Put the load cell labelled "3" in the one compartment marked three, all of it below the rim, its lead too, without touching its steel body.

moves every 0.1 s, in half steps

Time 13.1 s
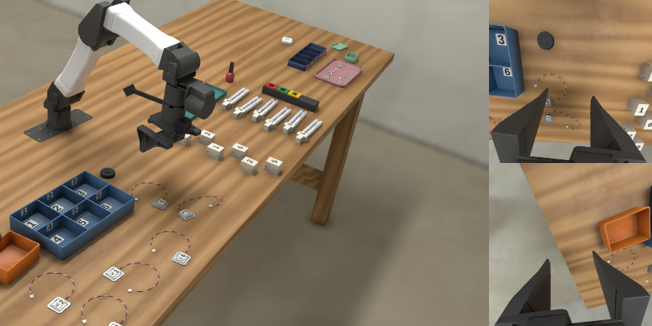C533 R395726483497600502556500583075 L478728606498600501556500583075

L500500500500500500485
L505500497501496497500
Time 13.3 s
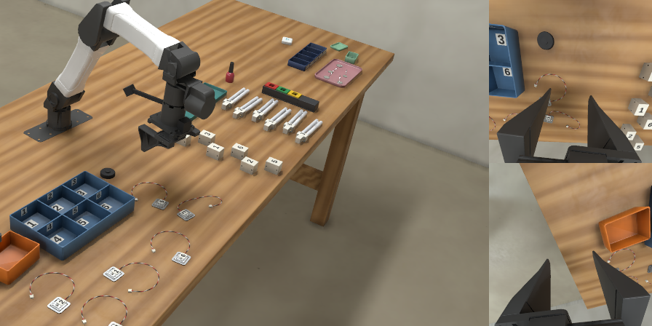C533 R395726483497600502556500583075 L478728606498600501556500583066

L514500493501492493479
L533502486500484487500
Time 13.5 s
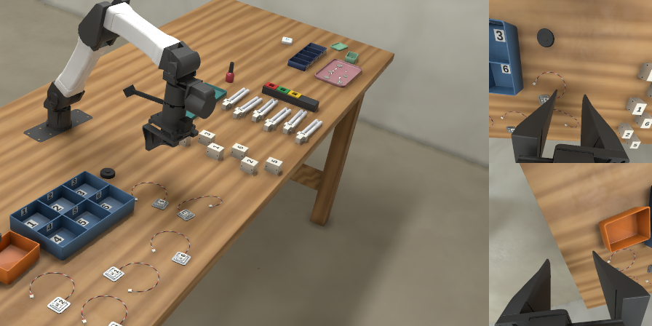C533 R395726483497600502556500583075 L479728605501600501553499585045

L555504476500474482485
L574506464500462478500
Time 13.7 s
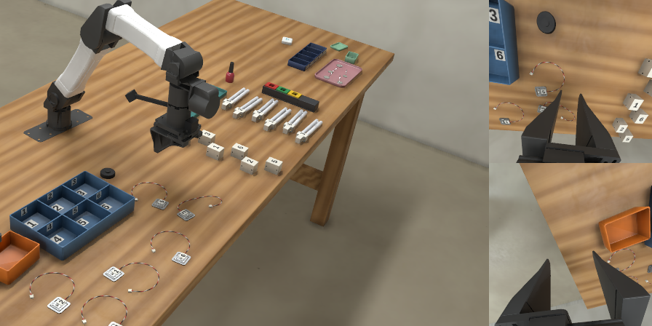C533 R395726483497600502556500583075 L485728602507600501545496589030

L585506456499454476497
L594510455497450475500
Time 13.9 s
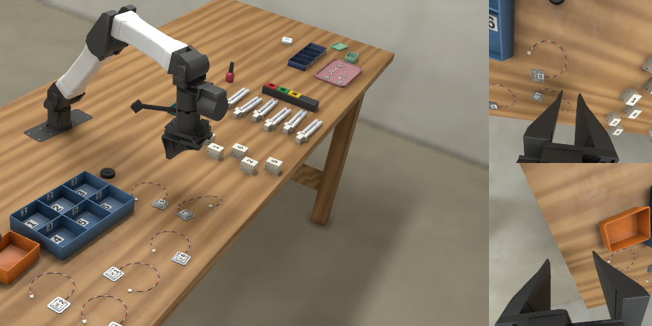C533 R395726483497600502556500583075 L493729598515599502530493595027

L599518452496448473500
L600530454494448474500
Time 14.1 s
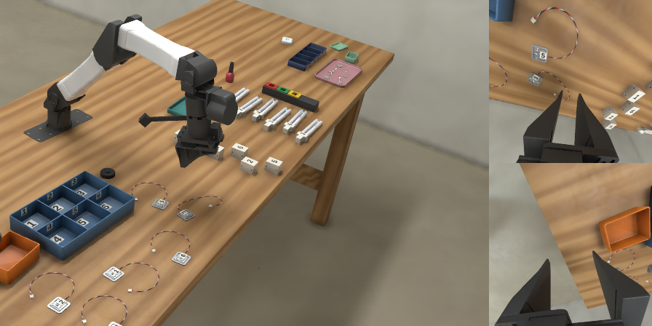C533 R395726483497600502556500583075 L502731593524597504513493599027

L599544456491448473500
L587552460490454476500
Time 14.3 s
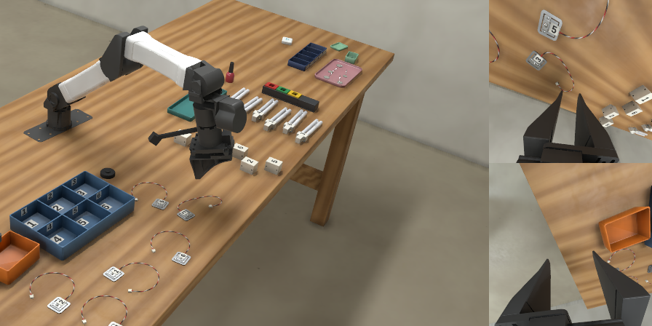C533 R395726483497600502556500583075 L511735588532595505496496600027

L573556467492462479500
L555548480493472486500
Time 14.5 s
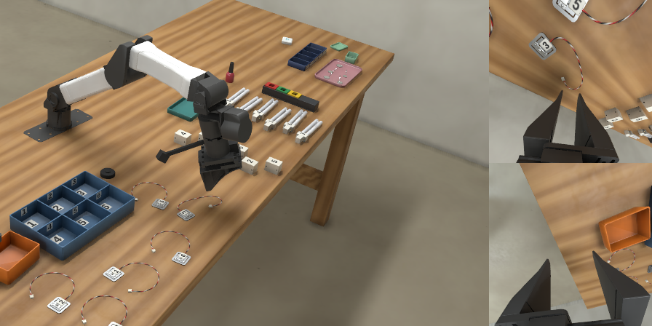C533 R395726483497600502556500583075 L518740585537593506484500599027

L536536491496482491500
L517520494497492495500
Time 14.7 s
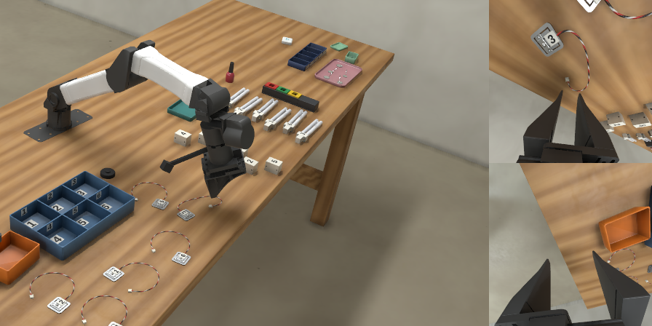C533 R395726483497600502556500583075 L520742584539592506480502598027

hold
L504510503
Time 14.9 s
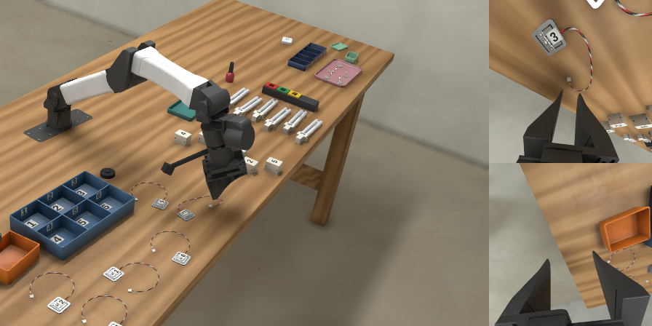C533 R395726483497600502556500583075 L521743584540592506479503598027

hold
L501506502
L504508503502498499500
L512514506504496498500
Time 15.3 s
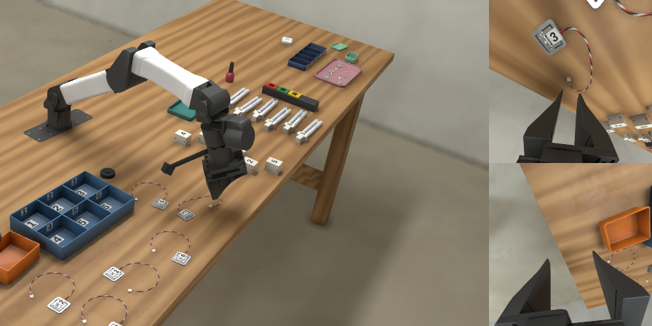C533 R395726483497600502556500583075 L521743584540591506479502598027

L519524506505496496500
L524536504506498495500
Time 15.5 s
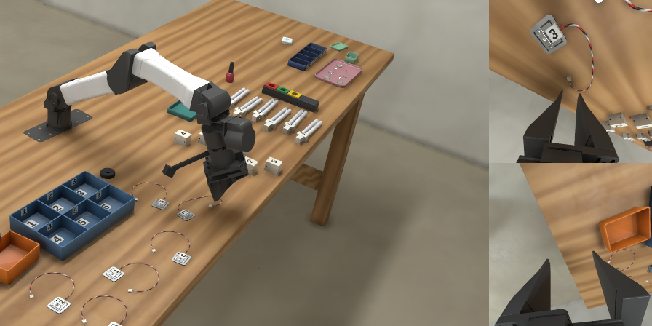C533 R395726483497600502556500583075 L522745584541591508478501598027

L522542505508498494500
L517548503508498494500
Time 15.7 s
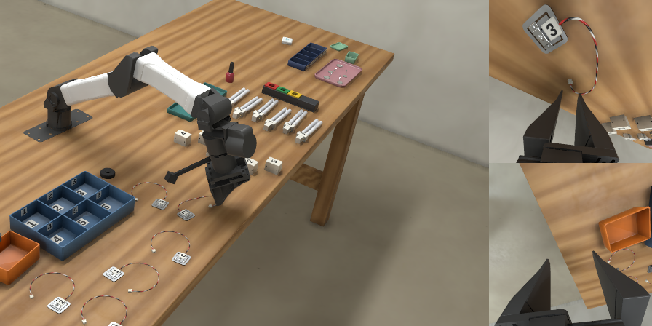C533 R395726483497600502556500583075 L524748584543590510478500598027

L512542506
L505538506504500498488
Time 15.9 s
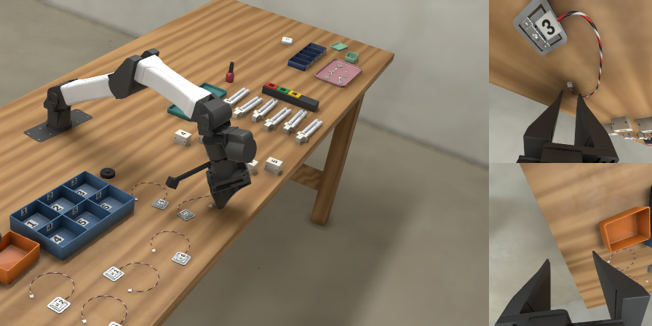C533 R395726483497600502556500583075 L525750584544589511477499597027

L504542503
L502544508
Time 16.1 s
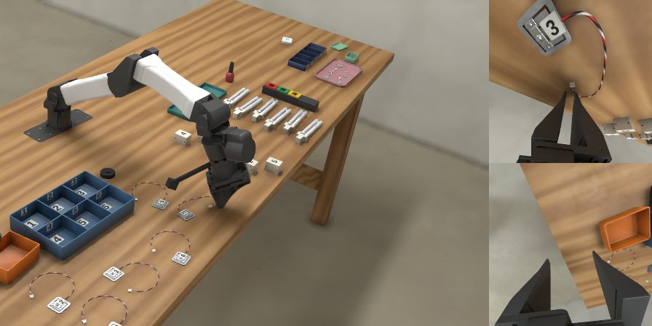C533 R395726483497600502556500583075 L526750583546588510478500598015

L500544509504498503485
hold
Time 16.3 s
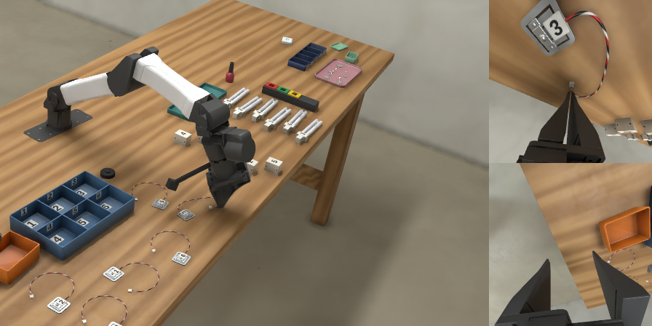C533 R395726483497600502556500583075 L526750582547588508479503598000

hold
hold
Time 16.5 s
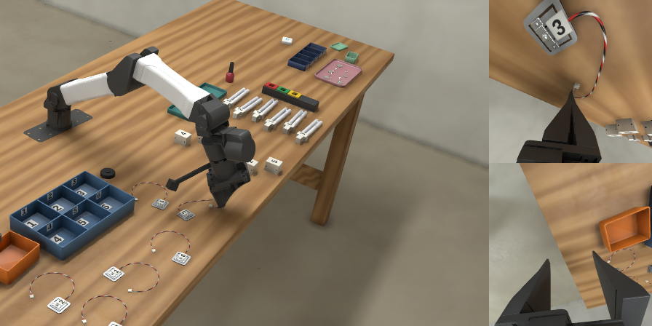C533 R395726483497600502556500583075 L526750582547588508479503598000

L494542519
L494530519
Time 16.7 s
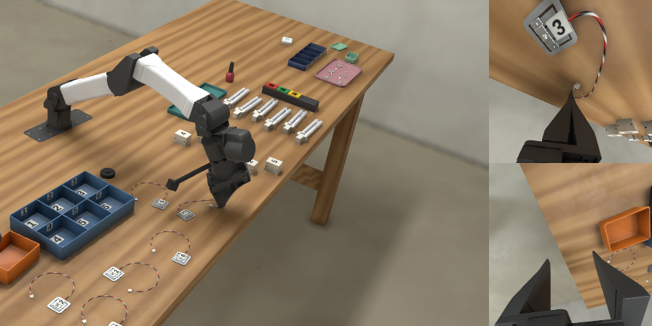C533 R395726483497600502556500583075 L526750582547588508479503598000

L494512519
L488484512509498505500
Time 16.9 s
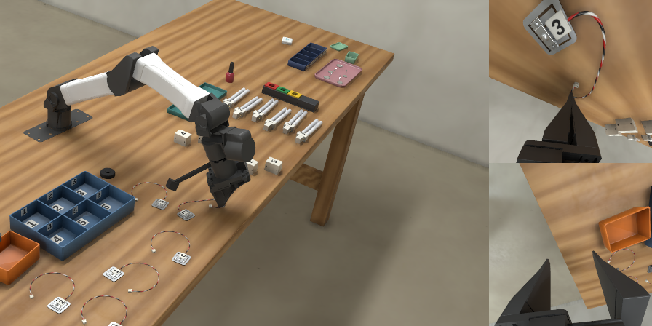C533 R395726483497600502556500583075 L526749582547588508479502598000

L486460507505498502500
L487458500502498499500
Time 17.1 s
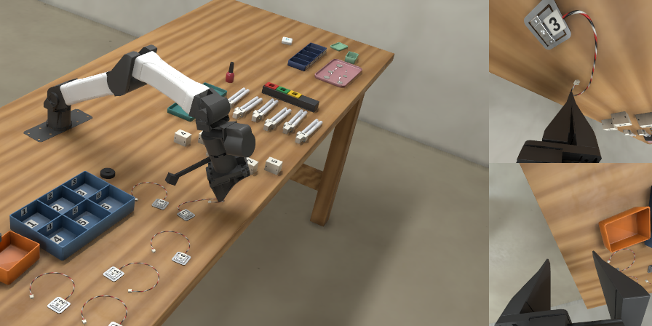C533 R395726483497600502556500583075 L525745583546588510478501598000

L486462494501500497500
L491466491
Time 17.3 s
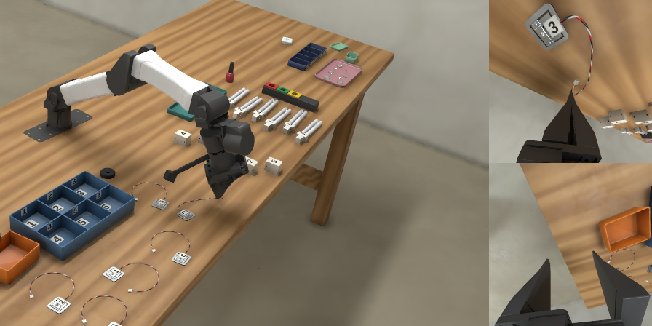C533 R395726483497600502556500583075 L523744583545589511478499597000

hold
hold
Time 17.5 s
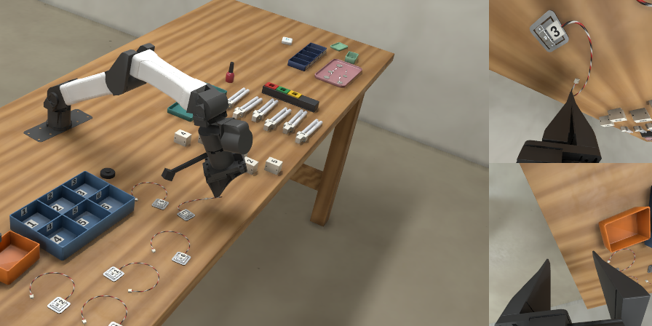C533 R395726483497600502556500583075 L522743583545588511478499598000

hold
hold
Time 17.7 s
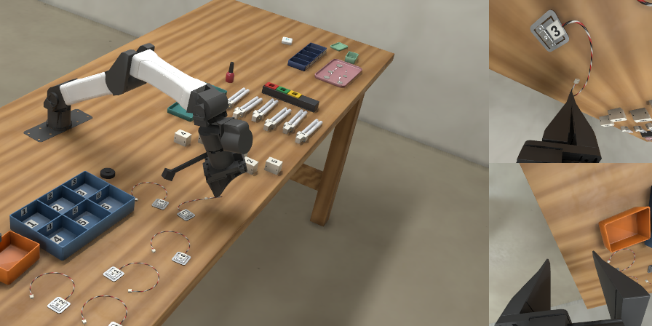C533 R395726483497600502556500583075 L522743583545588511478499598000

hold
hold
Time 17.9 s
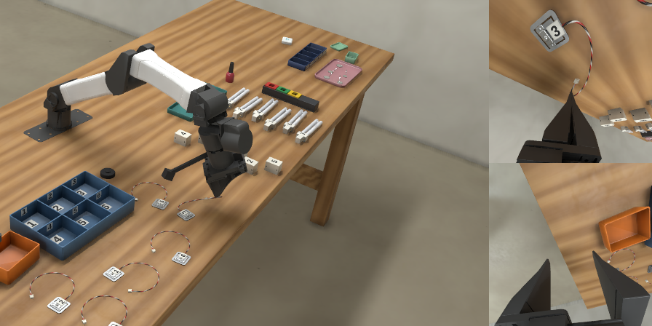C533 R395726483497600502556500583075 L522743583545588511478499598000

L499468494499504494500
L495454489498512492500
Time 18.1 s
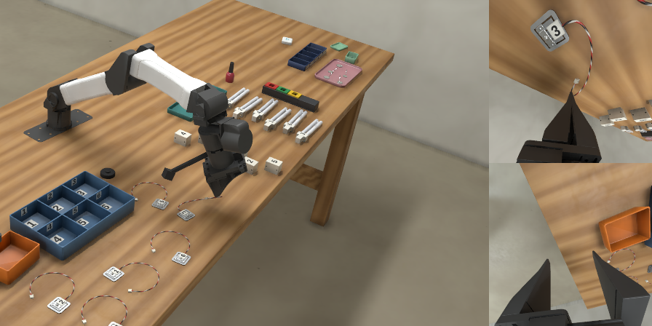C533 R395726483497600502556500583075 L522742583546588511479499598000

L484434481500526491500
L470422475505536491500
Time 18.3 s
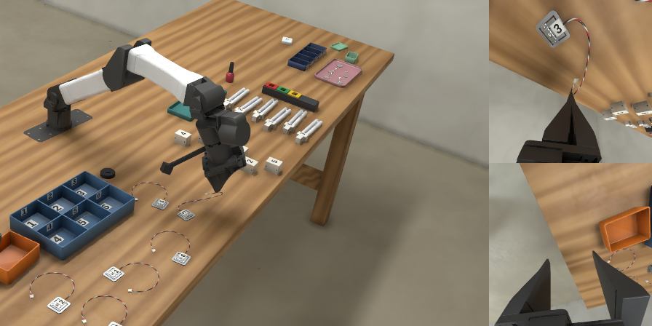C533 R395726483497600502556500583075 L521736581549587507486500599000

L460408468509548491500
L452398465512554492500
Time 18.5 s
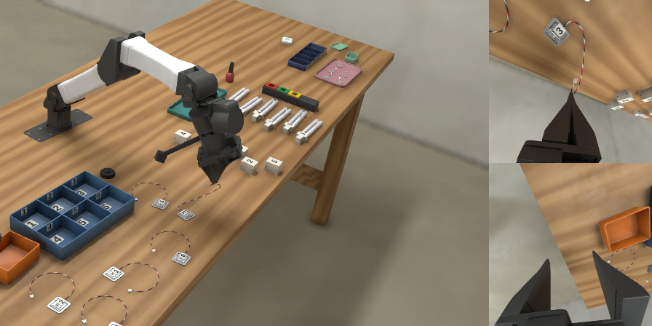C533 R395726483497600502556500583075 L518728578552585502500497600000

L452390465513558489500
L456386468512558488500
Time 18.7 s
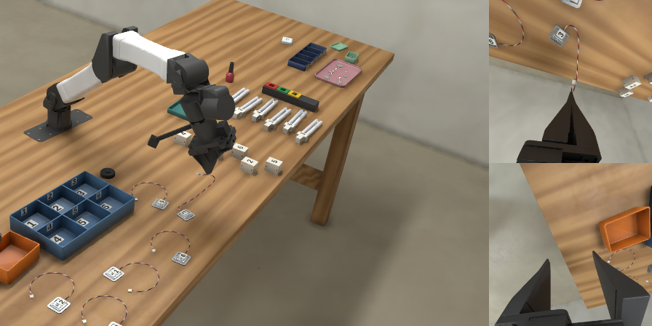C533 R395726483497600502556500583075 L513719575554584496519493598000

L466392476515556484500
L477402485515556481500
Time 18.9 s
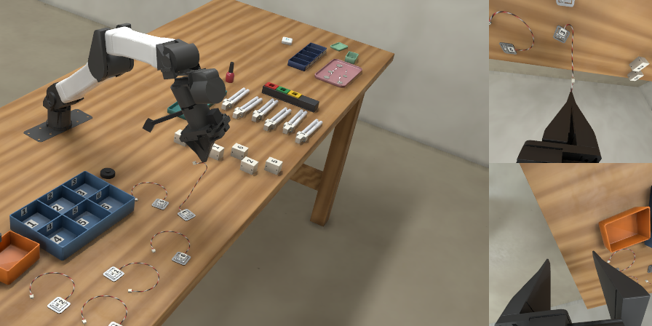C533 R395726483497600502556500583075 L510711573556582491532489594000

L485424492517554481500
L491440495522554481500
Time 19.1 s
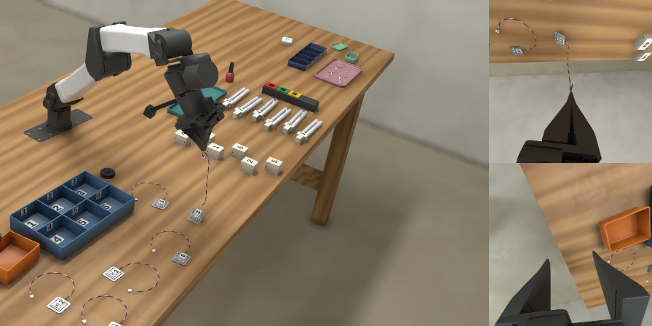C533 R395726483497600502556500583075 L509702572559579483551479584000

L495444498523552478500
L495446498523552478500
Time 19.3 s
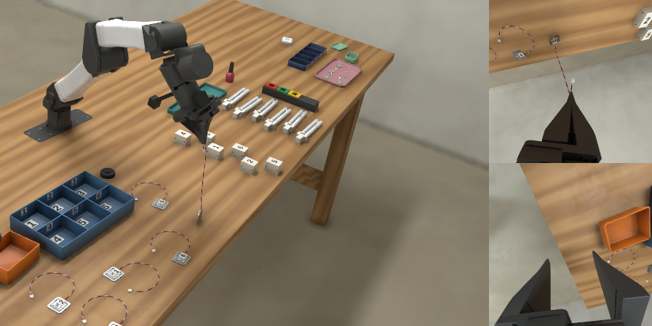C533 R395726483497600502556500583075 L508697571561576479563469572000

L490442498522550476500
L486436498523550473500
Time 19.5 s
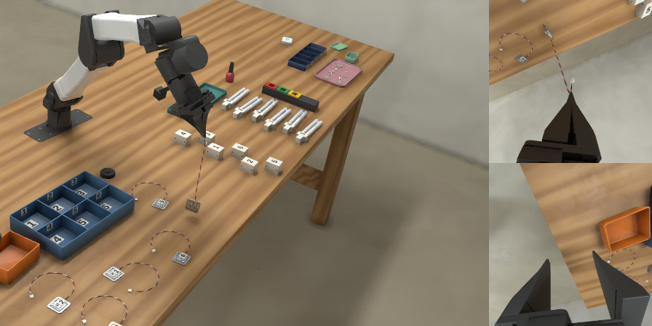C533 R395726483497600502556500583075 L508692571563574475571460558000

L478436500523548473500
L469440500524548477500
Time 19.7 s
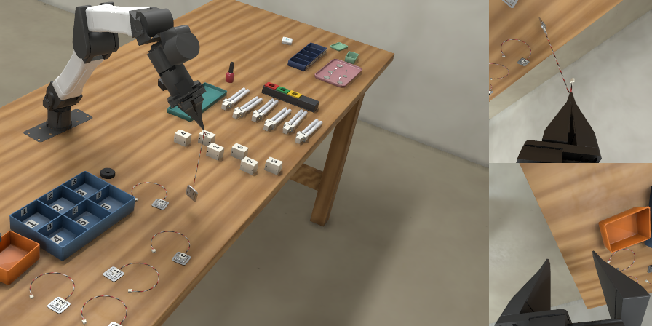C533 R395726483497600502556500583075 L506687572564571470575449542000

L456452501527548482500
L445466500530550488500
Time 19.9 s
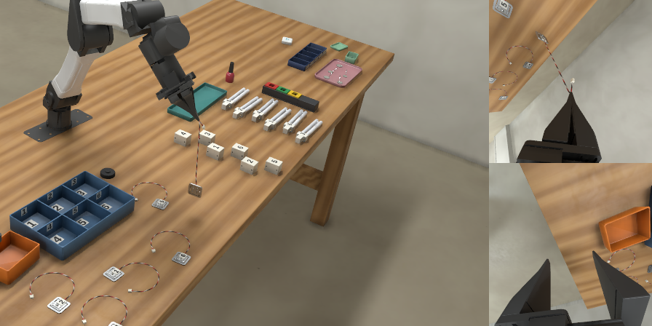C533 R395726483497600502556500583075 L502683572563570467577442525000

L432482502531550491500
L420492505530550494500
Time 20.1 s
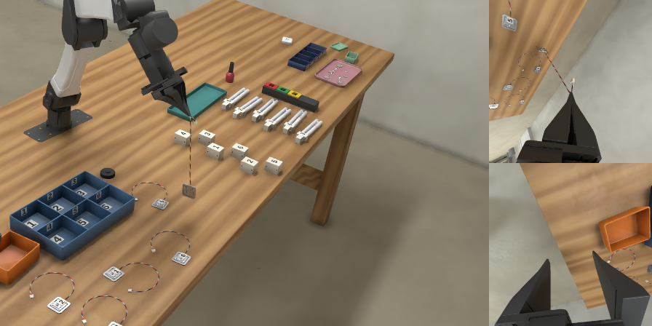C533 R395726483497600502556500583075 L496681572560572464578438506000

L408494507530550497500
L397494508527552496500
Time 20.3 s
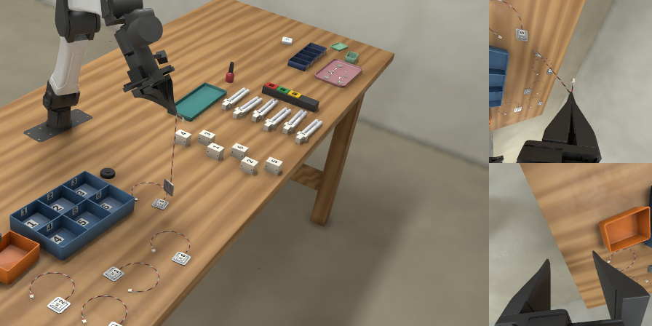C533 R395726483497600502556500583075 L487681573554575462577438486000

L390496507524554495500
L385498511522556494500
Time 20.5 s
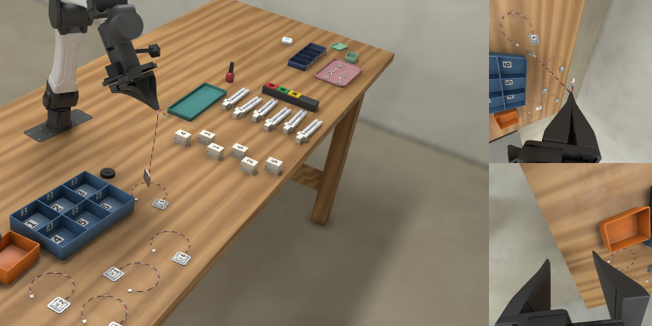C533 R395726483497600502556500583075 L477681573548578460572439468000

L390498511519556493500
L396498510519556493500
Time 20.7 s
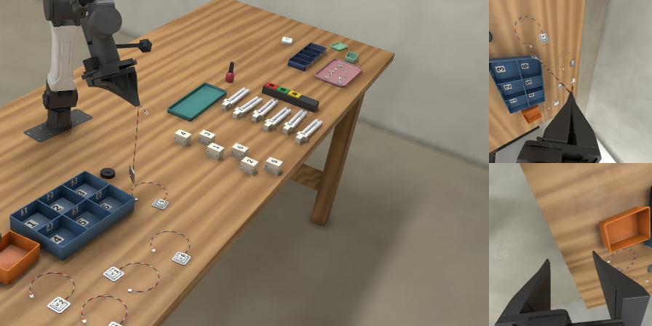C533 R395726483497600502556500583075 L466681574542580456563440451000

L407498510518556491500
L418498509516556488500
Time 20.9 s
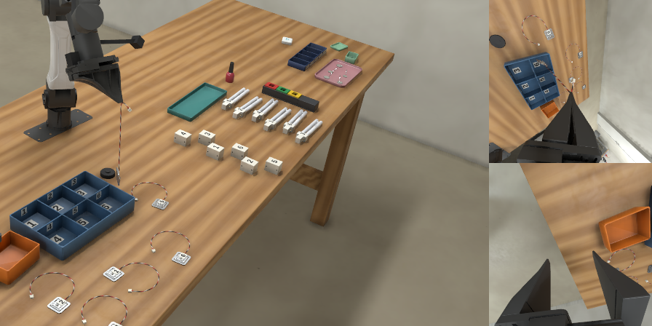C533 R395726483497600502556500583075 L457681575536581454551442437000

L429500510514554487500
L442500508513554485500
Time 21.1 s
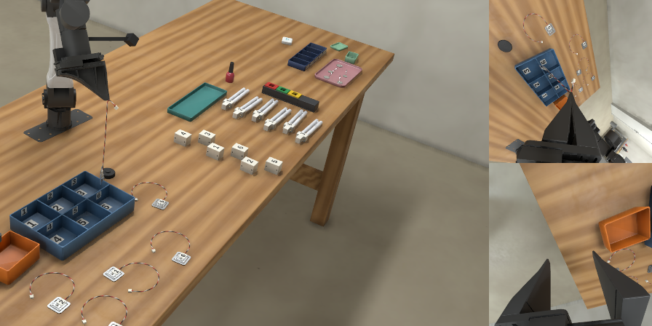C533 R395726483497600502556500583075 L450681576531582452537443426000

L454500507512550483500
L465500506510544484500
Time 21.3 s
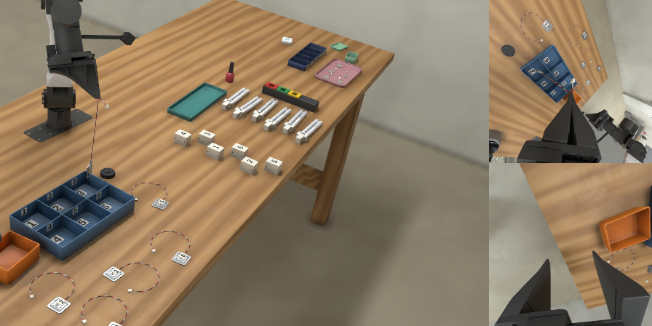C533 R395726483497600502556500583075 L446681577527582450521445419000

L477500502506532490500
L487498502504522494500
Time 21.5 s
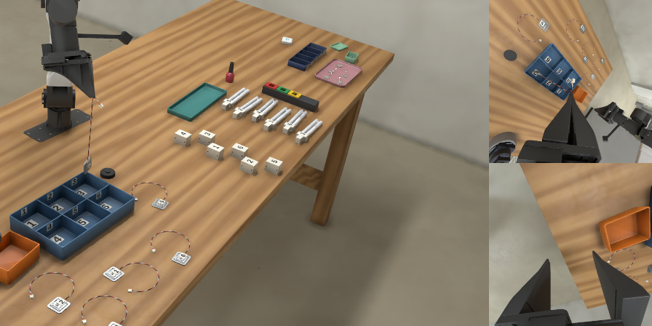C533 R395726483497600502556500583075 L444681577525583450509446416000

hold
L494498501501506497500
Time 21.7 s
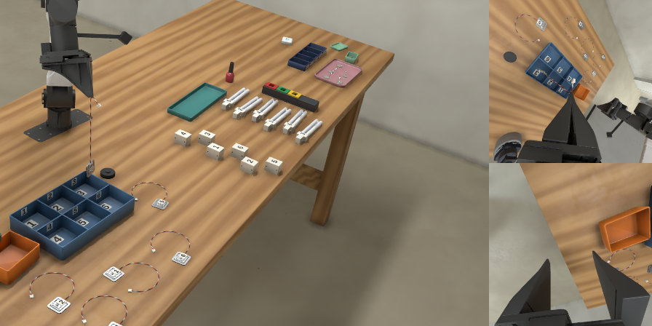C533 R395726483497600502556500583075 L443681577524583449505447415000

L496500500
hold
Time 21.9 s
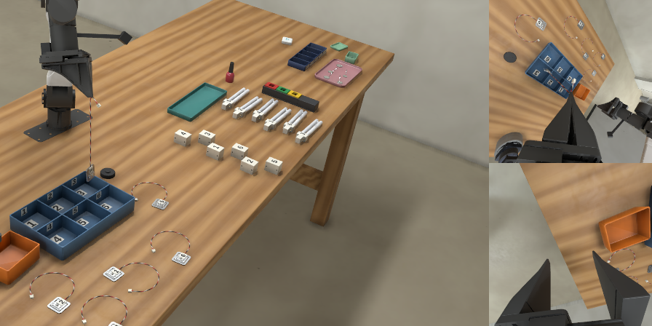C533 R395726483497600502556500583075 L443681577524583449504447415000

hold
hold
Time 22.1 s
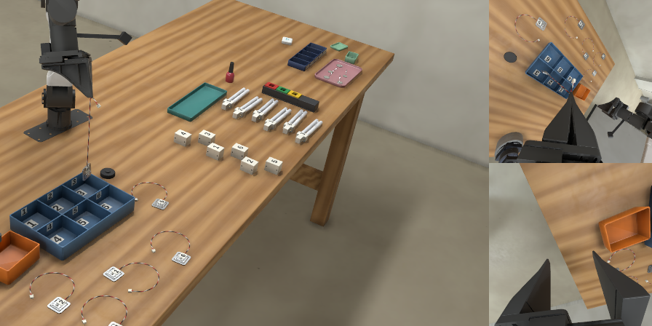C533 R395726483497600502556500583075 L443681577523583449504447415000

hold
hold
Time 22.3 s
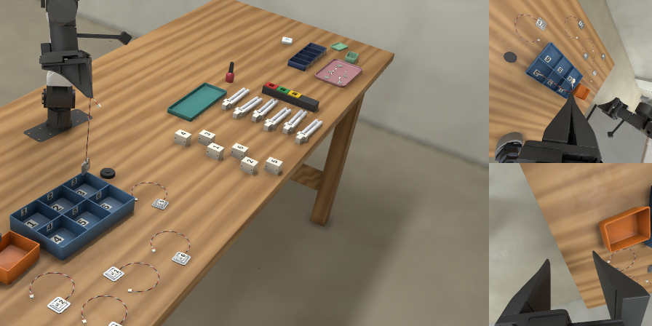C533 R395726483497600502556500583075 L443681577523583449504447415000

hold
hold
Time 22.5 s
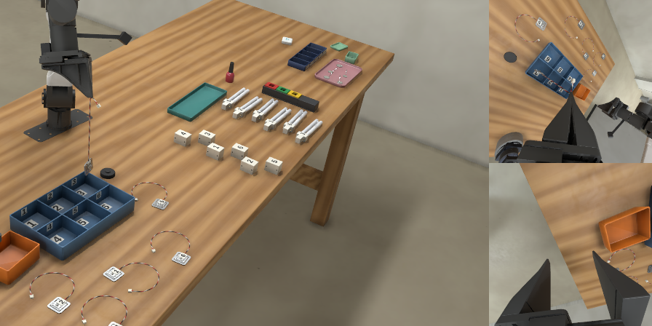C533 R395726483497600502556500583075 L443681577523583449504447415000

hold
hold
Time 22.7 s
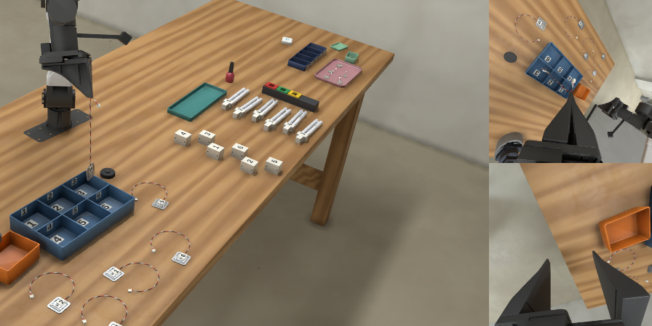C533 R395726483497600502556500583075 L443681577523583449504447415000

hold
hold
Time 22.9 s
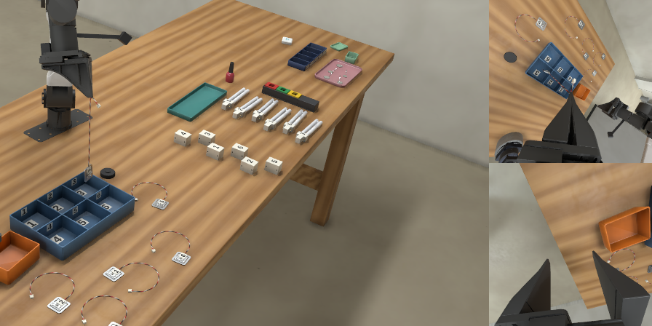C533 R395726483497600502556500583075 L443681577523583449504447415000

hold
hold
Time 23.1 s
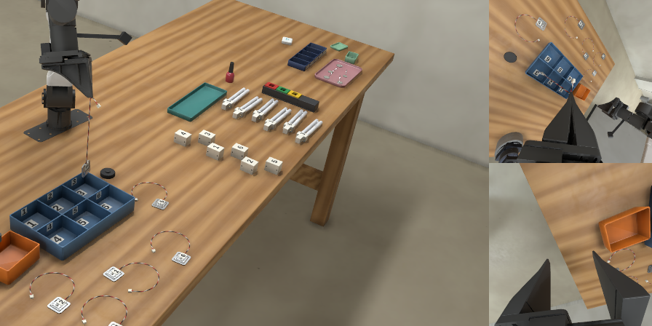C533 R395726483497600502556500583075 L443681577523583449504447415000

hold
hold
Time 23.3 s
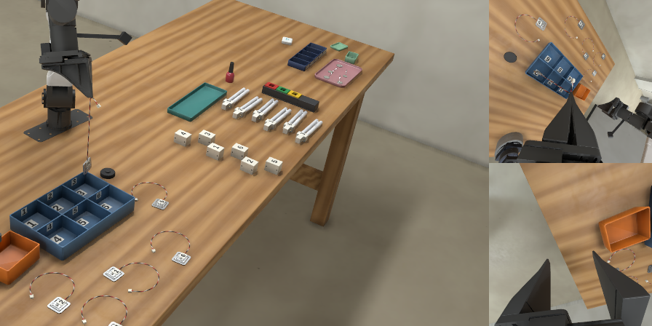C533 R395726483497600502556500583075 L443681577523583449504447415000

hold
hold
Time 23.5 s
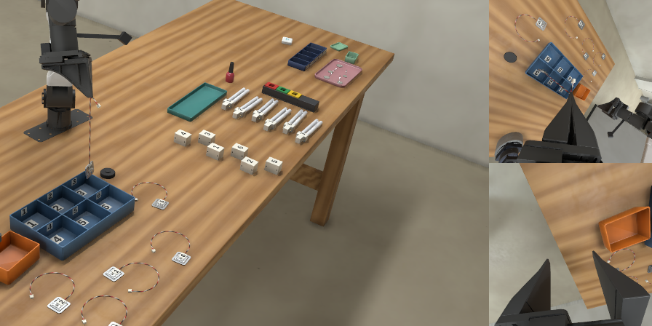C533 R395726483497600502556500583075 L443681577523583449504447415000

hold
hold
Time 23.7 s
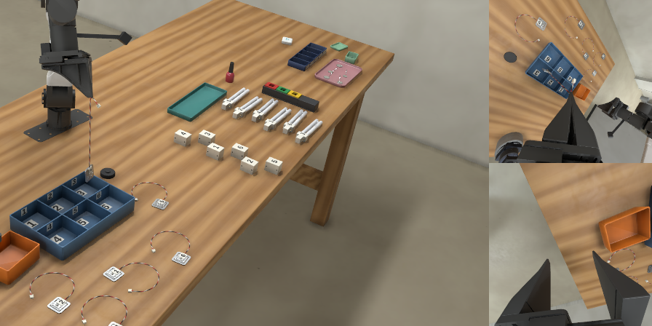C533 R395726483497600502556500583075 L443681577523583449504447415000

hold
hold
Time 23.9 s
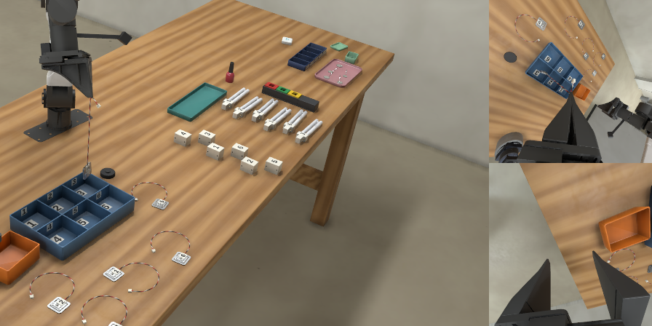C533 R395726483497600502556500583075 L443681577523583449504447415000

hold
hold
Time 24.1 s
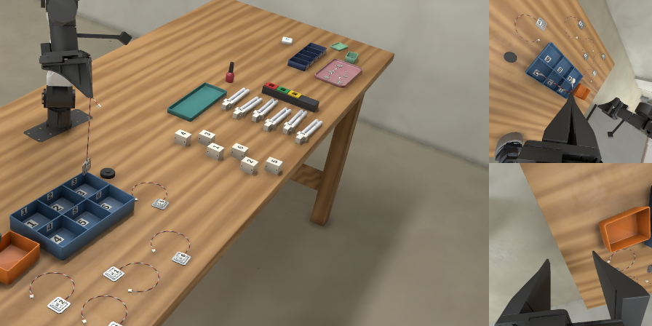C533 R395726483497600502556500583075 L443681577523583449504447415000

hold
hold
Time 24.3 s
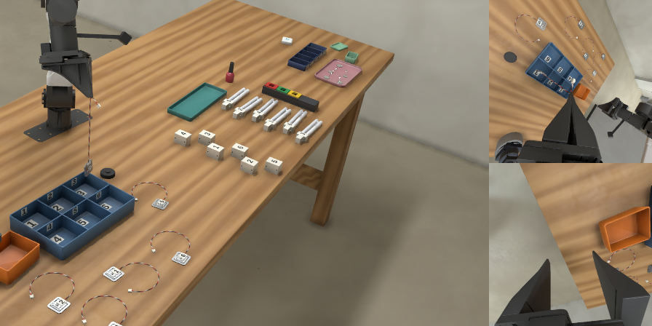C533 R395726483497600502556500583075 L443681577523583449504447415000

hold
hold
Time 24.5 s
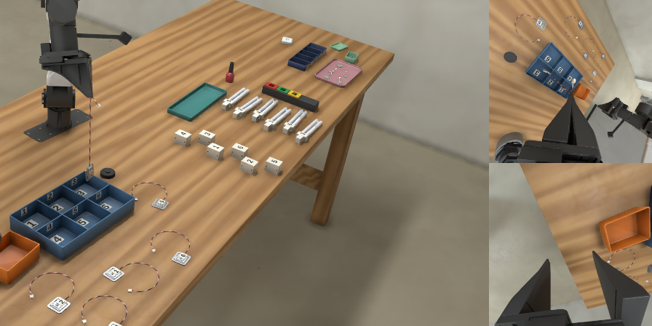C533 R395726483497600502556500583075 L443681577523583449504447415000

hold
hold
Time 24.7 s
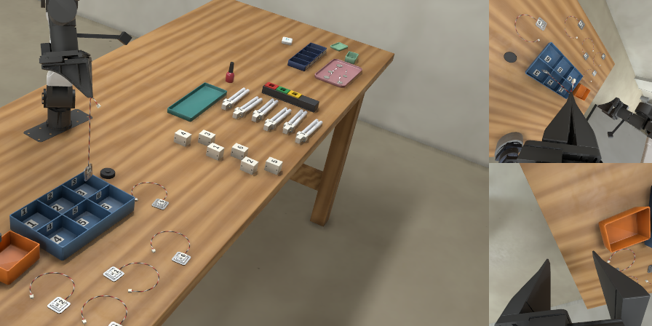C533 R395726483497600502556500583075 L443681577523583449504447415000

hold
hold
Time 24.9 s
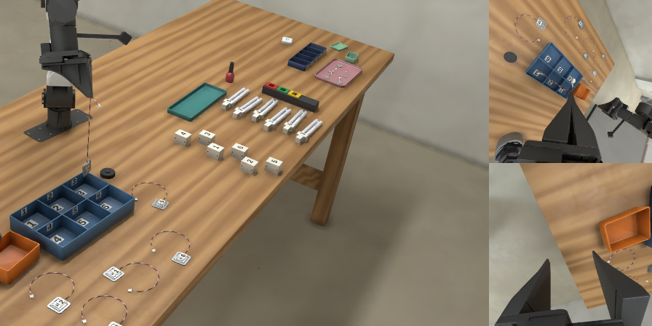C533 R395726483497600502556500583075 L443681577523583449504447415000

hold
hold
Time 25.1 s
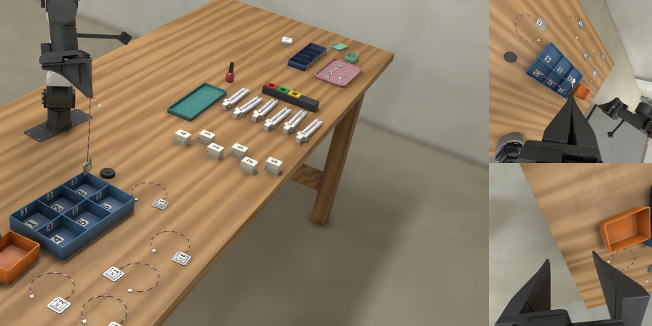C533 R395726483497600502556500583075 L443681577523583449504447415000

hold
L499504503
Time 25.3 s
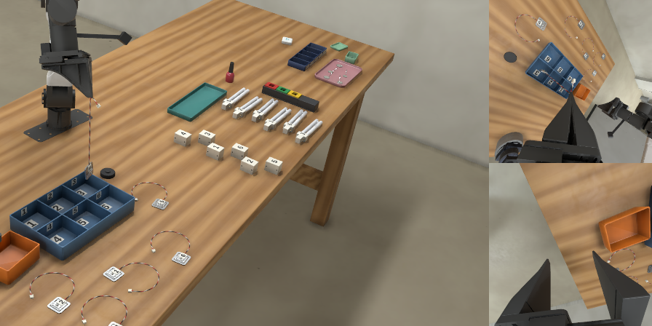C533 R395726483497600502556500583075 L443681577523583449504447415000

L499510503503502501500
L502520504504502500500
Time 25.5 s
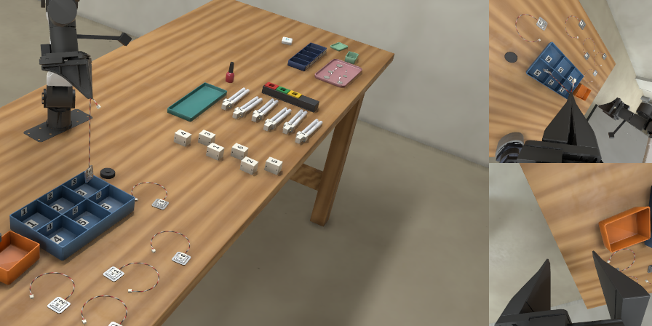C533 R395726483497600502556500583075 L443682577523584450504448415000

L508528503507500501500
L522530505509500500500
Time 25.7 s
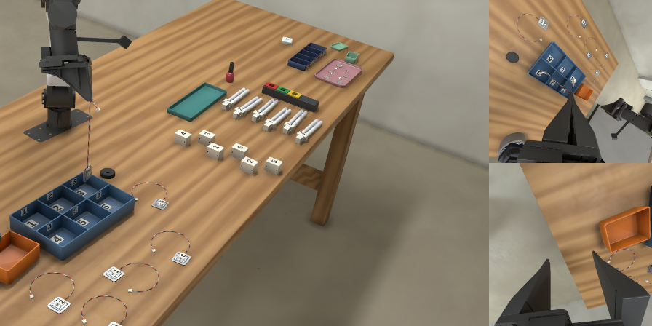C533 R395726483497600502556500583075 L443685578523585452504450414000

L533524504508498498500
L538514504507498497500
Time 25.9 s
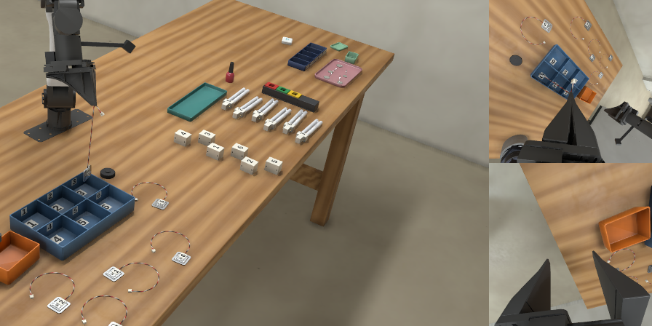C533 R395726483497600502556500583075 L446687578523586455504452412000

L532510502508500498500
L518508500507500501500
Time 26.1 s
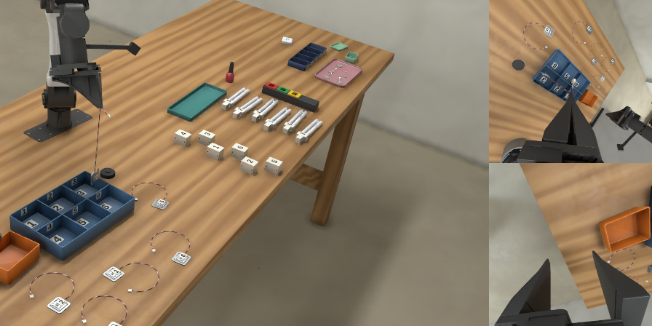C533 R395726483497600502556500583075 L449688579524587457504455411000

L501510502505500502500
L484522503507500505500
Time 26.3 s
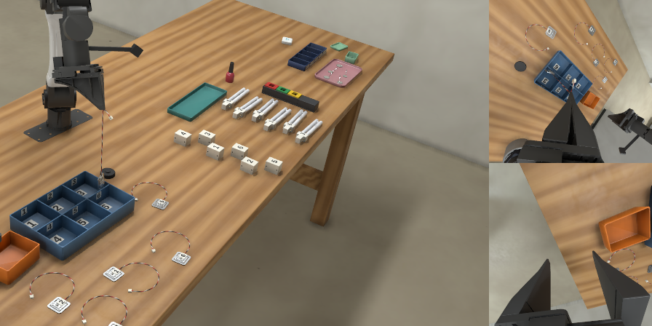C533 R395726483497600502556500583075 L450689579524588459504457410000

L474538506512500510500
L464554509515502513500
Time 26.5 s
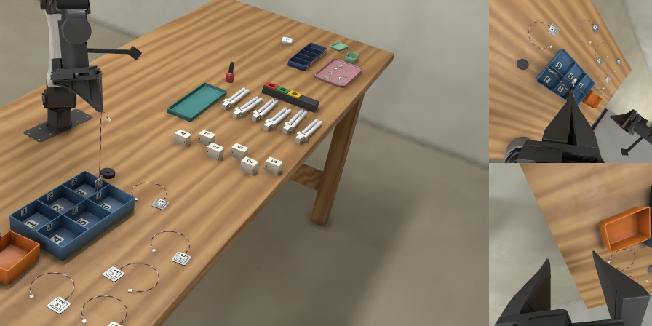C533 R395726483497600502556500583075 L448692579521590462506460409000

L464560509518502514500
L471552509517502512500
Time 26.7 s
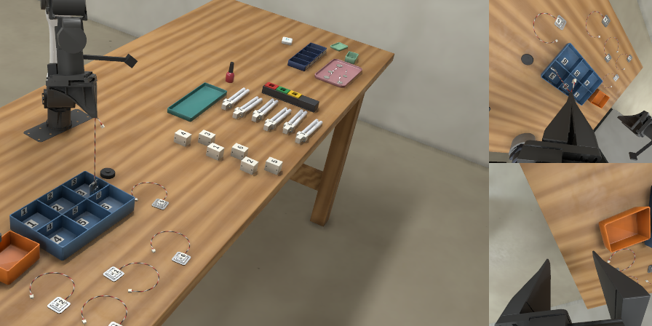C533 R395726483497600502556500583075 L444697580517593466507465407000

L481536507516500510500
L489520505
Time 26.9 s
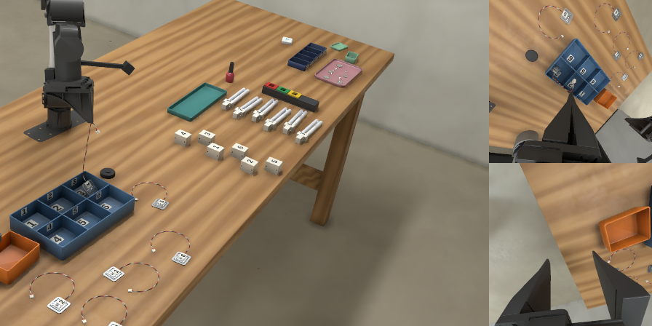C533 R395726483497600502556500583075 L442701581514595471508470405000

L494510501506500504500
hold
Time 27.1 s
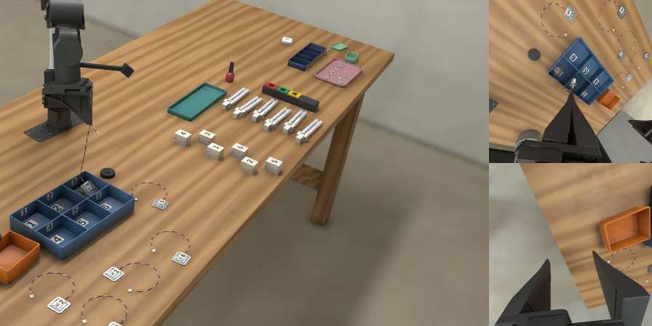C533 R395726483497600502556500583075 L442702581513595473508472404000

hold
hold
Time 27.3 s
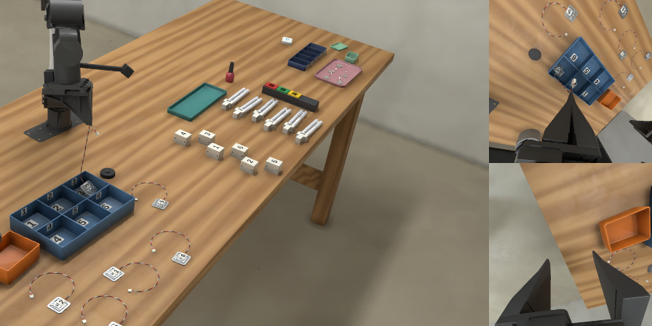C533 R395726483497600502556500583075 L442702581513595473508472404000

L497500499
hold
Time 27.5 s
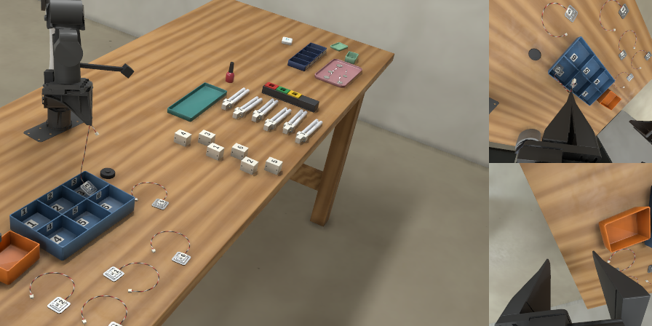C533 R395726483497600502556500583075 L442702581513595473508472404000

hold
L497510486500492504500
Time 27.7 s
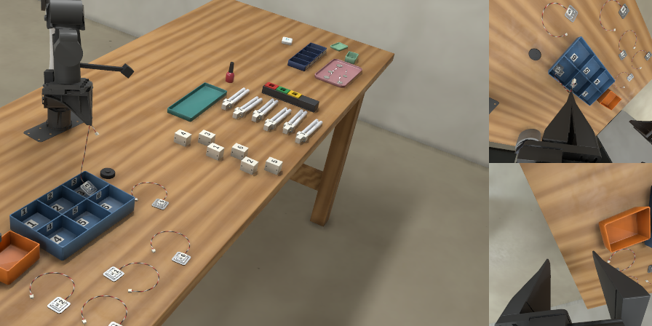C533 R395726483497600502556500583075 L442702581513595473508472404000

L498520468497484508500
L500536440497468512500
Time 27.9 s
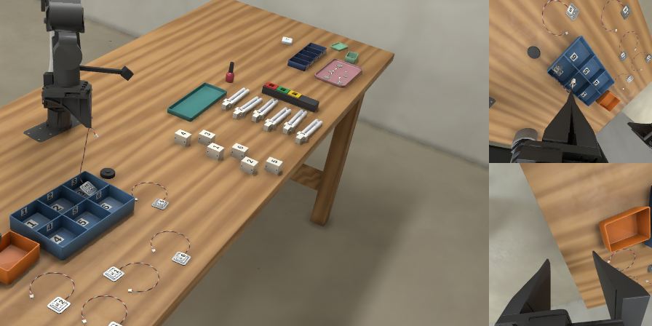C533 R395726483497600502556500583075 L442704579512596474513472405000

L500550418495452518500
L501562402495436522500
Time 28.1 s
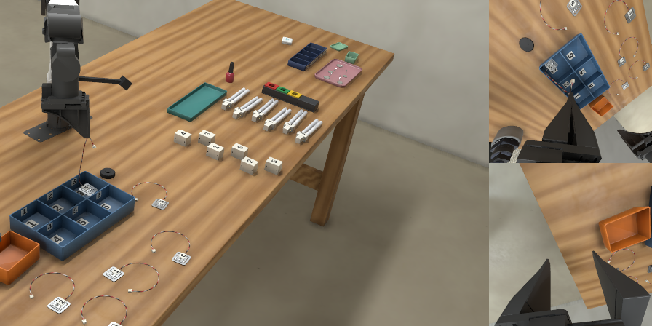C533 R395726483497600502556500583075 L442708572511596474528472408000

L503568401496426524500
L512562414498422523500
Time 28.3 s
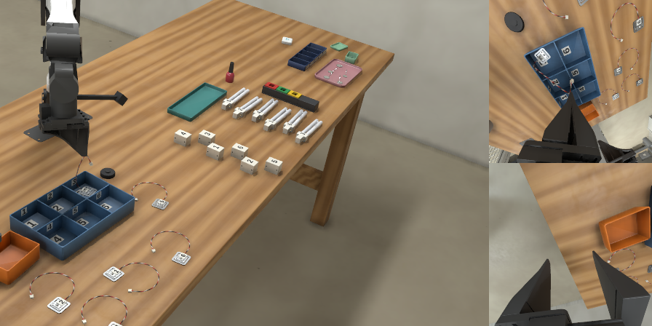C533 R395726483497600502556500583075 L442714562509596475551474418000

L523556438497418521500
L536546474499416521500
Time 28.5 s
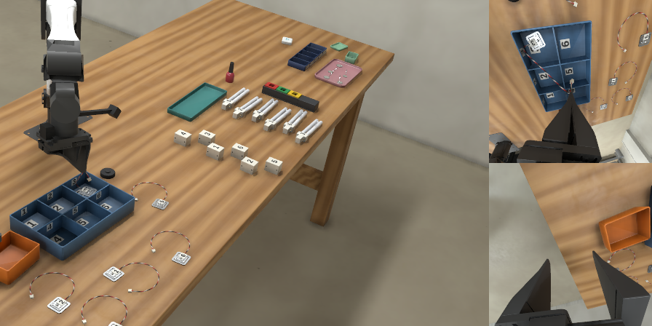C533 R395726483497600502556500583075 L444719555509597476573477435000

L554538510501412520500
L569530533502410517500
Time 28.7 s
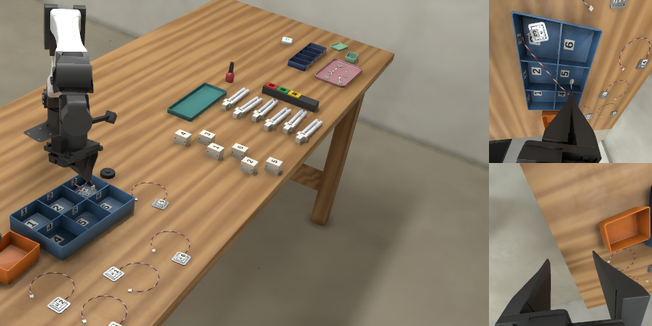C533 R395726483497600502556500583075 L448723555509597479589482458000

L570526544502410517500
L559524549499410516500
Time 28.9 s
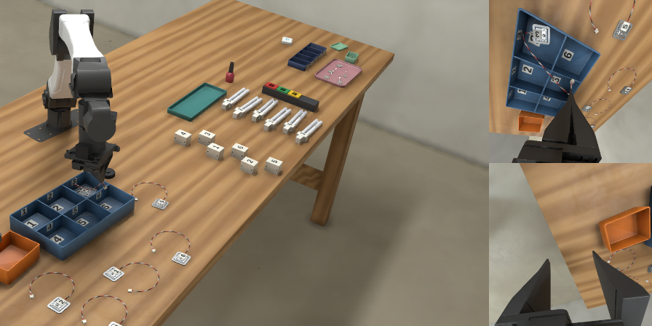C533 R395726483497600502556500583075 L456725559510598482598487487000

L542522555499410516500
L520524559499410516500
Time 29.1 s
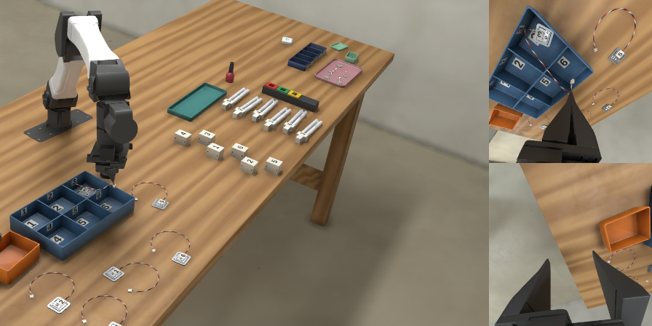C533 R395726483497600502556500583075 L460727564510598484598492516000

L499522567499410516500
L488516571496408515500
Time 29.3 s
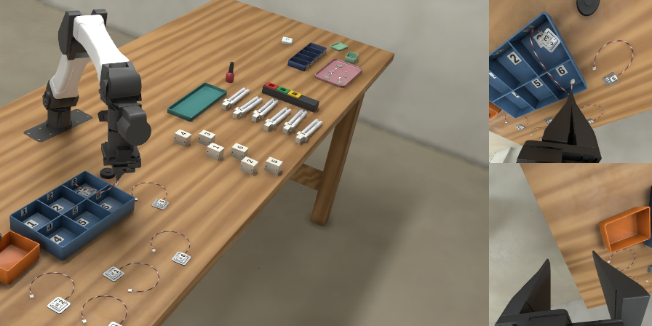C533 R395726483497600502556500583075 L461730570509599488590497544000

L481512567495408513500
L474512557496408511500
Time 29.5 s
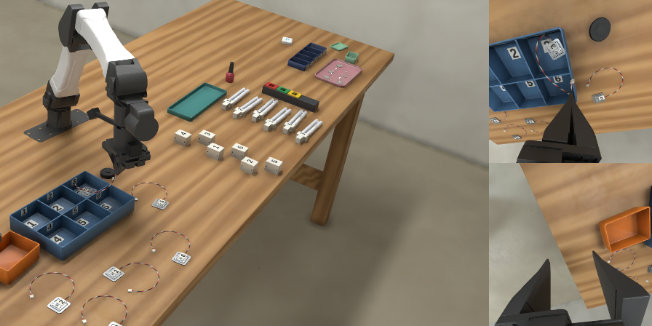C533 R395726483497600502556500583075 L459732577508599489572502569000

L463516547496408511500
L451520533497406512500
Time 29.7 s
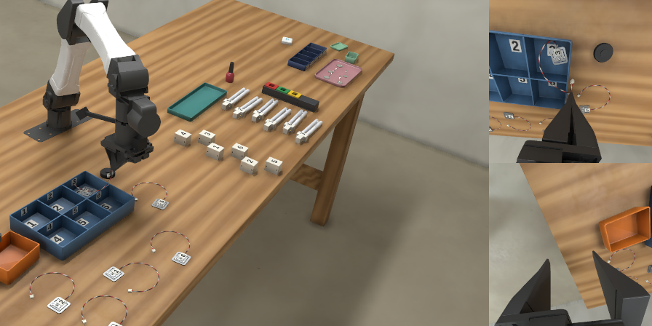C533 R395726483497600502556500583075 L456733582508599491548504587000

L446520522497406512500
L451520508496406511500
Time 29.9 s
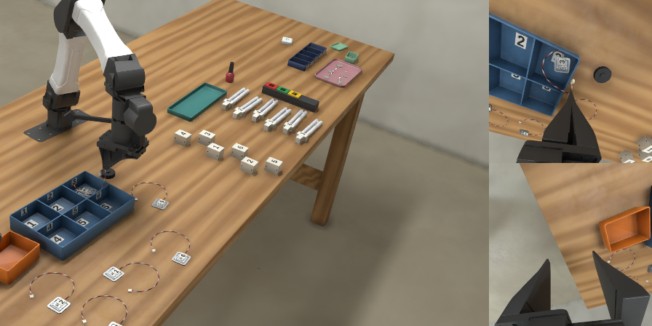C533 R395726483497600502556500583075 L451735584506600492519506598000

L460520500498408510500
L468522489500414509500
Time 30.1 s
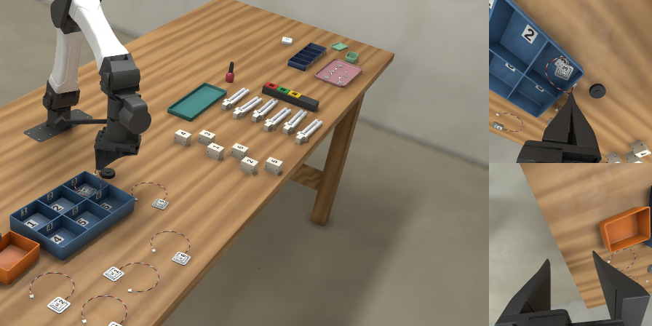C533 R395726483497600502556500583075 L447737584505600493488507599000

L475522481502422508500
L487524477501436506500
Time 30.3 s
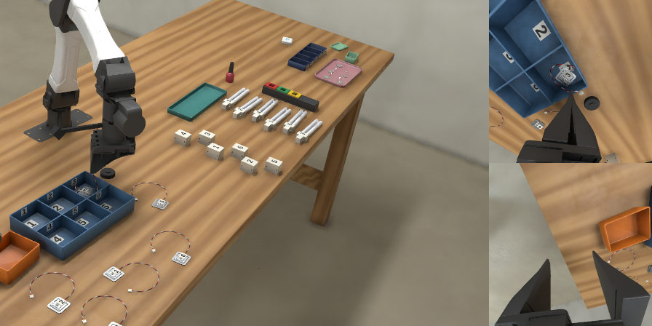C533 R395726483497600502556500583075 L444739583503600496462505592000

L498524479502450504500
L508528480502466504500
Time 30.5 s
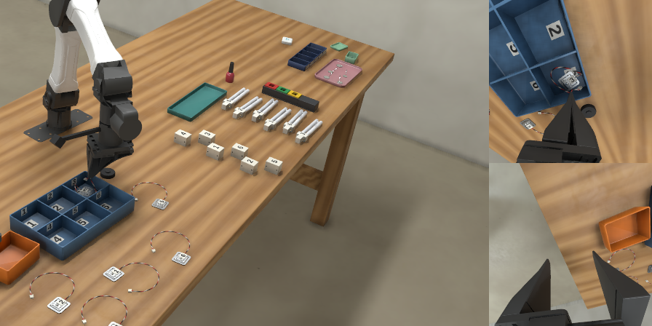C533 R395726483497600502556500583075 L444741580503600496446505584000

L509528487504482503500
L506522490504494503500
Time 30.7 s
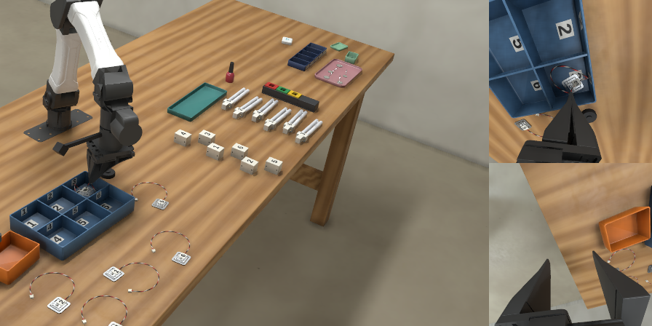C533 R395726483497600502556500583075 L445744579502600497440504580000

L504510494504498503500
L500504496503500501500
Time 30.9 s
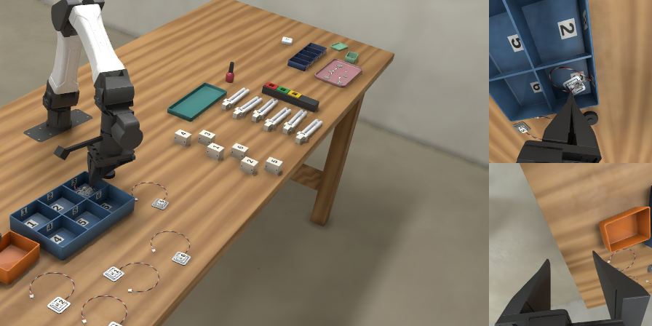C533 R395726483497600502556500583075 L445745579501600498440502580000

hold
hold
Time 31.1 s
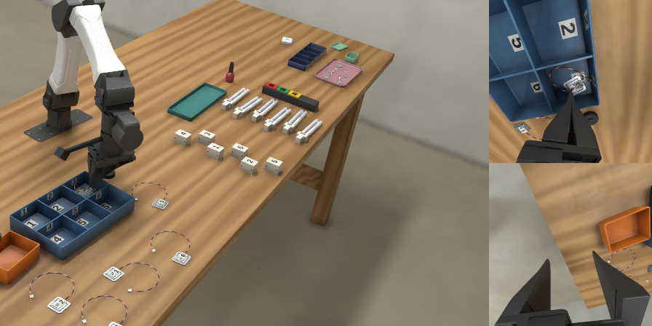C533 R395726483497600502556500583075 L446745579502600499440502580000

hold
L501502497500500500513
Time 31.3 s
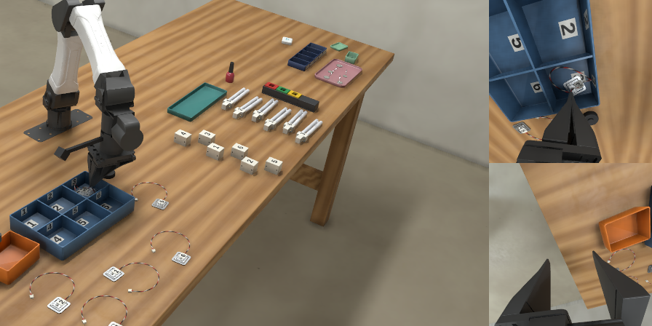C533 R395726483497600502556500583075 L446745579501600499440502580000

hold
hold
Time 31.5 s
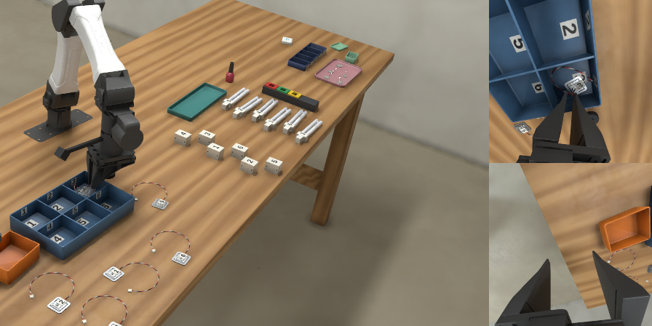C533 R395726483497600502556500583075 L446745578502600498440502580013

hold
L500496500
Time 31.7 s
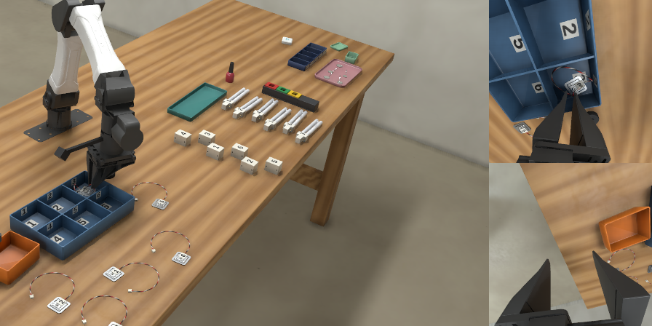C533 R395726483497600502556500583075 L446745578502600498440502580013

L500488500
L499474498499500498500
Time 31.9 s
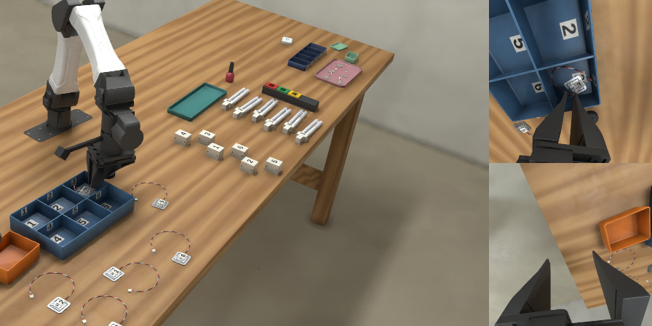C533 R395726483497600502556500583075 L446745579501600499440502580013

L504456498496498497500
L518442496494496496500
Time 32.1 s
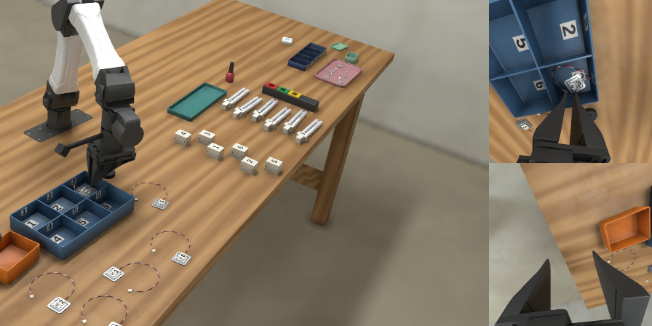C533 R395726483497600502556500583075 L446741579502600498439502579013

L537436489493494495500
L564444485493488495506
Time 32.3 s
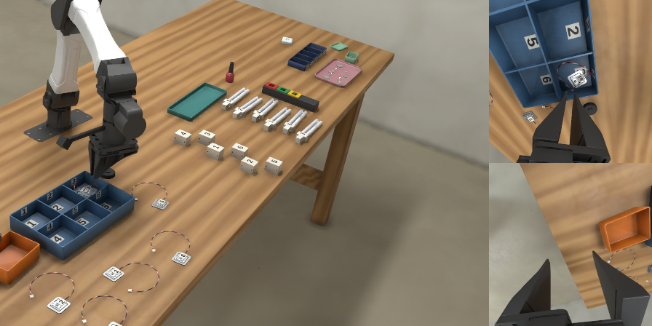C533 R395726483497600502556500583075 L449736578503600496438505578013

L587458482494484496500
L598478481495480498513
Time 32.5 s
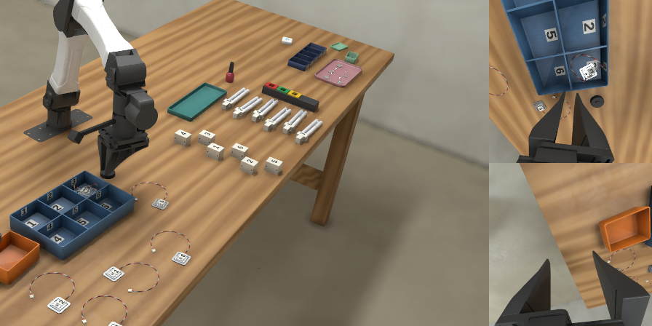C533 R395726483497600502556500583075 L457731576505600494434508575019

L600492478495480498500
L592498480496480495508
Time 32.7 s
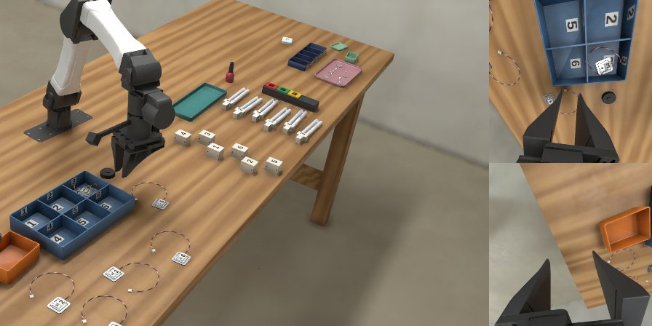C533 R395726483497600502556500583075 L466730574507599492430510570028

L579500484496482495500
L556500491496486497504
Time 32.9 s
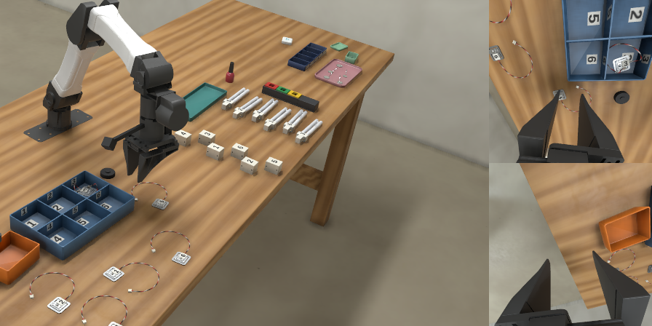C533 R395726483497600502556500583075 L474730571509599491426513566036

L533502495498490501500
hold
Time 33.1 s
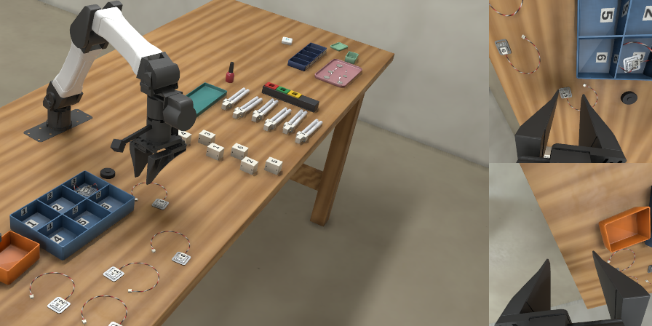C533 R395726483497600502556500583075 L478730571510599490424514563040

L504504500
hold
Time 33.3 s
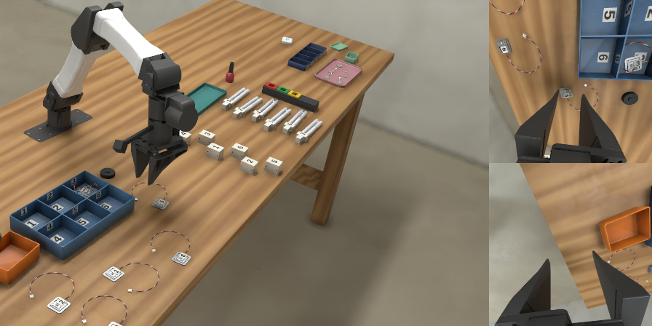C533 R395726483497600502556500583075 L478730571510599490423514563040

hold
hold
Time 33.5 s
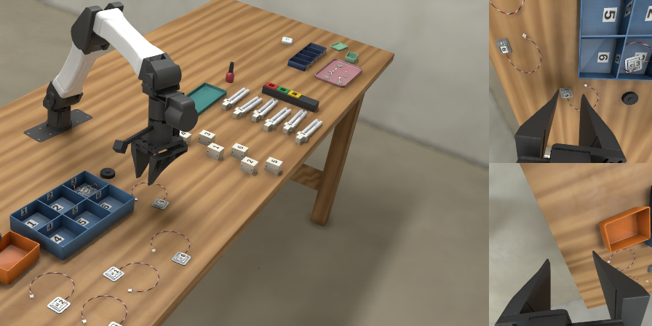C533 R395726483497600502556500583075 L478730571510599490423514563040

hold
hold
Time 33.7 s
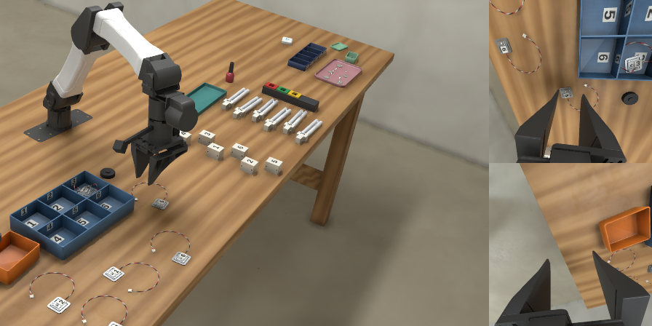C533 R395726483497600502556500583075 L478730571510599490423514563040

hold
hold
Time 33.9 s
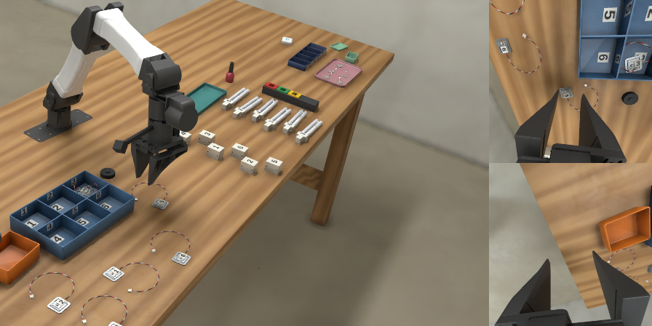C533 R395726483497600502556500583075 L478730571510599490423514563040

done
